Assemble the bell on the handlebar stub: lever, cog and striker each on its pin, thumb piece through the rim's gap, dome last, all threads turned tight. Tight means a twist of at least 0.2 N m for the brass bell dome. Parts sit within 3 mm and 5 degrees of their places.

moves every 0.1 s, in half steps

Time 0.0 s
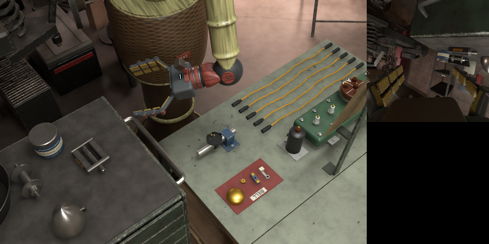C551 R453702441403524498508524403132e502590481

R499498503500500500495
R501498502496502497500
R503500501493506495479
R508504498484516486500
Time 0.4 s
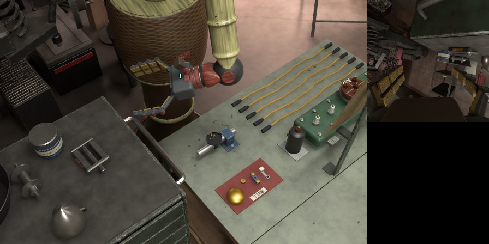C551 R454702441404527500505520402129e502589481

R516512497473526477462
R522514496465534470500
R525518497461538466460
R527516496460542464464
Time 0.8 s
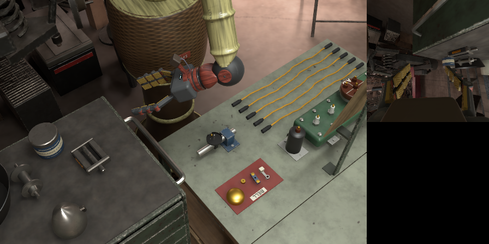C551 R459706440413548513483496402095e498585482

R527516496461544466460
R529518495462548467463
R530518494463548469460
R530518494464550471460
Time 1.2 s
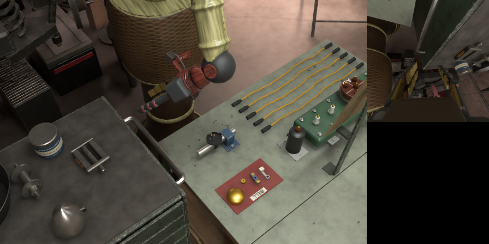C551 R465710439430568522453480414063e491580484

R530518494466552472461
R531520496467554474500
R532520493467554474500
R535520494468556476500
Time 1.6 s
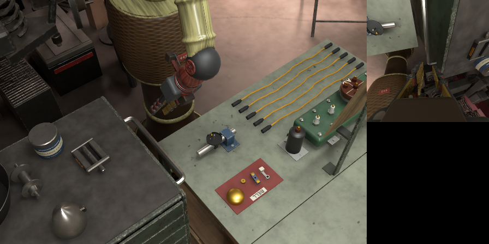C551 R472715436457587525418474448024e485576486

R535520494471556476500
R539522492472558478500
R539522492472558480500
R541524493473560482500
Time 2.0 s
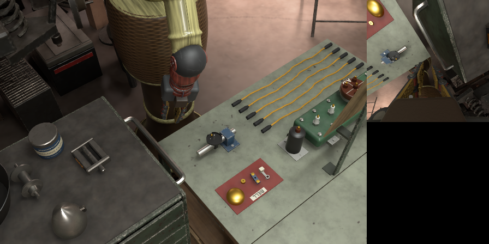C551 R480720434480596519402481491024e480574487

R545526491474560484500
R546528489474560484500
R550530489475560485500
R554532487473558486500
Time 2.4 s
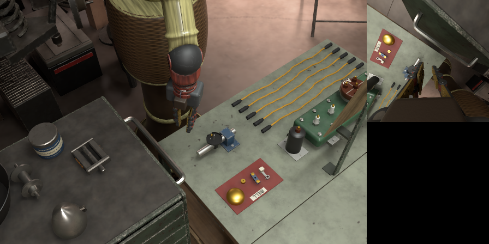C551 R490726431496600507407493535024e479574489

R560536486471556487500
R560536486472550489500
R556534488474542488500
R543524492480530490500
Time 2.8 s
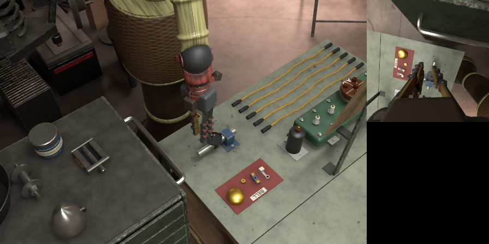C551 R502734427503599489424509564024e484577489

R526516498488518493500
R511504499494508496500
hold
R499498503499500498500
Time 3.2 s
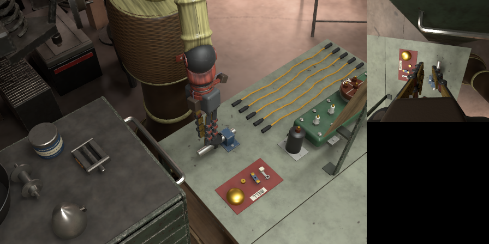C551 R504735427504599485428514568024e486578490

hold
hold
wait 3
R500494504
hold
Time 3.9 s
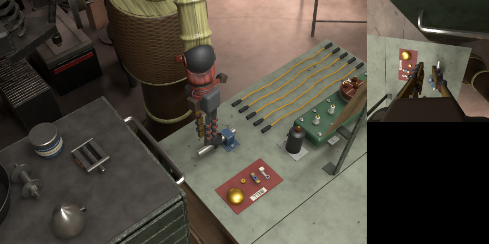C551 R505735427505599485428514568024e485578490

hold
hold
R513506498
R533514495495500498500
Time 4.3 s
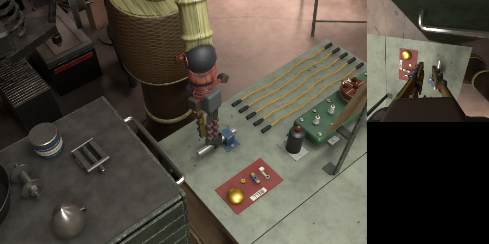C551 R506736427505599484428514568024e486578490

R557526490483502493500
R573532485473508486500
R570532488475510485500
R560528491482508486500
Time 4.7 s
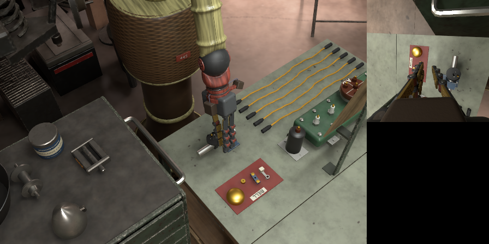C551 R520743424511595470433530568024e493584489

R553524490488508488500
R563532487496510491500
R574542488505514493500
R580550485521514501500
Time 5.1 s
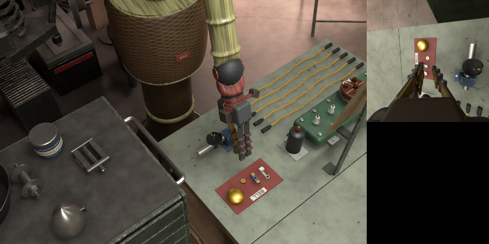C551 R533751421515594470440533573024e500592485

R574550488535516512500
R564548489542514517500
R551548495542514517500
R533540499529510513500
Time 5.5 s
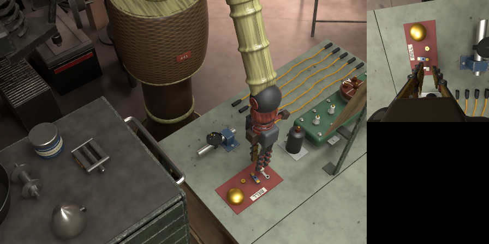C551 R547762419501600497446503584024e513607477

R513528500
R503512501502500499500
R497502504
hold
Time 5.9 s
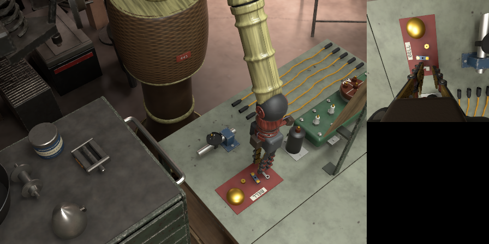C551 R548765419499600500447500585024e515613474

hold
Re493534512
hold
hold
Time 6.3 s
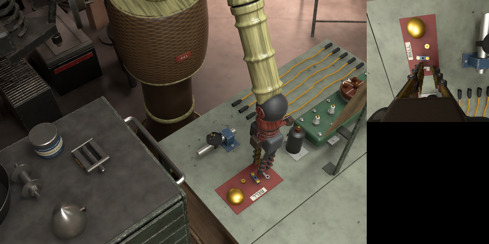C551 R548766419500600499447500585024e515613474

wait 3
R497496499
hold
hold
R496496502
hold
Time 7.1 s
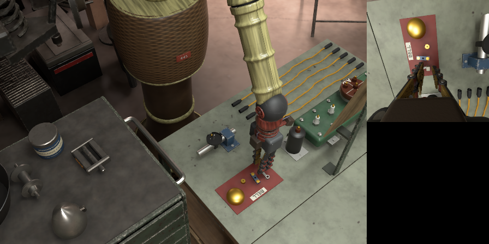C551 R548765419500600499447500585024e515613474

hold
R502504504500502500500
R505512506
R509524509500502500500
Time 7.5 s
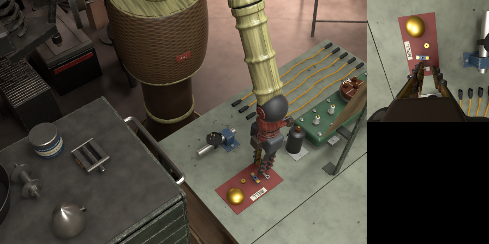C551 R548767419500600500448500585024e516614474

R509530509
R504530509
R502518504
R498508501
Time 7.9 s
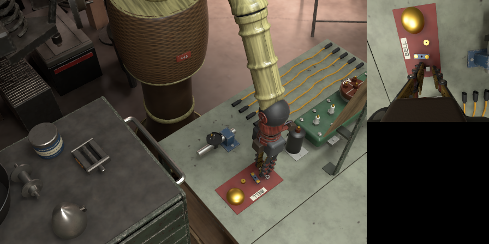C551 R550773420499600500448500585024e518619474

hold
hold
R497496499500500500476
hold
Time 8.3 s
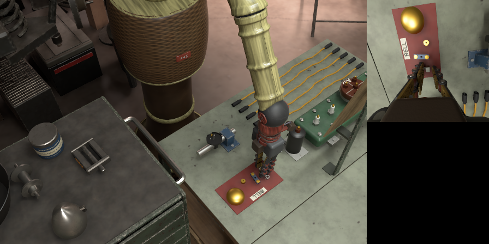C551 R550773420499600500448500585024e518619473

hold
hold
hold
hold
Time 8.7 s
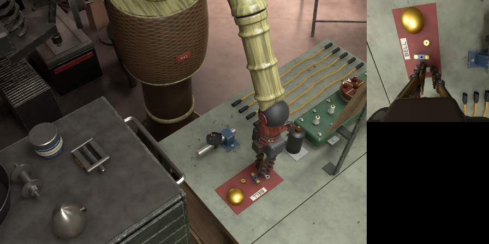C551 R550774420499600500448500585013e518620473

hold
hold
hold
hold
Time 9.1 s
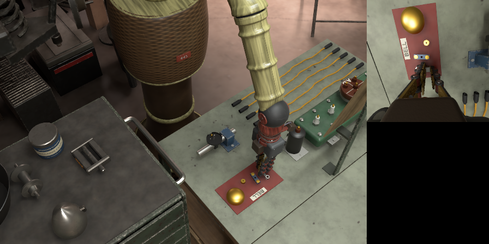C551 R550774420499600500448500585012e518620473

hold
hold
R495476503
R492456506
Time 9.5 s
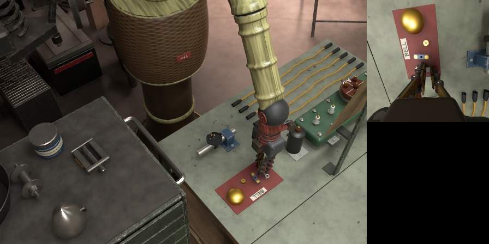C551 R550771420499600499448500585012e517618474

R478428515
R461416530
R446414540500498500500
R435428550502494499500
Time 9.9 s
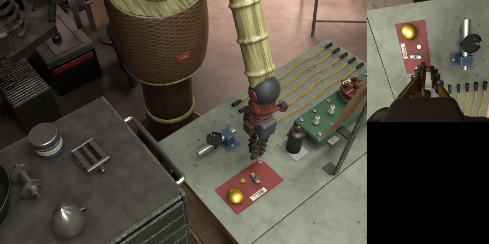C551 R542755427500600498447501585012e512602479

R425444557503494501500
R420454559503494501500
R417468563503494501500
R414476565503494501500
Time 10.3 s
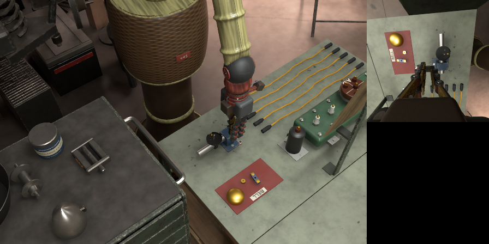C551 R525748439501600499443501582012e503588485

R414490566501496502500
R414502566501496502500
R424522559
R439536548
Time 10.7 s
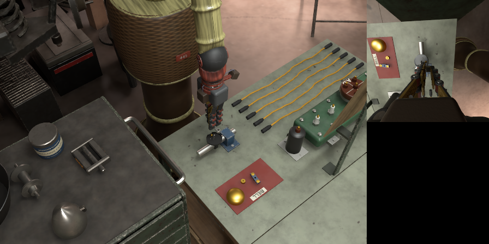C551 R509750451500600499441501581012e494584488

R461538530
R482528513
R495512504
R499502503
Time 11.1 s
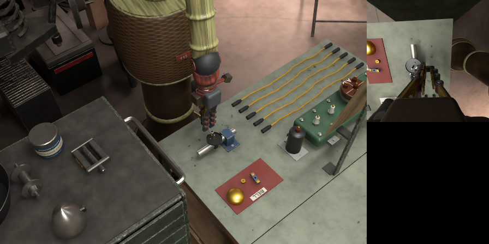C551 R506756454500600500441500581012e493588486

hold
hold
hold
hold
hold
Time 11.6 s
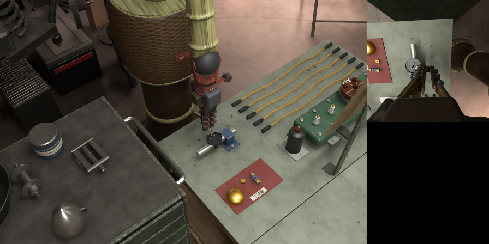C551 R506755454500600500441500581012e493588486

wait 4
R498498501
R498500501
R496502502
R497506504
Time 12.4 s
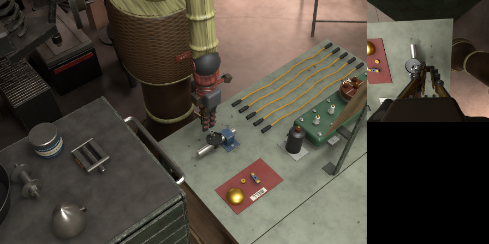C551 R505756454500600500441500581012e493588486

R499508503
R499510503
R498508501
R498508501
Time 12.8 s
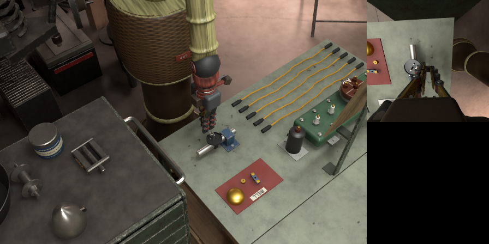C551 R505758454500600499441500581012e494590485

R500508500
hold
hold
R499496503499500498500
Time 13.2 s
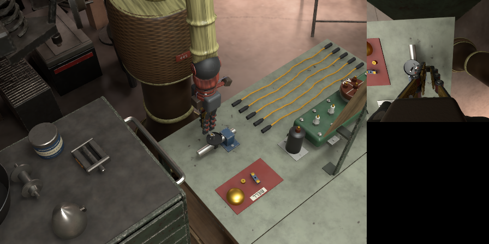C551 R505760454500600500441500581012e494591484

hold
hold
hold
R500498500500500500510
R500498500500500500507
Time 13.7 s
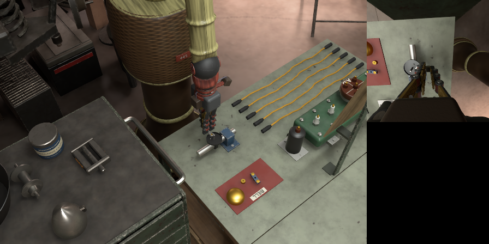C551 R505760454500600500441500581012e494591484

hold
R499496503
hold
hold
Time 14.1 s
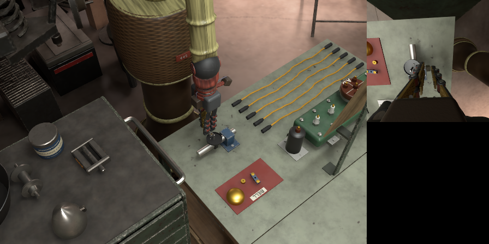C551 R506759454500600499441500581019e494591484

hold
R497492504
R497484504
R496474502
R502466495497502499500
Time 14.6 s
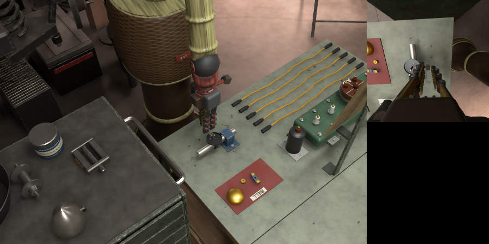C551 R505757454500600499441501581019e493589485

R510460484497506499500
R523462464488518495500
R537472439477532489500
R545490424472540485503
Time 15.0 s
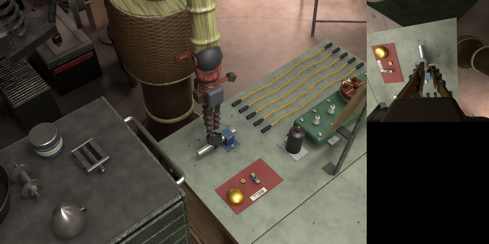C551 R510750447503599491452510587019e493584489

R552502415479544484500
R554512414488546486500
R554520414497546488500
R549526418508544494500
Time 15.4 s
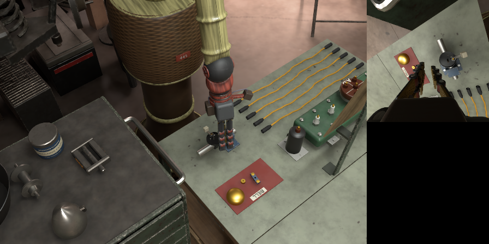C551 R521753429508598480483521596020e497591484

R547532423520544499500
R544536430526542503500
R539542439526540507500
R527540456519530506500
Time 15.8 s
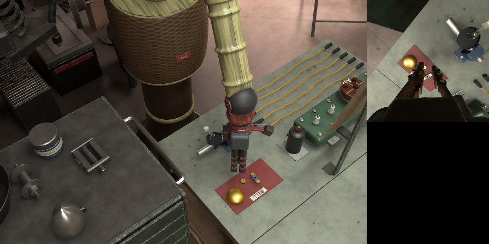C551 R531761414501600495513504599022e504607473

R515532475509516505500
R503516492
R498502501
hold
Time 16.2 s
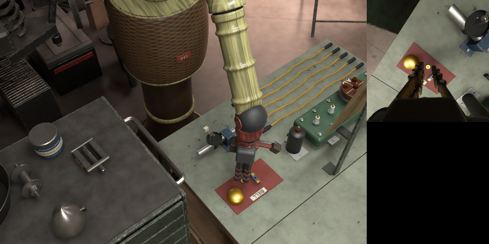C551 R533766410499600500520500598022e506614470

hold
hold
hold
hold
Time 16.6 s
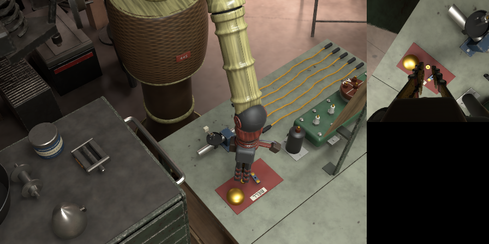C551 R533766410499600499520501598022e506614470

hold
hold
hold
R498516501501500497500
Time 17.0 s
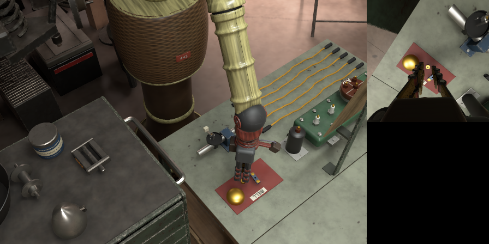C551 R533766410499600499520501598022e506614470

R498534501
R496540502
R500528500
R498512501
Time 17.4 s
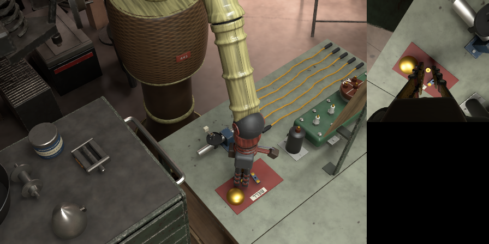C551 R533773410500600500520500598022e506620468

hold
hold
R499496503500500500478
hold
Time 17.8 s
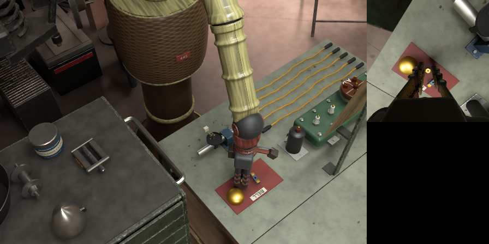C551 R533773410500600500520500598022e506620468

hold
hold
hold
hold
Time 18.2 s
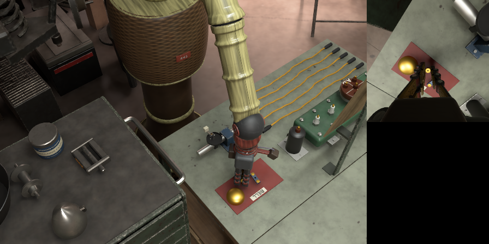C551 R533774410500600500520500598015e506620468

hold
hold
hold
hold
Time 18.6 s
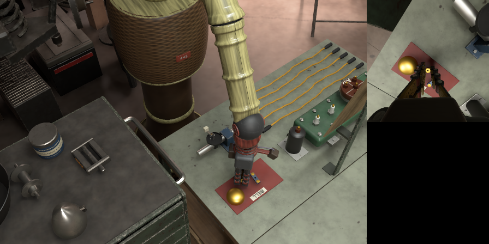C551 R533774410500600500520500598013e506620468

hold
hold
R497478504
R495456507
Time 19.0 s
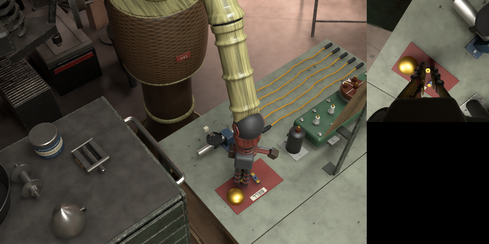C551 R533773410500600500520500598013e506619468

R487428515500494500500
R476412529500488500500
R466410544500478500500
R455420558501468502500
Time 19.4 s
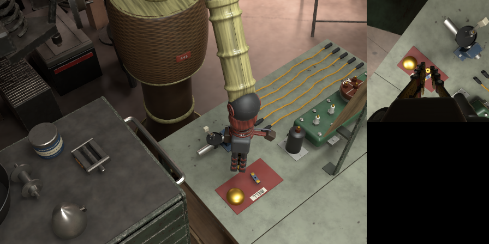C551 R528757416501600499512501599013e502603474

R447438568503460501500
R442454573503456501500
R439474579503454501500
R439492579503454501500
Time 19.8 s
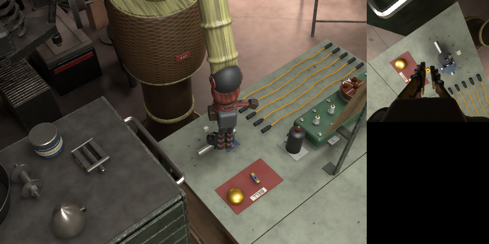C551 R519748428500600499486501599013e496589483

R446518571503460501500
R455536558501470502500
R471540536501482502500
R489524514
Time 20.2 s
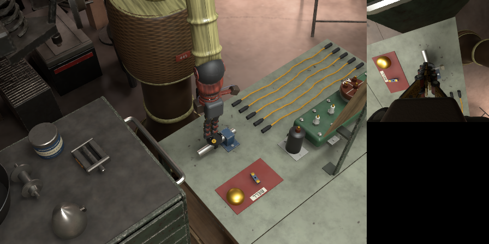C551 R508753441500600499461501592000e492589484

hold
R499498503
hold
R499494503500498500522
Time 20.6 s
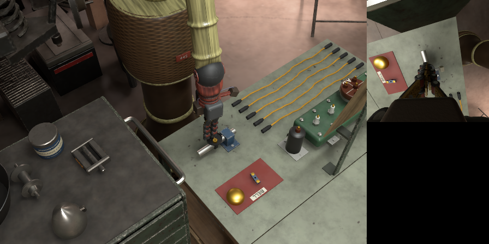C551 R508755442500600499460500592000e493590483

R500486500500496500500
R502482499500482500500
R504484498500456500500
R508490498500432500500
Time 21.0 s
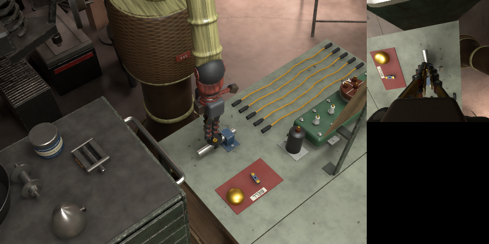C551 R508753442500600499452500588007e493589484

R512494497500422500500
R512496497500422500500
R511496495500422500500
R511496495502422499500
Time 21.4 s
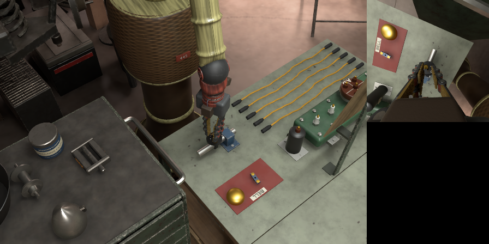C551 R511752441500600499410500543022e494589484

R512498497502426499500
R510498497500436500500
R505496497500454500500
R502496499499472498500
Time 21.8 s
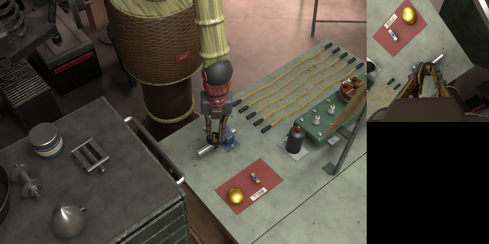C551 R513752440499600500400499499022e495590484

hold
hold
R498496501500500500500
hold
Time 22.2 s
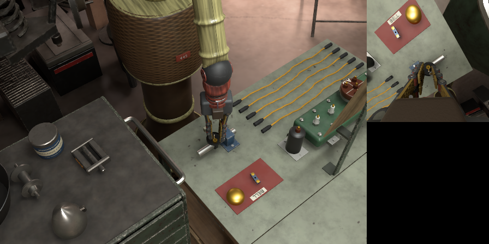C551 R513752440500600500400500494022e495589484

hold
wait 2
R499506503
R498516501
R498524501
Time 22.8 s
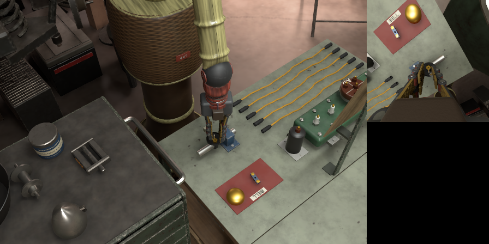C551 R513753440500600500400500494022e495591483

R498526501
R499522503
R498512501
R498504501
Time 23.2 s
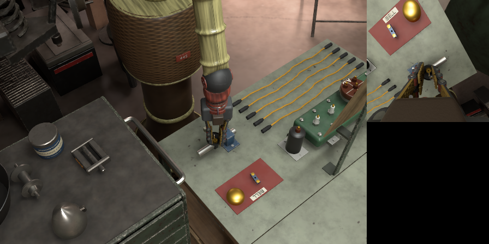C551 R513759439500600500400500494022e496595481

hold
hold
R499496503500500500488
hold
hold
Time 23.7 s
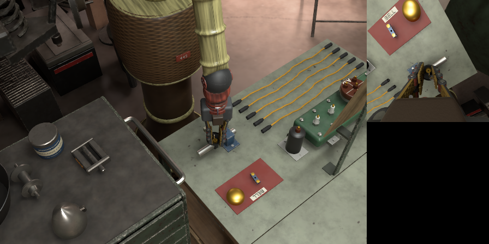C551 R513759440500600500400500494022e496595481

hold
hold
hold
R498500501
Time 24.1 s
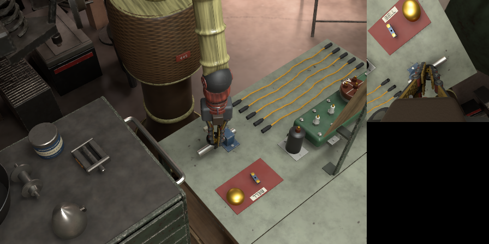C551 R513759440500600500400500494010e496595481

hold
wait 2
R498496501500500500512
R498492501
hold
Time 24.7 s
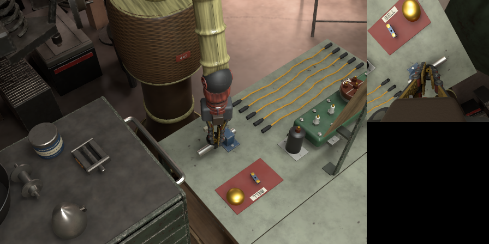C551 R513759440500600500400500494010e496595481

hold
hold
hold
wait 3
R498500501
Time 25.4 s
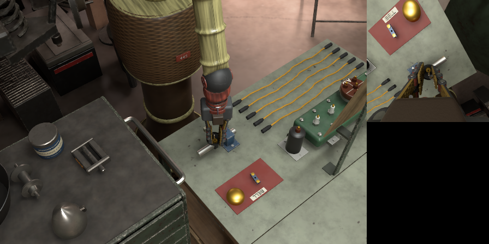C551 R513758440500600500400500494022e496594481

R498504501
R498504501
R498504501
hold
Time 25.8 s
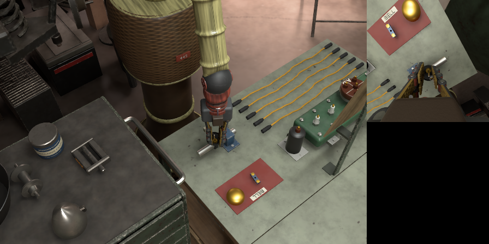C551 R513759439500600500400500494022e496595480

R498500501498500501488
hold
hold
hold
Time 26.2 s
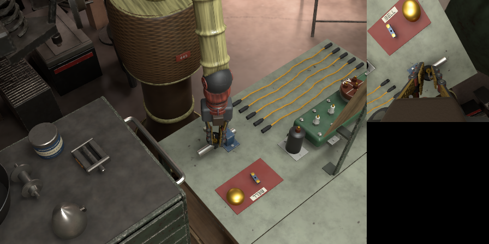C551 R513760439500600499400500494018e496595481

hold
hold
hold
R496498502500500500496
hold
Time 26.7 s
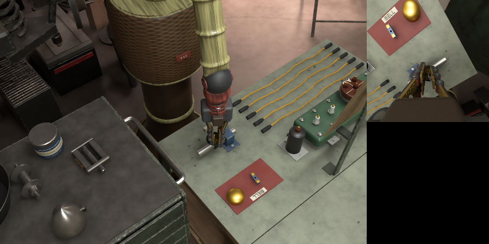C551 R513760439500600499400500494013e496596480

hold
hold
R498488501
R498478501500502500500
R500466500500506500500
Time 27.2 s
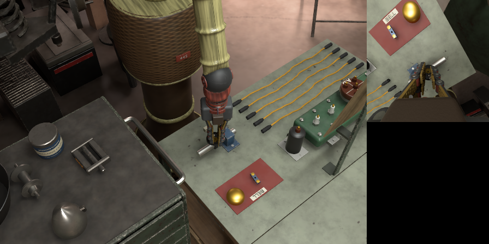C551 R513758439500600499400500494013e496594481

R498462501500514500500
R497466499500538500500
R493476504500562500500
R490486507500574500500
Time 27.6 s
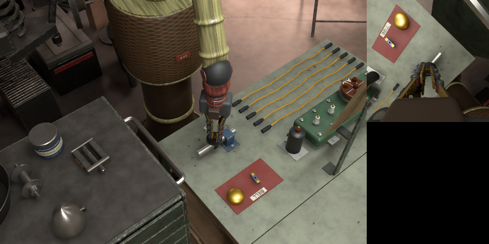C551 R512752439500600499404500526013e495590484

R487492509500576500500
R485496510500576500500
R483498511500576500500
R485498510500578500500
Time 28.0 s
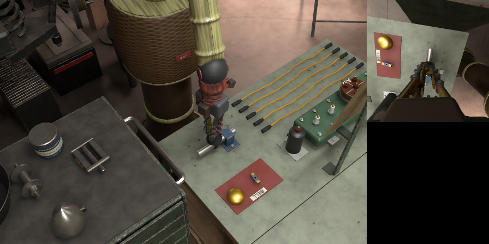C551 R509752441500600500432500573013e493588484

R485502510500574500500
R488512508498554501500
R492522506498530501500
R497520504500512500500
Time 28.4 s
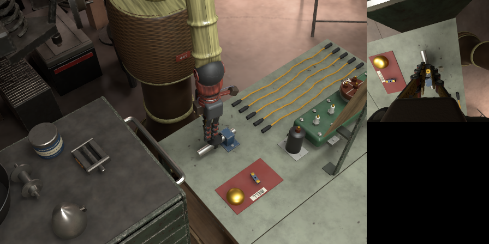C551 R507755442499600500460500591013e492590484

R500512500
hold
R499500503
hold
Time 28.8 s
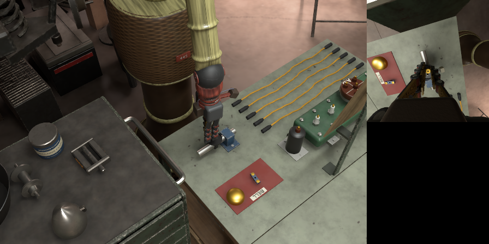C551 R507756442500600500460500592013e493592482

R499496503499502498500
hold
R498496501500500500500
hold
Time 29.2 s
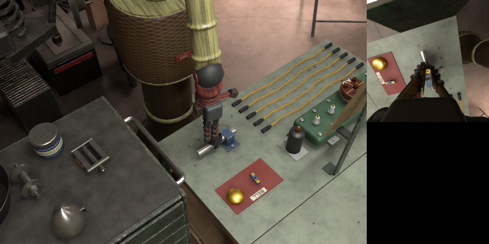C551 R507756442500600500461500592013e492592483

hold
hold
R496500502
R496502502
R497504504
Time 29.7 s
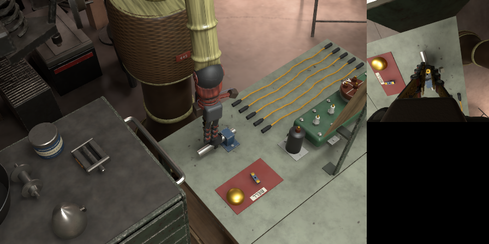C551 R507757442500600500460500592013e492592482

R499506503
R499508503
R498508501
R498508501
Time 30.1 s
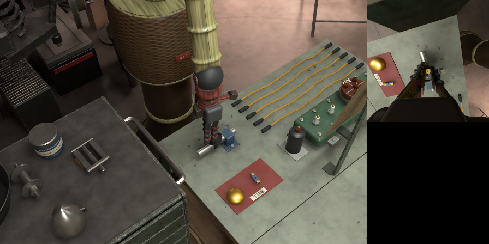C551 R507759442500600500460500592013e493594481

R498508501
hold
hold
R498498501
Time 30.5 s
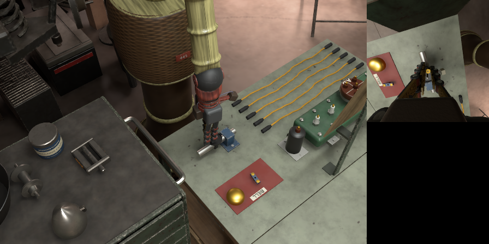C551 R507760442500600500460500592013e493594481

hold
hold
hold
R498498501500500500510
R498498501500500500505
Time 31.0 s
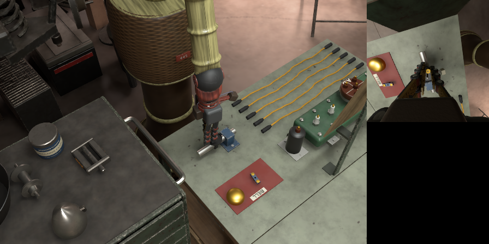C551 R507760442500600500460500592013e493594481

hold
hold
R499498503
R497490504
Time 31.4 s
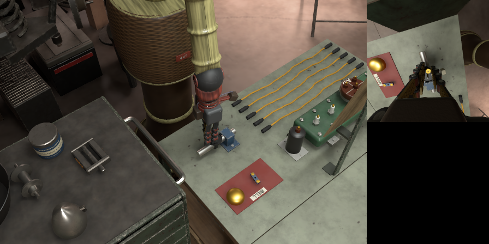C551 R507760442500600500460500592018e493594481

R499478503
R505466497497494499500
R513460491493486499500
R525464479480470496500
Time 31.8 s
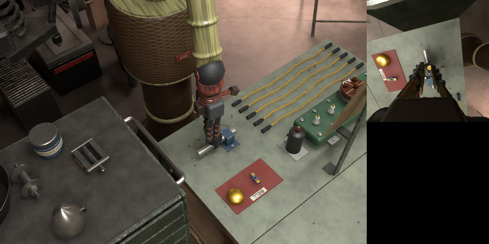C551 R508754441500600498456502590018e493590484

R535474467468452493503
R539486465465448493500
R539494465466452494500
R539498465468454498505
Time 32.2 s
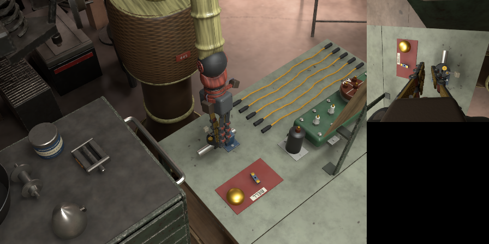C551 R516751434509597477430523568019e494588488

R544502463471446505500
R550504457476440510500
R554510456481436516500
R552514457489440519500
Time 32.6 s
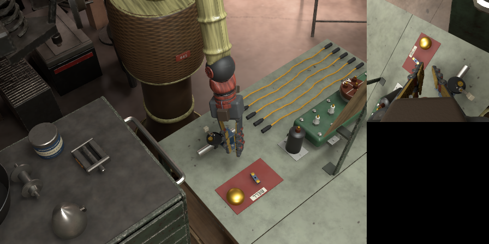C551 R528753424515593466406524524023e495596494

R536512469495458513500
R519506484499478507500
R507500496502488504500
R504496498502490504500
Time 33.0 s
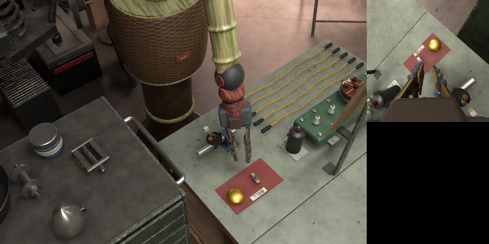C551 R532755420515594468402518508023e500597486

R505500497503490505500
R506504495504490505500
R510502493504490505500
R508504494504490505500
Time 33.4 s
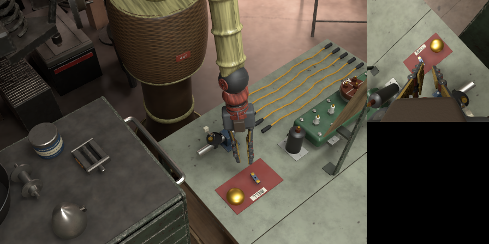C551 R534756419513595472401514501023e504595479

R507502492502490504500
R505498493502490504500
R506498495502490504500
R506506495506486508500
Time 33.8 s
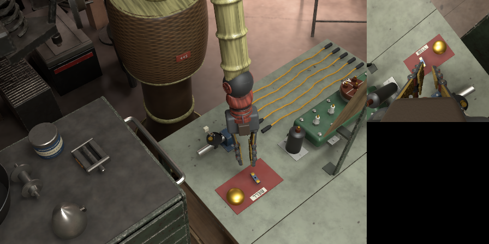C551 R536756417512596474401511494023e507595475

R513512491512478510500
R520512486517474512500
R523512484518472514500
R523516480519468515500
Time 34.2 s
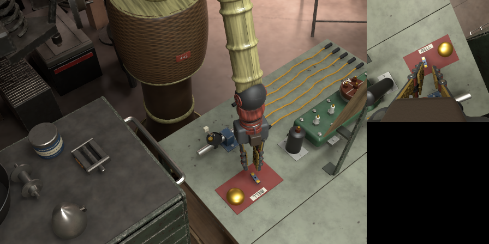C551 R540760414506599487403503476023e510600472

R527526478523460515500
R523528480521462512500
R514528487512478505500
R505516496503492501500
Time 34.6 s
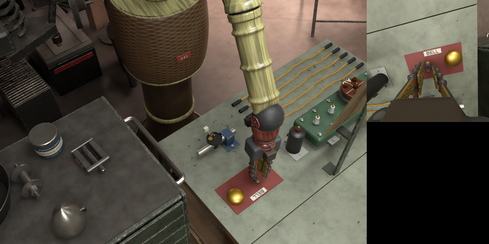C551 R545766410500600500410500456023e514613467

R500504500
R498496501497500499500
hold
hold
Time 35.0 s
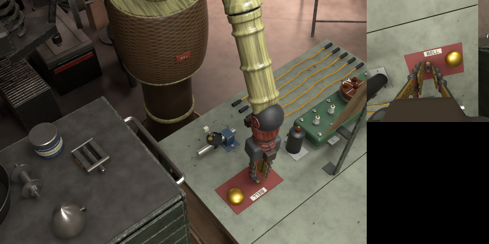C551 R545766411500600499410500456023e514613467

hold
hold
hold
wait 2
R495512507
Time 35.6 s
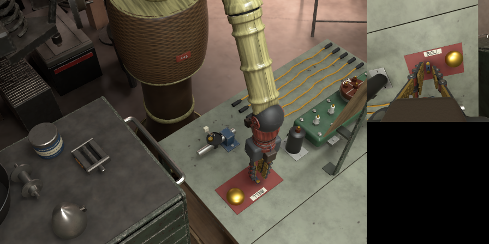C551 R545766410500600499410500456023e514613467

R494526510500498500500
R494532510
R496520502
R498510501
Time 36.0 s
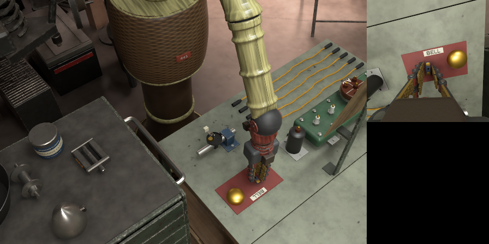C551 R544772412500600500411500455023e515618466

hold
hold
R496496502500500500477
hold
hold
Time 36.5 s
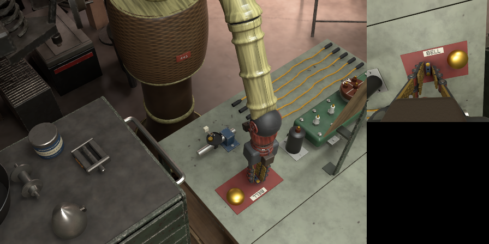C551 R544773412500600499411500455023e515618466

hold
hold
hold
hold
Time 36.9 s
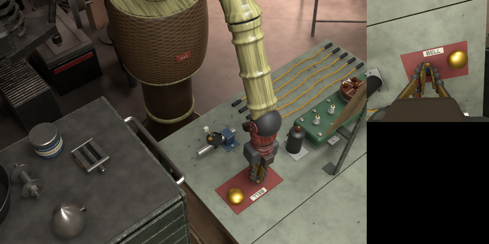C551 R544773412500600499411500455013e515618466

hold
hold
hold
hold
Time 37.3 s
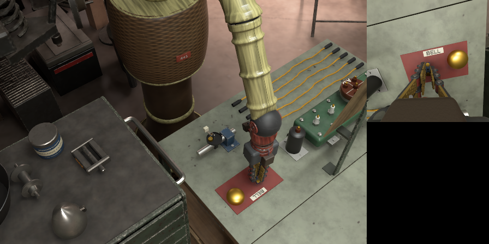C551 R544773412500600500411500455012e515618466

hold
R496478502
R494456505
R483428515500496500500
R470412530502492499500
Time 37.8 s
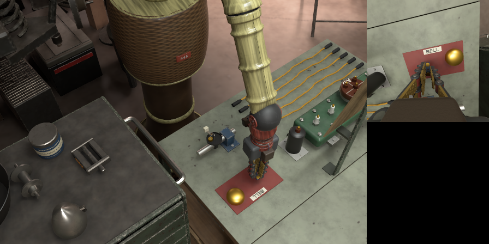C551 R543766413500600499411500454012e513611468

R455412544502486499500
R442424555502482499500
R435442563503478501500
R431456569503474501500
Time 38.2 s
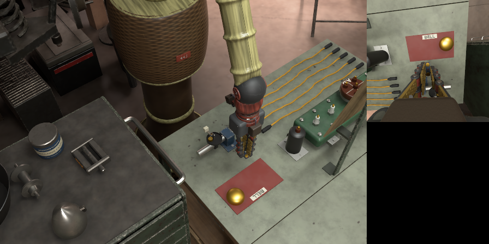C551 R532750423501600499417500444012e506593475

R427470574501472502500
R425482574501472502500
R428498571501476502500
R437512562503478501500
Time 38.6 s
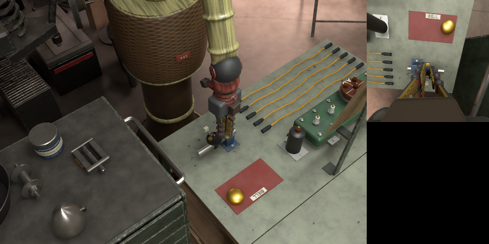C551 R517747438501600499429500429012e499583480

R458520543
R481520520
R495512507
hold
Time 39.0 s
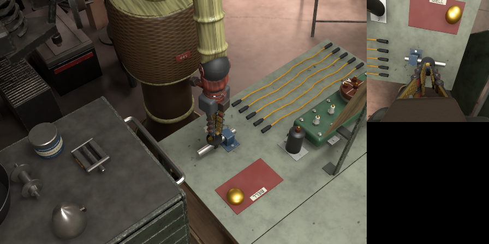C551 R512751444500600500433500425012e497585479

hold
hold
hold
hold
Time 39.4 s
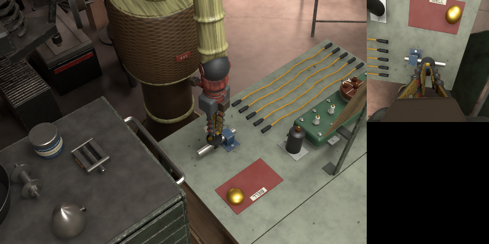C551 R512751444500600500433500425012e497584479

R498498501
hold
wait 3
R501500502497500499500
R503502501
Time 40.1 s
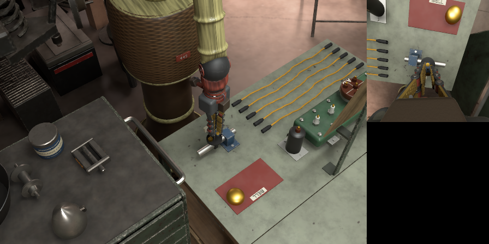C551 R512751443500600500433500425012e497584479

R501506502
R498508501
R498510501
R498508501
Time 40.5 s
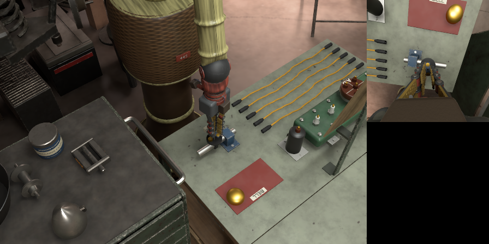C551 R512754443500600499433500425012e498586478

R498508501
R498508501
R498508501
R498508501
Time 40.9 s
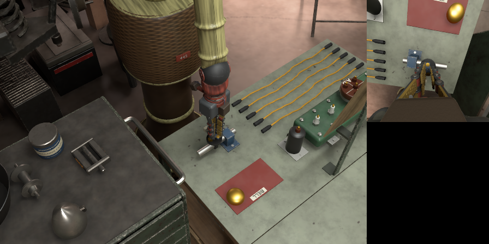C551 R512756443500600499433500425012e498588477

R498510501
R498510501
R498508501
R499506503
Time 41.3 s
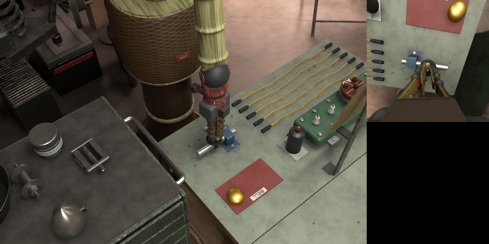C551 R512758443500600499433500425012e498590476

hold
hold
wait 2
R498498501500500500510
R498498501500500500509
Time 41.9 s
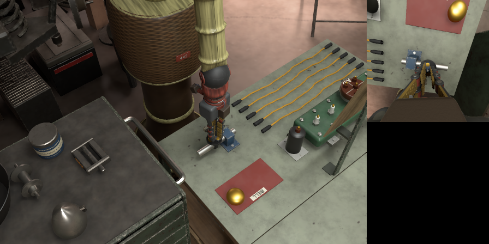C551 R512759443500600499433500425012e499591475

hold
hold
hold
hold
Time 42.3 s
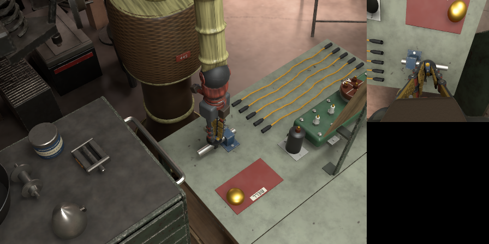C551 R512759443500600499433500425021e499591475

R498496501
R498490501
R498486501
R498484501
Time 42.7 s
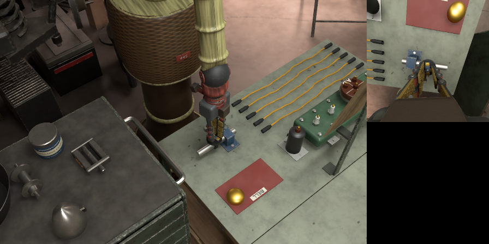C551 R512757443500600499433500425021e498590476

R496486500
R494490496
R493494495
R492496493
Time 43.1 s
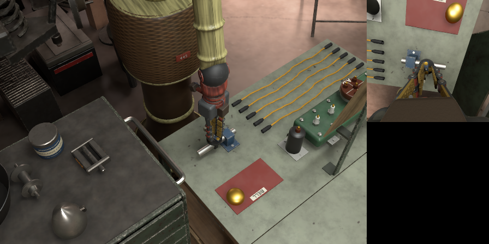C551 R511756443500600499433500425021e497589476

R492496493
R492496493
R493498495500498500500
R495500498
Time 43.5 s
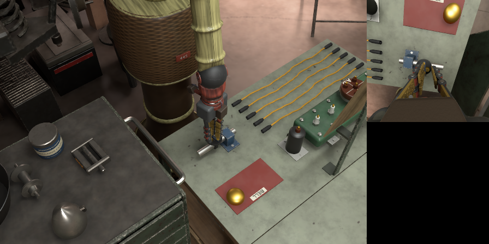C551 R510756441500600499434500425021e496589476

R498502501
R498504501
hold
R497502504
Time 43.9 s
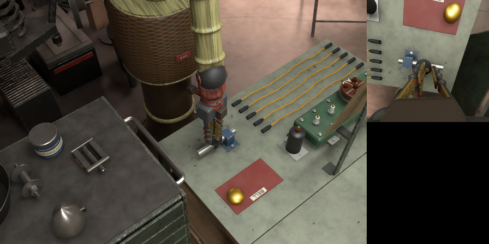C551 R510757441501600499434500425021e496589475

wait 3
R497500504
hold
R495498504
R496498506
R496496506
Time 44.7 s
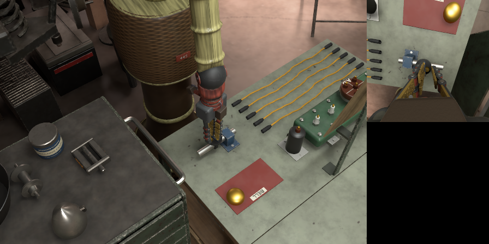C551 R510757441500600499434500425021e496589475

R497488504
R500480500
R504466489497500499500
R508460476489500496523
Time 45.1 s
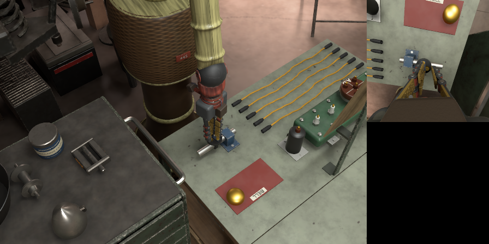C551 R510753440501600499434499425021e496587477

R518468451471500490500
R527484429454500483540
R535498416454500483540
R537508406464500486540
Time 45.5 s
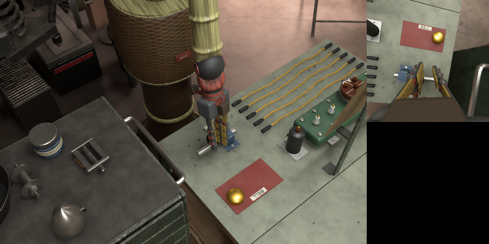C551 R514749430509597477433488426025e495585479

R537520404483500493540
R537528406500500500500
R535534412521500507500
R530538421537502513500
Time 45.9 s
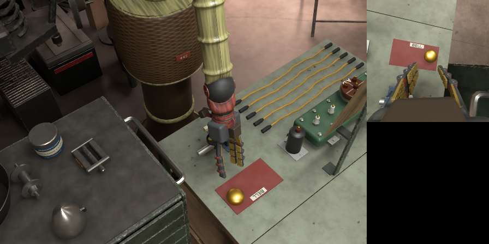C551 R523756408510596473433486427063e498596471

R525540432544502516500
R518542446539500516500
R512536470525500510500
R505524488
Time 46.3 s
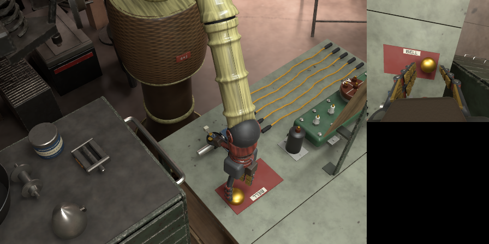C551 R528764396500600499434499425068e502616462

R500508500
hold
hold
hold
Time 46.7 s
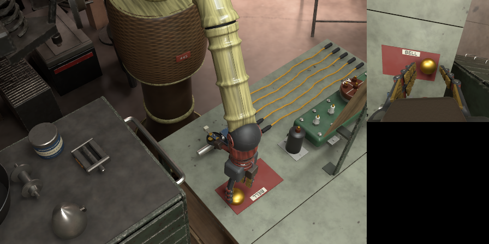C551 R528766396500600500433500425068e503618461

hold
hold
hold
hold
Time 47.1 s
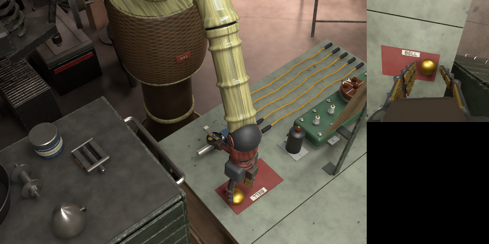C551 R528766395500600500433500425068e503618461

hold
R495506504
R494518505
R492530506
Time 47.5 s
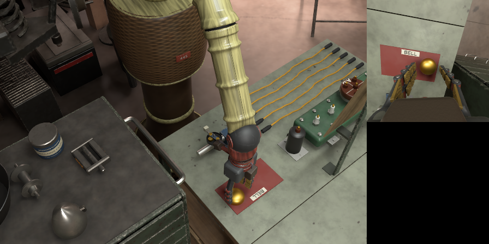C551 R527768396500600500433500425068e502619461

R495530504
R497524504
R499514503
R497506504
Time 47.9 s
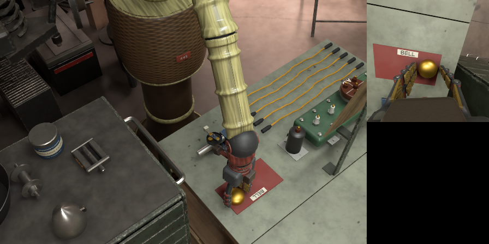C551 R527773396500600500433500425068e503624460

hold
hold
R501496502499500498484
hold
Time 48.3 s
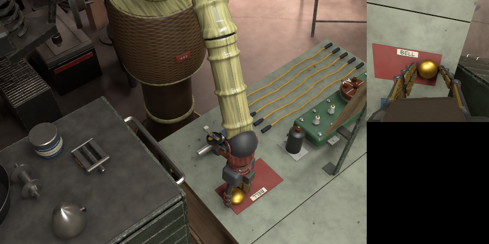C551 R527774396500600499433500425068e502624460

hold
hold
hold
hold
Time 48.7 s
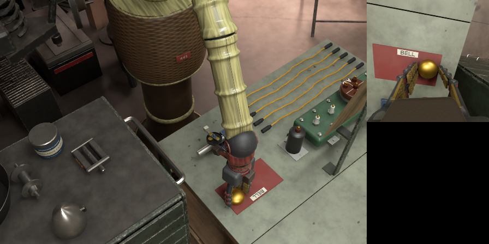C551 R527774396500600499433500425056e502624459

hold
hold
hold
hold
R497476504
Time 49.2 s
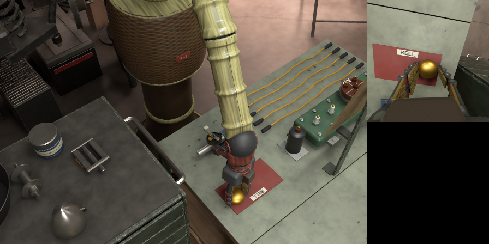C551 R527774396500600499433500425056e502624460

R495454509
R492426524
R485412547
R479414570
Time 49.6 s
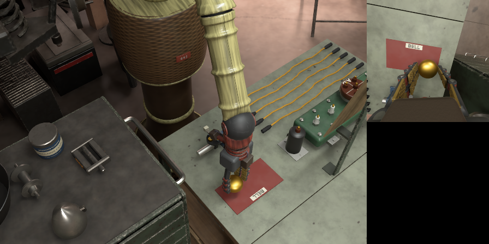C551 R525759403501600498433499425056e501610464

R475428586
R470448597
R469460600
R468478607
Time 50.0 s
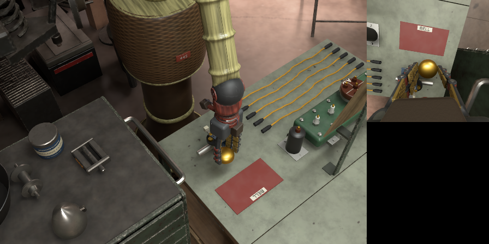C551 R519750422501600498433499425056e498592473

R468490607
R467506601
R472520587503500501500
R482526558
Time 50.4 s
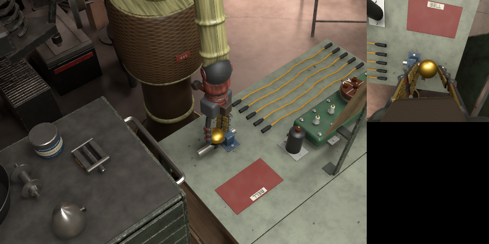C551 R513753442500600499433500425056e497586479

R492524529
hold
R499502503
R498496501
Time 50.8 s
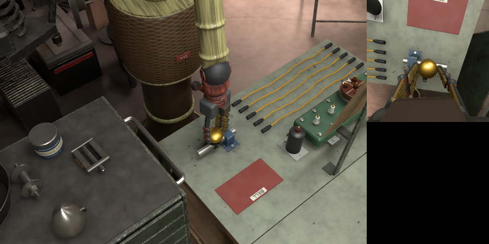C551 R512755443500600500433500425056e498588478

hold
hold
hold
hold
R498498501
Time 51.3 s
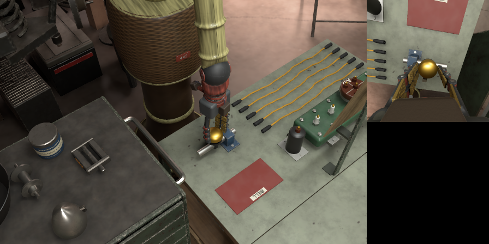C551 R512755443500600500433500425056e498588478

R498500501500498500500
R499502503
R499506503
R501508502
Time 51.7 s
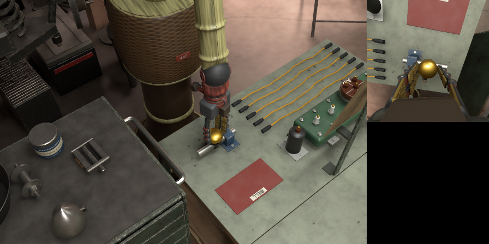C551 R512756443500600500434500425056e498589477

R498510501
R498506501
hold
hold
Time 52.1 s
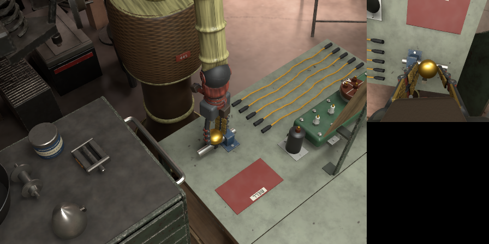C551 R512758443500600500434500425056e498590477

R498502501500536500500
R498502501500574500500
R498502501498592501500
R499502503498592501500
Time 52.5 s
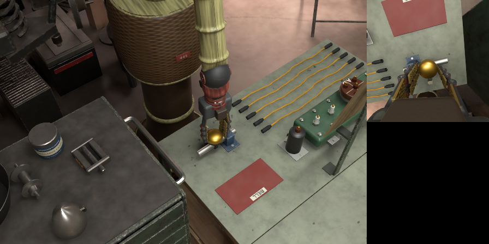C551 R512758443500600500406500465056e498591477

R499502503500592500500
R499502503499592498500
R499502503499594498500
R501502502500588500510
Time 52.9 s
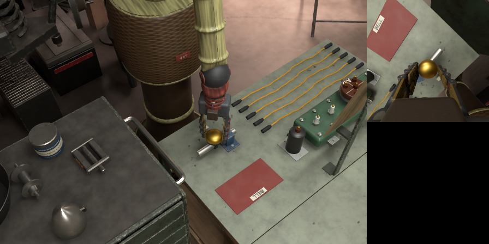C551 R512758443500600500404500529056e498591477

R501502502500556500509
R501502502499522498500
hold
Re509502487
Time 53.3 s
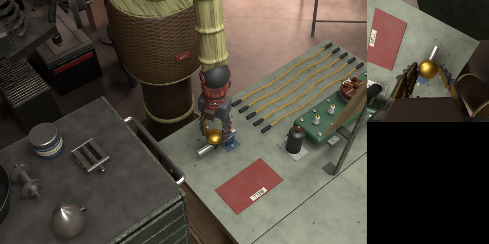C551 R512759443500600500411500545063e498591477

hold
hold
hold
hold
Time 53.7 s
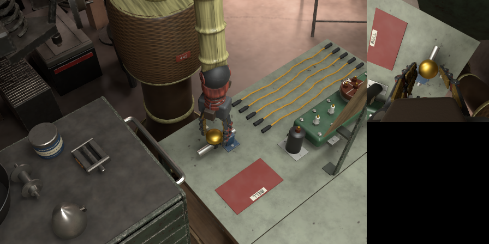C551 R512758443501600500411501545065e498591476

hold
R498496501500454500500
R498494501500408500500
R499494503500386500500
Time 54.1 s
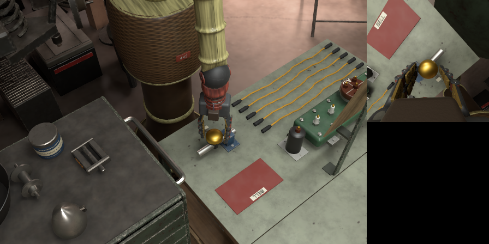C551 R512758443500600500400500505065e498590476

R499494503500386500500
R498496501500384500500
R498494501499384498500
R498496501499384498500
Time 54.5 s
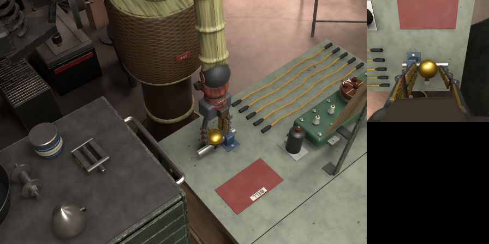C551 R512758443501600500429500430065e498590477

R496494502500390500489
R498496501500416500500
R499496503500456500500
R499498503500524500500
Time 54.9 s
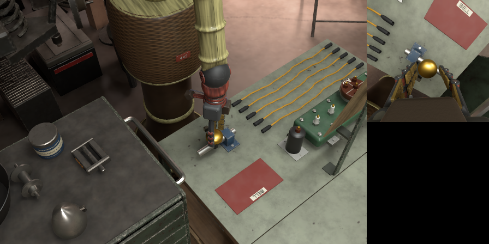C551 R512757443500600500469500405064e498590477

R499498503500580500500
R498496501500610500500
R498496501500616500500
R498496501498616501500
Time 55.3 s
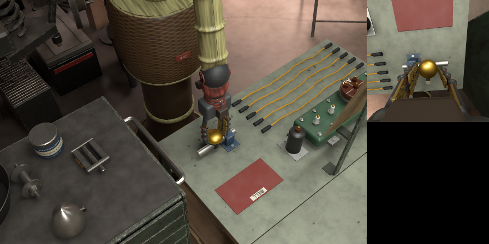C551 R512757443500600500412500453056e498590477

R499496503498616501500
R499496503500616500500
R499496503500610500508
R499496503500584500500
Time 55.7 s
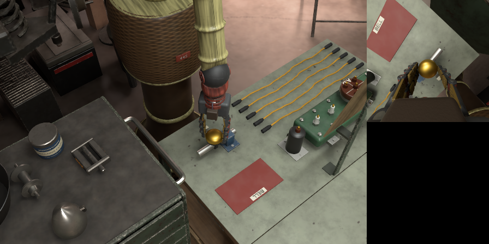C551 R512757443500600500405500530056e498590477

R499496503500544500500
R499496503500478500500
R499496503500420500500
R498498501500390500500
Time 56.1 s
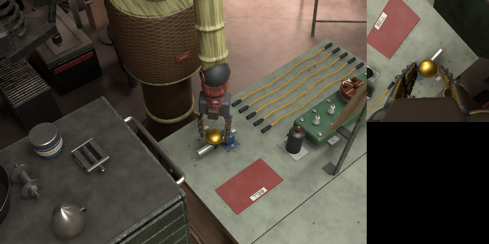C551 R512757444500600500400500506064e498590477

R498498501500384500500
R500498500500384500500
R500496500500384500500
R498496501500384500500
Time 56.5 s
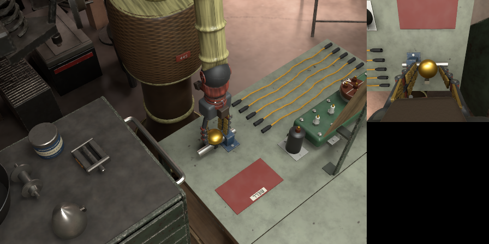C551 R512757443500600500429500430064e498590478

R498496501500390500489
R498496501500416500500
R498496501500456500500
R499498503500522500500
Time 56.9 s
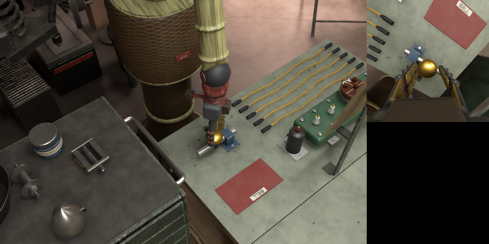C551 R512757443500600500469500405062e498590478

R499498503500580500500
R498496501500610500500
R498496501499616498500
R498496501499616498500
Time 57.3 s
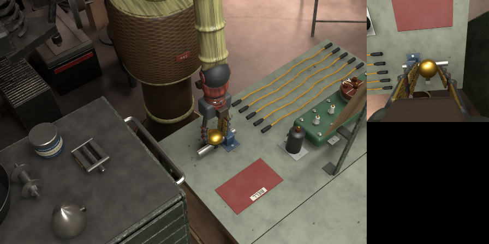C551 R512757444500600500412500453056e498590478

R498496501500616500500
R498496501500616500500
R498496501500610500510
R498496501498584501508
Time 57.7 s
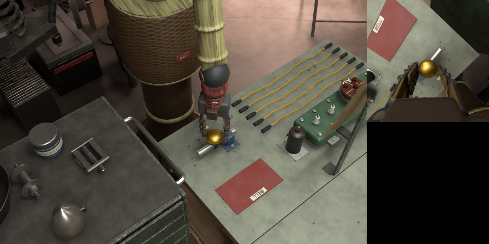C551 R512757443501600500405501530056e497590478

R498496501498544501500
R498496501500478500500
R499496503500420500500
R499498503500390500500
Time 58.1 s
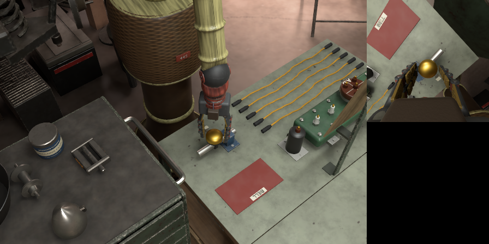C551 R512757443500600499400500506064e497590478

R499498503500384500500
R498498501500384500500
R498496501500384500500
R498496501500384500500
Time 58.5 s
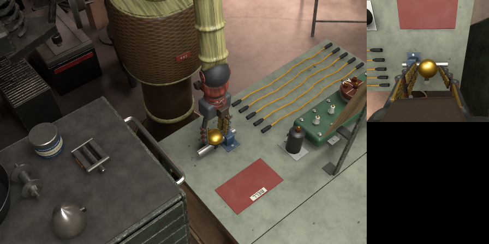C551 R512757443500600500422500438064e498590478

R498496501500390500489
R499498503500416500500
R499498503500456500500
R498498501500522500500
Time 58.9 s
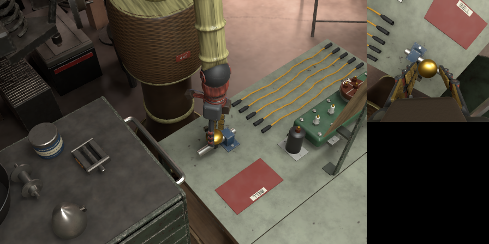C551 R512757444500600500469500405064e498590478

R498496501500580500500
R498496501500610500500
R498496501500616500500
R498496501500616500500
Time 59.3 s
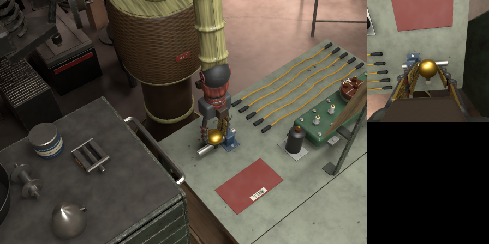C551 R512757443500600500412500453056e497591478

R500496500498616501500
R500496500498616501500
R499496503498610501510
R501496502500584500508
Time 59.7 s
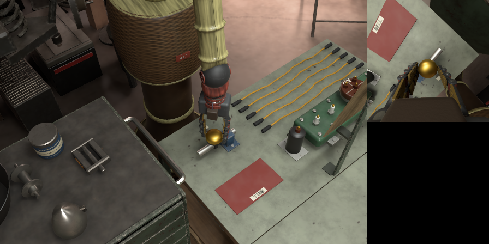C551 R512757443500600500403500522056e497591479

R501496502500552500500
R500496500500524500500
hold
hold
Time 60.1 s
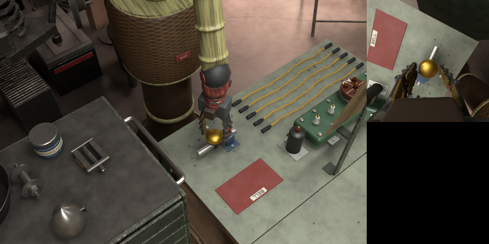C551 R512757443500600500411500545064e497591479

hold
hold
hold
R499496503499454498500
R499498503499408498500
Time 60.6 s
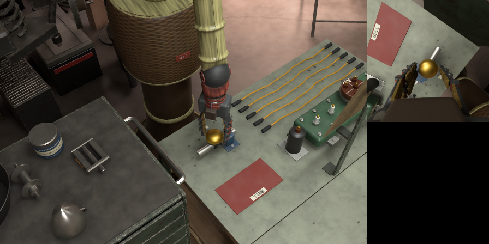C551 R512757443501600500403501525064e497591479

R497498504500386500500
R496498502500384500500
R498496501500384500500
R498496501500384500500
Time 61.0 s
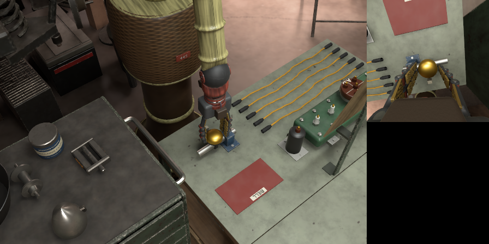C551 R512757443500600500416500446064e497591479

R499498503500384500500
R499498503499390498489
R499498503499418498500
R498496501500456500500
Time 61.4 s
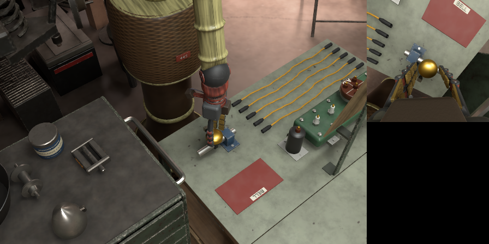C551 R512757444500600500468500405064e497591479

R498498501500522500500
R500498500500580500500
R499498503500610500500
R499496503500616500500
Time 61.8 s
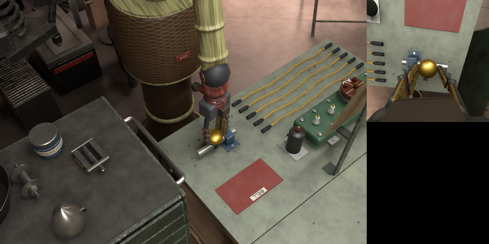C551 R512757443500600500430500428056e497591479

R499496503500616500500
R499496503500616500500
R499496503500616500500
R499496503500612500508
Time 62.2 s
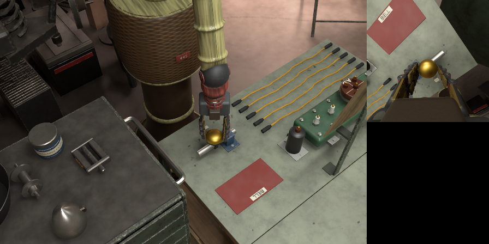C551 R512758443500600500400500503056e497591479

R499496503500584500500
R501496502500544500500
R501496502500478500500
R501496502500418500500
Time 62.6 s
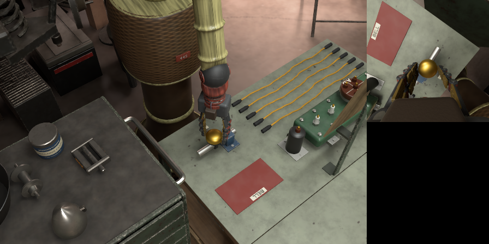C551 R512757444500600500403501526062e497591479

R499496503500388500500
R498498501500384500500
R498498501500384500500
R498498501500384500500
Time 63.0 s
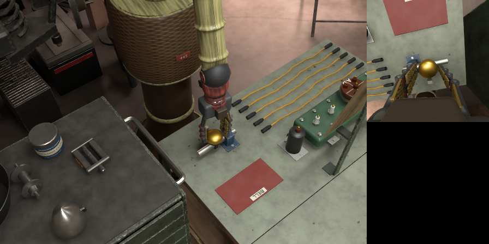C551 R512758444500600500411500455064e497591479

R499496503500384500500
R499496503499390498489
R499496503499418498500
R498498501500458500500
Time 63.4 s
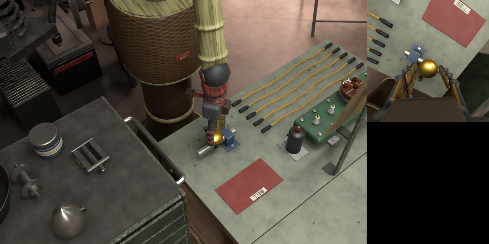C551 R512757444501600500468500405062e497591480

R498498501500522500500
R498498501500580500500
R499498503500610500500
R499498503500616500500
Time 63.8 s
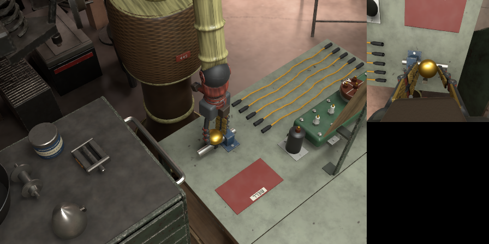C551 R512757443500600500423500436056e497591480

R499498503500616500500
R499498503500616500500
R499498503500616500500
R499498503500610500508
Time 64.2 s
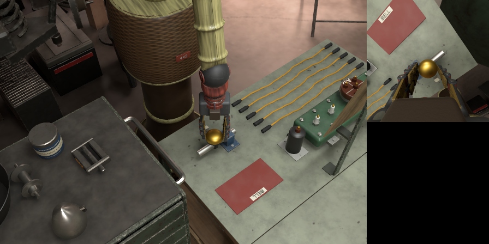C551 R512757443501600500401501513056e497591480

R499496503500584500500
R499496503500544500500
R499496503500478500500
R499496503500420500500
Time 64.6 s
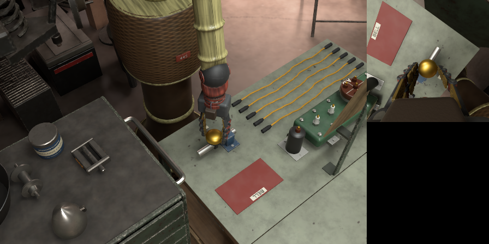C551 R512757444500600500403501526060e497591480

R501496502500390500500
R500498500500384500500
R498498501500384500500
R498498501500384500500
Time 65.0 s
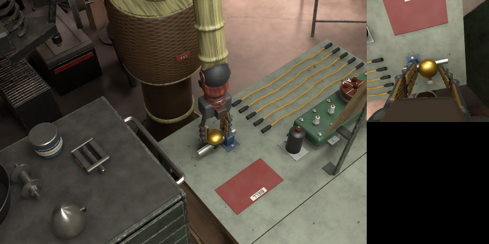C551 R512758444500600500416500446064e497591480

R498496501500384500500
R498496501500390500489
R498496501499416498500
R498498501499456498500
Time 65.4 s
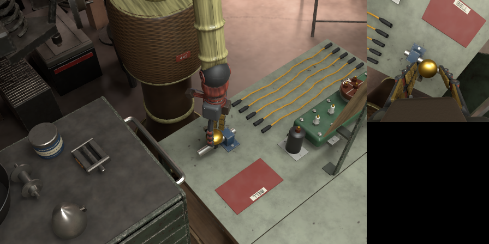C551 R512757444500600500465500406064e497591480

R499498503500522500500
R499498503500580500500
R499496503500610500500
R499496503500616500500
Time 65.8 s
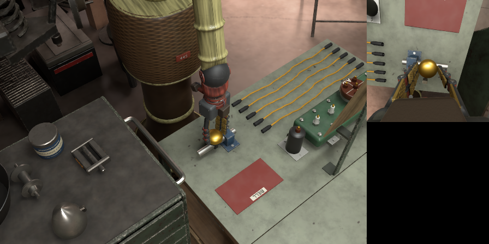C551 R512758444500600499423500436056e497591480

R499496503500616500500
R499496503500616500500
R499496503500616500500
R499496503500612500509
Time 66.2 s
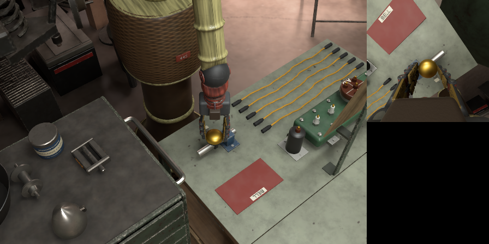C551 R512758443500600499401501513056e497591480

R499496503500584500500
R499496503500552500500
R499496503500524500500
hold
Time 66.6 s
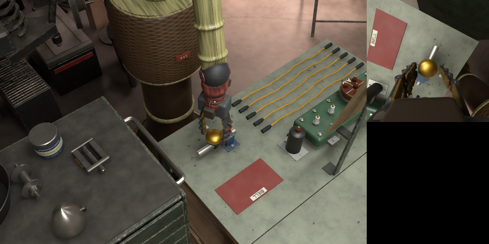C551 R512757444500600499411501545065e497591480

hold
hold
hold
R500498500500454500500
R500498500500408500500
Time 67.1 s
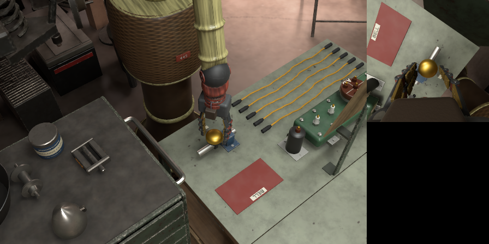C551 R512758443500600500403500526065e497591480

R498498501500384500500
R498498501500384500500
R498496501500384500500
R498496501500384500500
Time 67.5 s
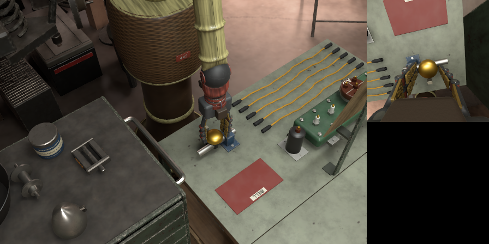C551 R512758443500600500411500455065e497592480

R498498501500384500500
R498498501500390500489
R499498503500418500500
R499496503500458500500
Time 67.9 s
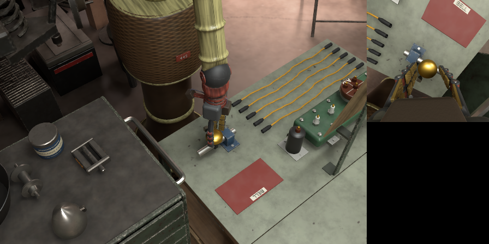C551 R512758443500600500465500406065e497592480

R499496503500522500500
R498496501499580498500
R498498501500610500500
R498498501500616500500
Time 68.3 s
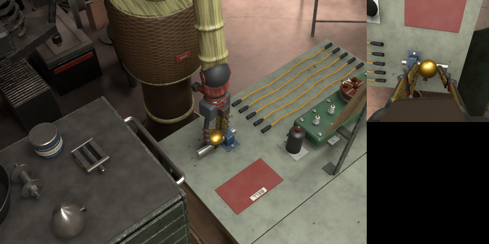C551 R512758443500600500423500436056e497592480

R498498501500616500500
R498498501500616500500
R501498502500616500500
R501498502500610500508
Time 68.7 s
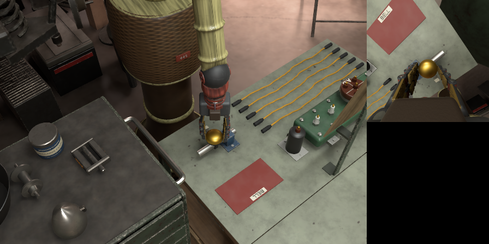C551 R512758443500600500401500513056e497592480

R501498502498584501500
R501498502498544501500
R501498502500478500500
R501496502500420500500
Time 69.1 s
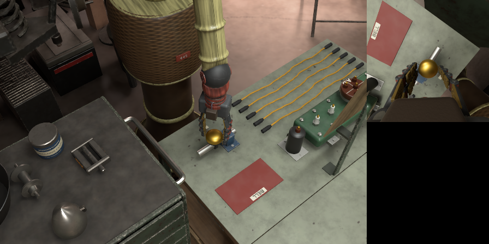C551 R512758443500600500403500526064e497592480

R498496501499390498500
R496496502499384498500
R496496502500384500500
R498496501500384500500
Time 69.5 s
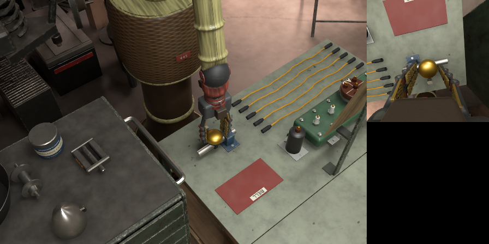C551 R512758443500600499411500455064e497592481

R500498500500384500500
R498498501500390500489
R499498503500416500500
R499496503500456500500
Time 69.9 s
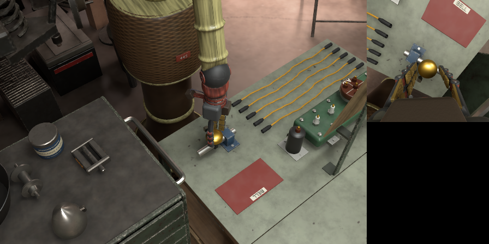C551 R512758443500600500468500405064e497592481

R499496503500522500500
R498496501500580500500
R498498501500610500500
R498498501500616500500
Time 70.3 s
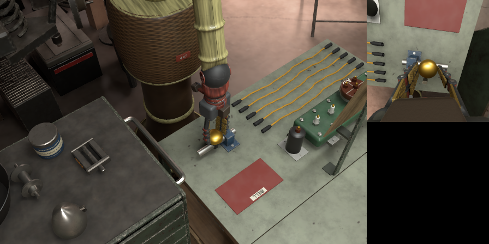C551 R512758443500600500423500436056e497592481

R498498501500616500500
R498498501500616500500
R501498502500616500500
R501498502500610500509
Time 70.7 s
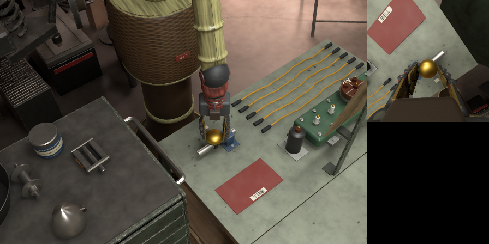C551 R512758443501600500401501513056e496592481

R501496502500584500500
R501496502500544500500
R501496502500478500500
R501496502500420500500
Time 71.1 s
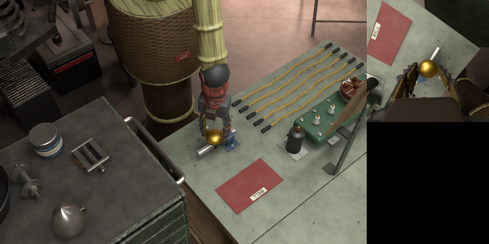C551 R512758443501600500403501526062e496592481

R501498502500388500500
R498498501500382500500
R498496501500384500500
R498496501500386500500
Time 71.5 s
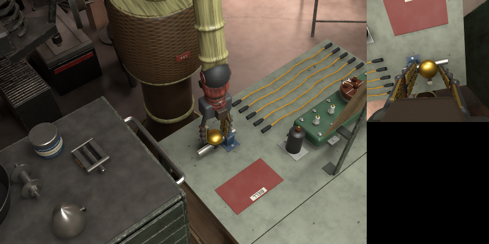C551 R512758443500600500416500446065e497592481

R498496501499384498500
R499498503499390498489
R498498501500418500500
R499498503500456500500
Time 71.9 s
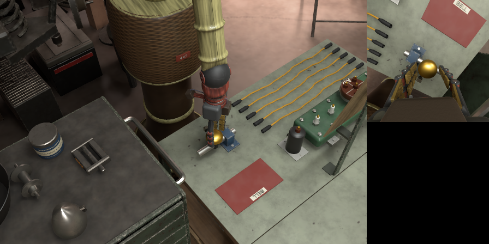C551 R512758443500600500464500407065e496592481

R498496501500522500500
R499496503500580500500
R498496501498610501500
R498496501498616501500
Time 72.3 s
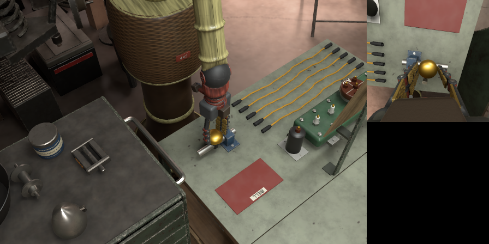C551 R512758443500600500423500436056e497592481

R498496501500616500500
R499496503500616500500
R499496503500616500500
R499496503500612500509
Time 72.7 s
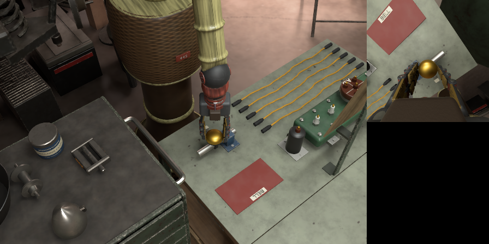C551 R512758443500600500400500503056e496592481

R499496503500584500500
R502496504500552500500
R502496504500524500500
hold
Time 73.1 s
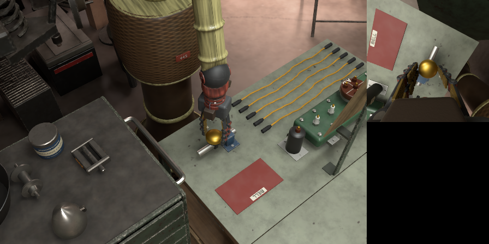C551 R512758443500600500411500545061e496592481

hold
hold
hold
hold
R498498501499454498500
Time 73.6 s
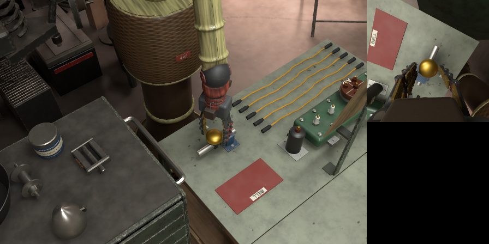C551 R512758443500600500411500545065e496592481

R498498501499408498500
R498498501500386500500
R498496501500384500500
R498498501500384500500
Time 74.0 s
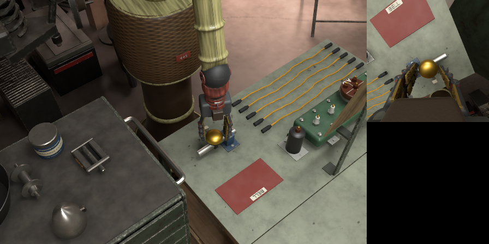C551 R512758443500600500403500474065e496592481

R498498501499384498500
R498498501500384500500
R498496501500390500488
R498496501500416500500
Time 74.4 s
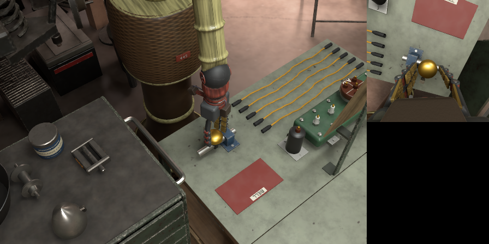C551 R512758443500600500453500412065e496592481

R498496501499456498500
R498496501499524498500
R499498503500580500500
R499498503500610500500
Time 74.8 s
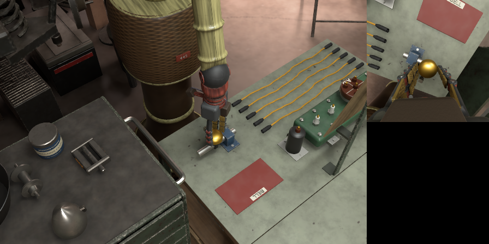C551 R512758444501600500447500416056e496592481

R500498500498616501500
R500498500498616501500
R500498500498616501500
R500496500500616500500
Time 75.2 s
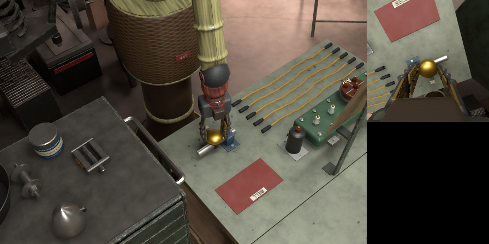C551 R512758444500600500402500483056e496592481

R500496500500610500509
R500496500500584500500
R500496500498544501500
R500496500498478501500
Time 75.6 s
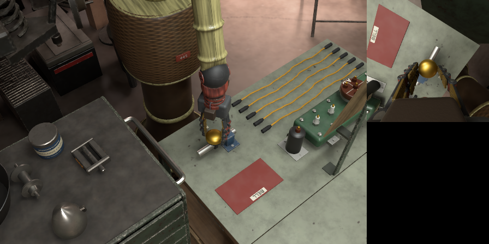C551 R512758443501600500409501541058e496592481

R498496501500418500500
R499498503500390500500
R498498501500384500500
R499498503500384500500
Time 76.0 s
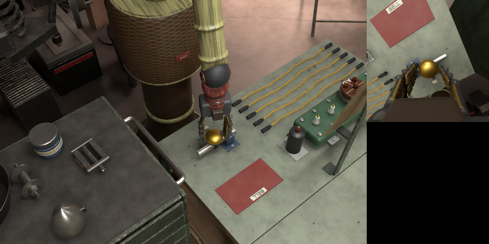C551 R512758443500600500403500474065e496592481

R498496501500384500500
R498496501500384500500
R498496501500390500489
R499498503500418500500
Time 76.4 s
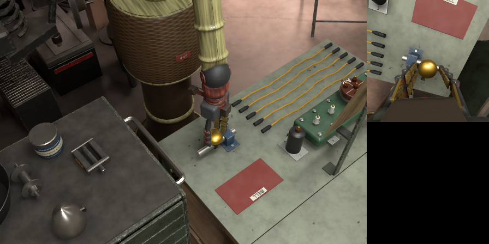C551 R512758443500600500453500412065e496592482

R499498503499456498500
R498496501500522500500
R498496501500580500500
R498496501500610500500
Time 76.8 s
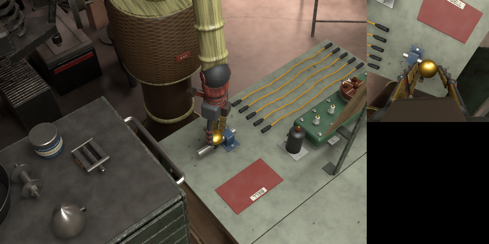C551 R512758444500600500447500415056e496592482

R498498501500616500500
R500498500500616500500
R500498500498616501500
R500498500498616501500
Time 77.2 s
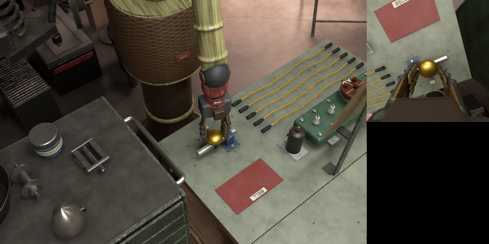C551 R512758443500600500404500472056e496592482

R500498500500610500508
R500498500500584500500
R500496500500544500500
R500496500498478501500
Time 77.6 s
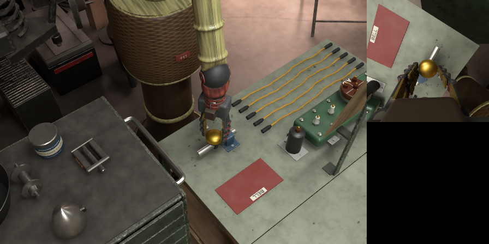C551 R512758443500600500408500540057e496592481

R500496500499420498500
R498498505499390498500
R497498504500384500500
R497498504500384500500
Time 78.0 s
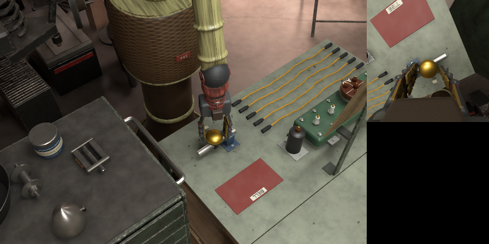C551 R512758443500600500403500475064e496592482

R498496501500384500500
R498496501500384500500
R498496501500390500489
R499498503500416500500
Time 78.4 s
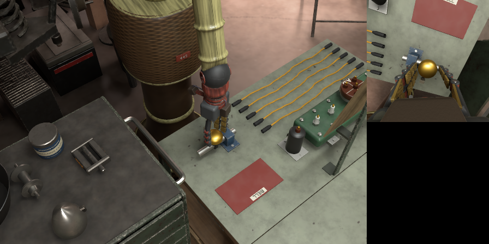C551 R512758443500600500445500417064e496592482

R499498503499456498500
R498498501499522498500
R498496501500580500500
R498496501500610500500
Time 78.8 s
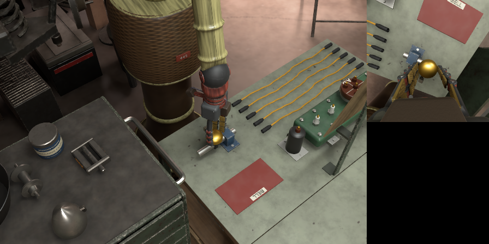C551 R512758443501600500455500410056e496592482

R500496500500618500500
R498496501500618500500
R498496501500616500500
R498496501500616500500
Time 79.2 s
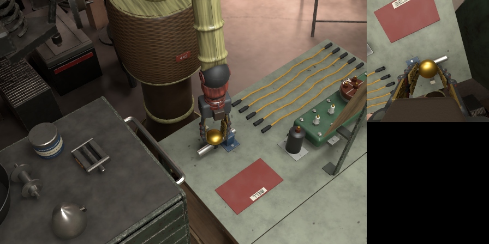C551 R512758443501600500402501483056e496592482

R499496503500610500509
R501496502500582500500
R501496502498550501500
R501496502498524501500
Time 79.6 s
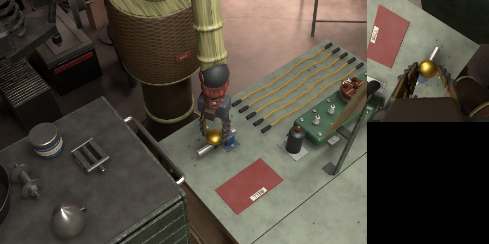C551 R512758443501600499409501542056e496592482

R501496502500508500500
hold
hold
hold
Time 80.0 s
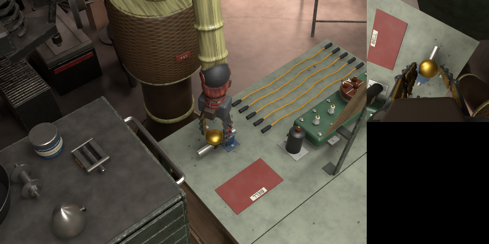C551 R512758443501600499411501545065e496592482

hold
R498498501500454500500
R498498501500408500500
R499498503500386500500
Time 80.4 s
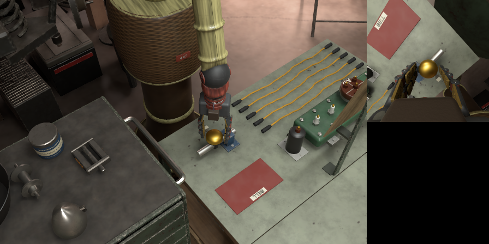C551 R512758443500600500400500505065e496592482

R499496503500384500500
R498496501500384500500
R498496501500384500500
R498498501500384500500
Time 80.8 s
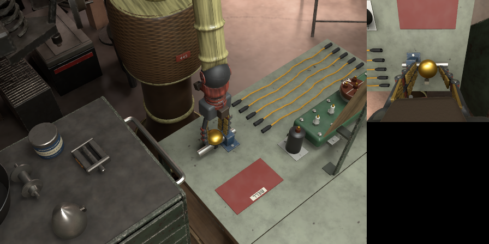C551 R512758443500600500429500430065e496592482

R498498501499390498489
R498498501499418498500
R499496503500456500500
R499496503500522500500
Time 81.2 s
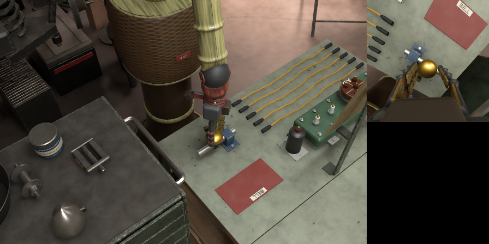C551 R512758443500600500470500405062e496593482

R498496501500580500500
R498498501500612500500
R498498501500616500500
R498498501500616500500
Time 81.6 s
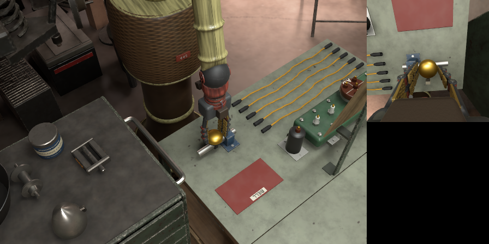C551 R512758443501600500412500453057e496593482

R498498501500616500500
R500498500500616500500
R500498500498610501508
R500498500498584501500
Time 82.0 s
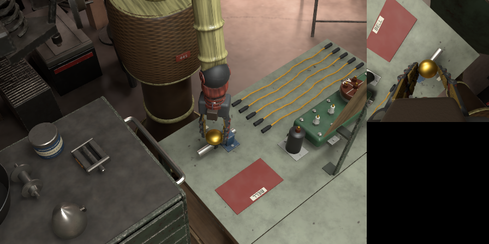C551 R512758443500600499405500530057e496593482

R501496502500544500500
R501496502500478500500
R501496502500420500500
R499496503499390498500
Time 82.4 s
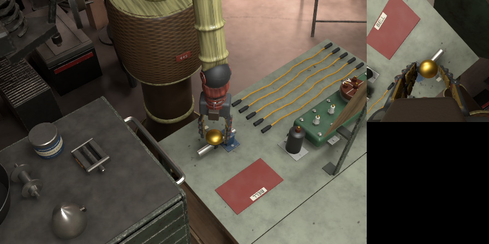C551 R512758443500600500400500506065e496593482

R497498504499384498500
R496498502500384500500
R498498501500384500500
R500496500500384500500
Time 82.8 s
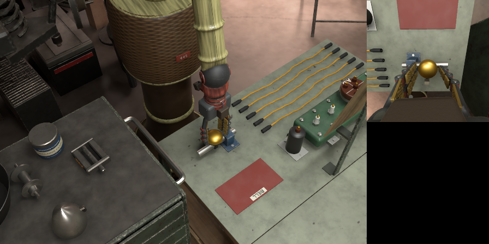C551 R512758443500600500422500438065e496593482

R498496501500390500489
R498496501500416500500
R498498501500456500500
R499498503500522500500
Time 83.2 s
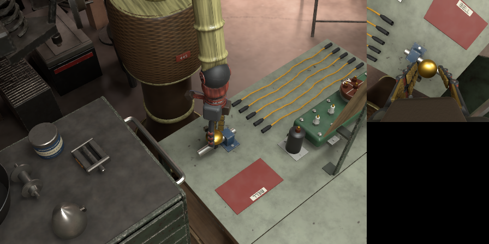C551 R512758443500600500469500405058e496593482

R499496503500580500500
R500496500500612500500
R500496500498618501500
R500496500498616501500
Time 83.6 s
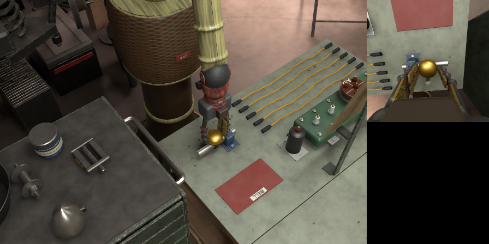C551 R512758443500600500412500453056e496593482

R500496500497616499500
R500496500497616499500
R500496500500610500508
R500496500500582500500
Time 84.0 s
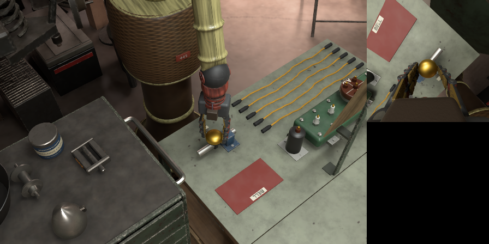C551 R512758444500600500405500530056e496593482

R500496500500544500500
R500496500498478501500
R499496503500420500500
R499496503499390498500
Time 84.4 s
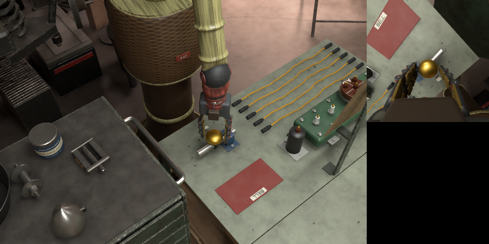C551 R512758443500600500400500505064e496593482

R498496501499384498500
R496498502500384500500
R498498501500384500500
R499498503500384500500
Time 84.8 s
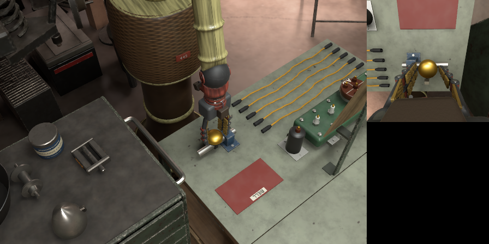C551 R512758443501600500429500430064e496593482

R498498501500390500489
R498496501500416500500
R498496501500456500500
R499496503500522500500
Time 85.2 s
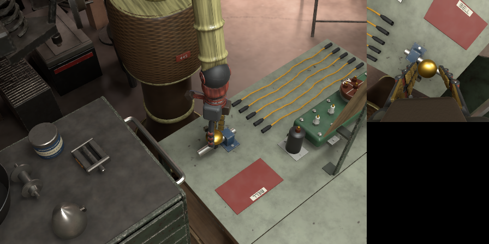C551 R512758443500600500469500405064e496593482

R499498503500580500500
R499498503500610500500
R498498501500616500500
R498496501500616500500
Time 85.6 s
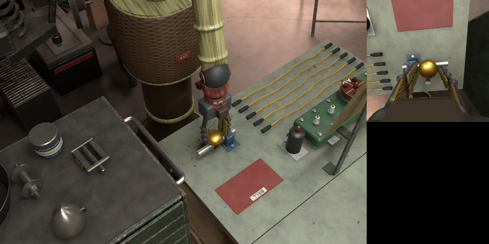C551 R512758443500600500417500444059e496593482

R498496501500616500500
R499496503498616501500
R499496503498610501509
R501496502500582500500
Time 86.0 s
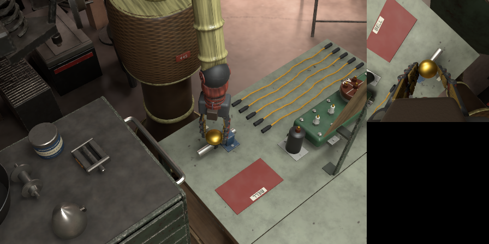C551 R512758443500600499405500530056e496593482

R501496502500552500500
R501496502500524500500
hold
hold
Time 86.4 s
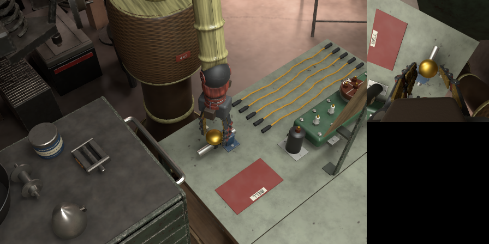C551 R512758443500600499411500545065e496593482

hold
hold
hold
R498496501500454500500
R498498501500408500500
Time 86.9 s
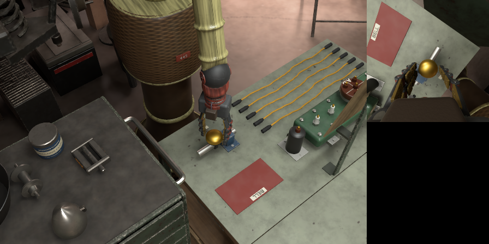C551 R512758443500600500403500525065e496593482

R498498501500386500500
R499498503500384500500
R498496501499384498500
R498496501500384500500
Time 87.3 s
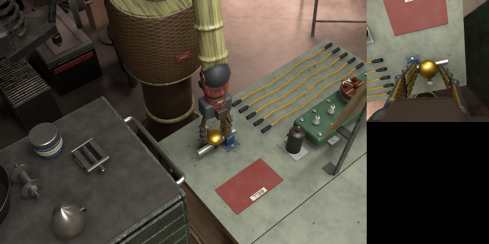C551 R512758443501600499416500446065e496593482

R496498502500386500500
R499498503500392500500
R499498503500430500500
R498496501500472500500
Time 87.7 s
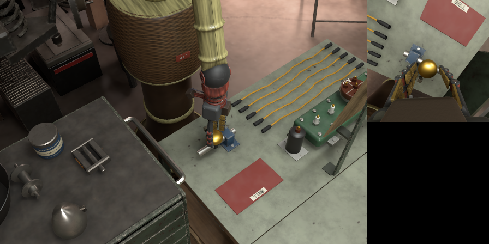C551 R512758443500600500462500408065e496593482

hold
R498496501500502500485
hold
hold
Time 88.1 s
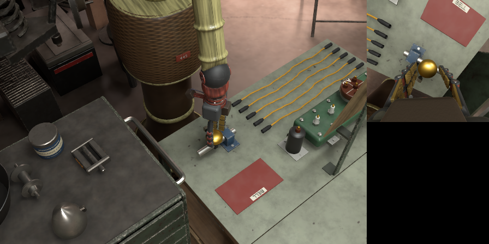C551 R512758443500600500463500407065e496593482

hold
hold
hold
hold
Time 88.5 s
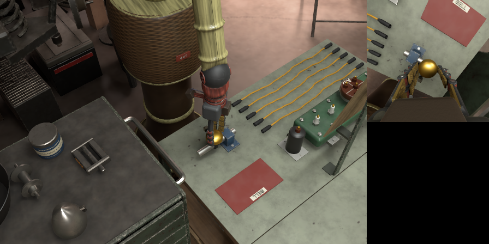C551 R512758444500600500463500407056e496593482

hold
R498498501499506498500
R498498501499540498500
R498498501500580500500
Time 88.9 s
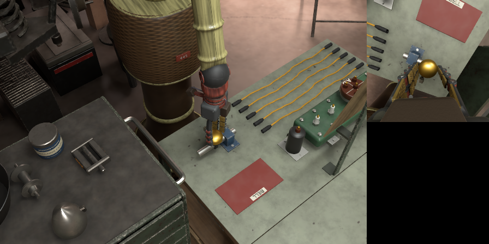C551 R512758444501600500446500416056e496593482

R498498501500602500500
R498498501500604500500
R498498501500604500500
R498498501500606500500
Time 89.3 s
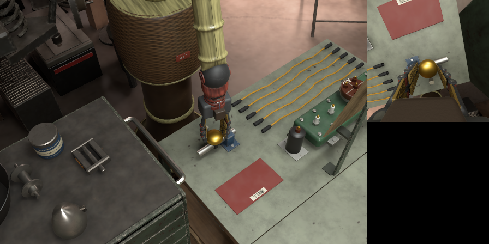C551 R512758443500600500404500473056e496593482

R498498501500606500500
R500496504500604500500
R499496503498580501504
R500498496498554501504
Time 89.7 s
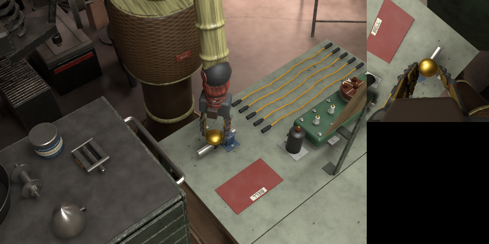C551 R512758444500600499405500532057e497593483

R497498495501538497500
R499498498499522498504
hold
R501498502499504498504
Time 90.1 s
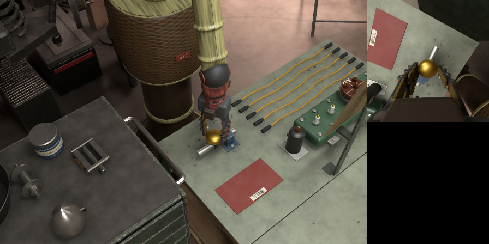C551 R512758443500600500410500544056e496593482

hold
R500498500500502500500
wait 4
R498498501500500500500
hold
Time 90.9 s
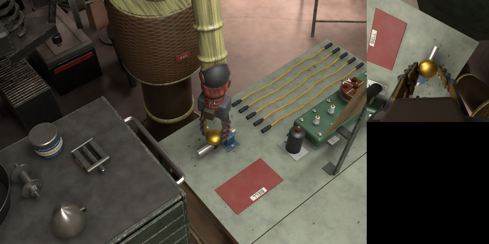C551 R512758443500600500410500545056e496593482

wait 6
R498496501500500500512
hold
hold
hold
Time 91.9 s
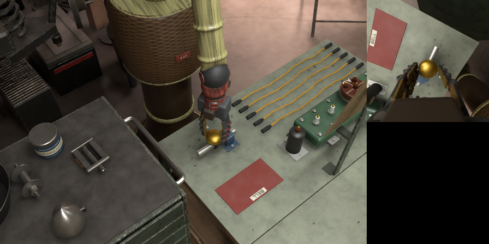C551 R512758443500600500410500545059e496593482

hold
hold
R499494503
R499480503
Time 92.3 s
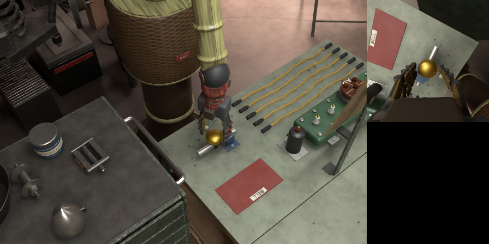C551 R512757443500600500410500545068e496593482

R501460502
R500432504497502499500
R497414508492502497500
R495408512479500493500
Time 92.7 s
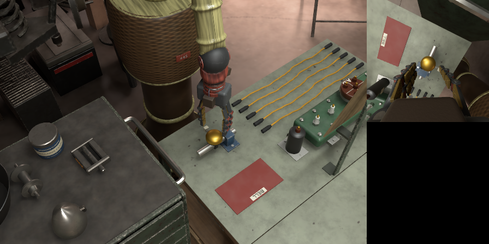C551 R512743444502600495411504545068e493582489

R494416514467500487500
R493430517461500484500
R492450515464500486500
R495472509472500489500
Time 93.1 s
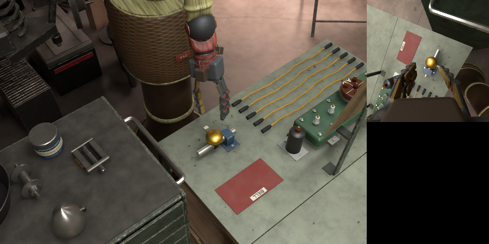C551 R511731447512595470412524541068e487570504

R498488501483500493500
R498498501492500497500
hold
hold
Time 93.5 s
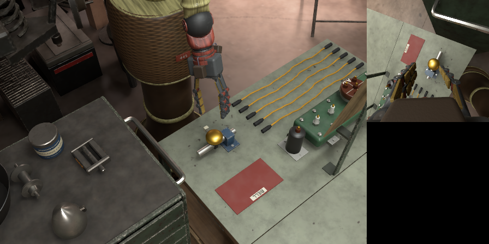C551 R511730447514592464413528540068e487569507

hold
hold
hold
hold
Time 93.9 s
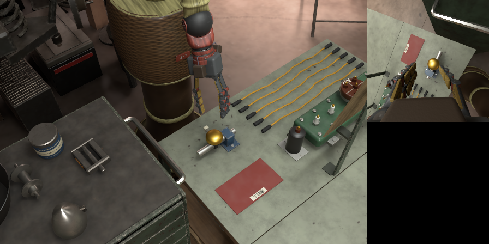C551 R511730447514592464413528540068e487569507

hold
hold
hold
hold
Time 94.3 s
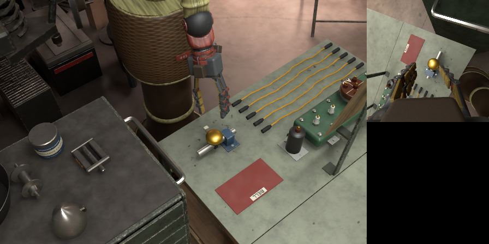C551 R511730447514592465413528540068e487569507

hold
hold
hold
hold
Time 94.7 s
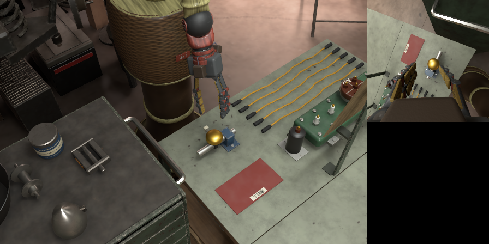C551 R511730447514592464413528540068e487569507

done
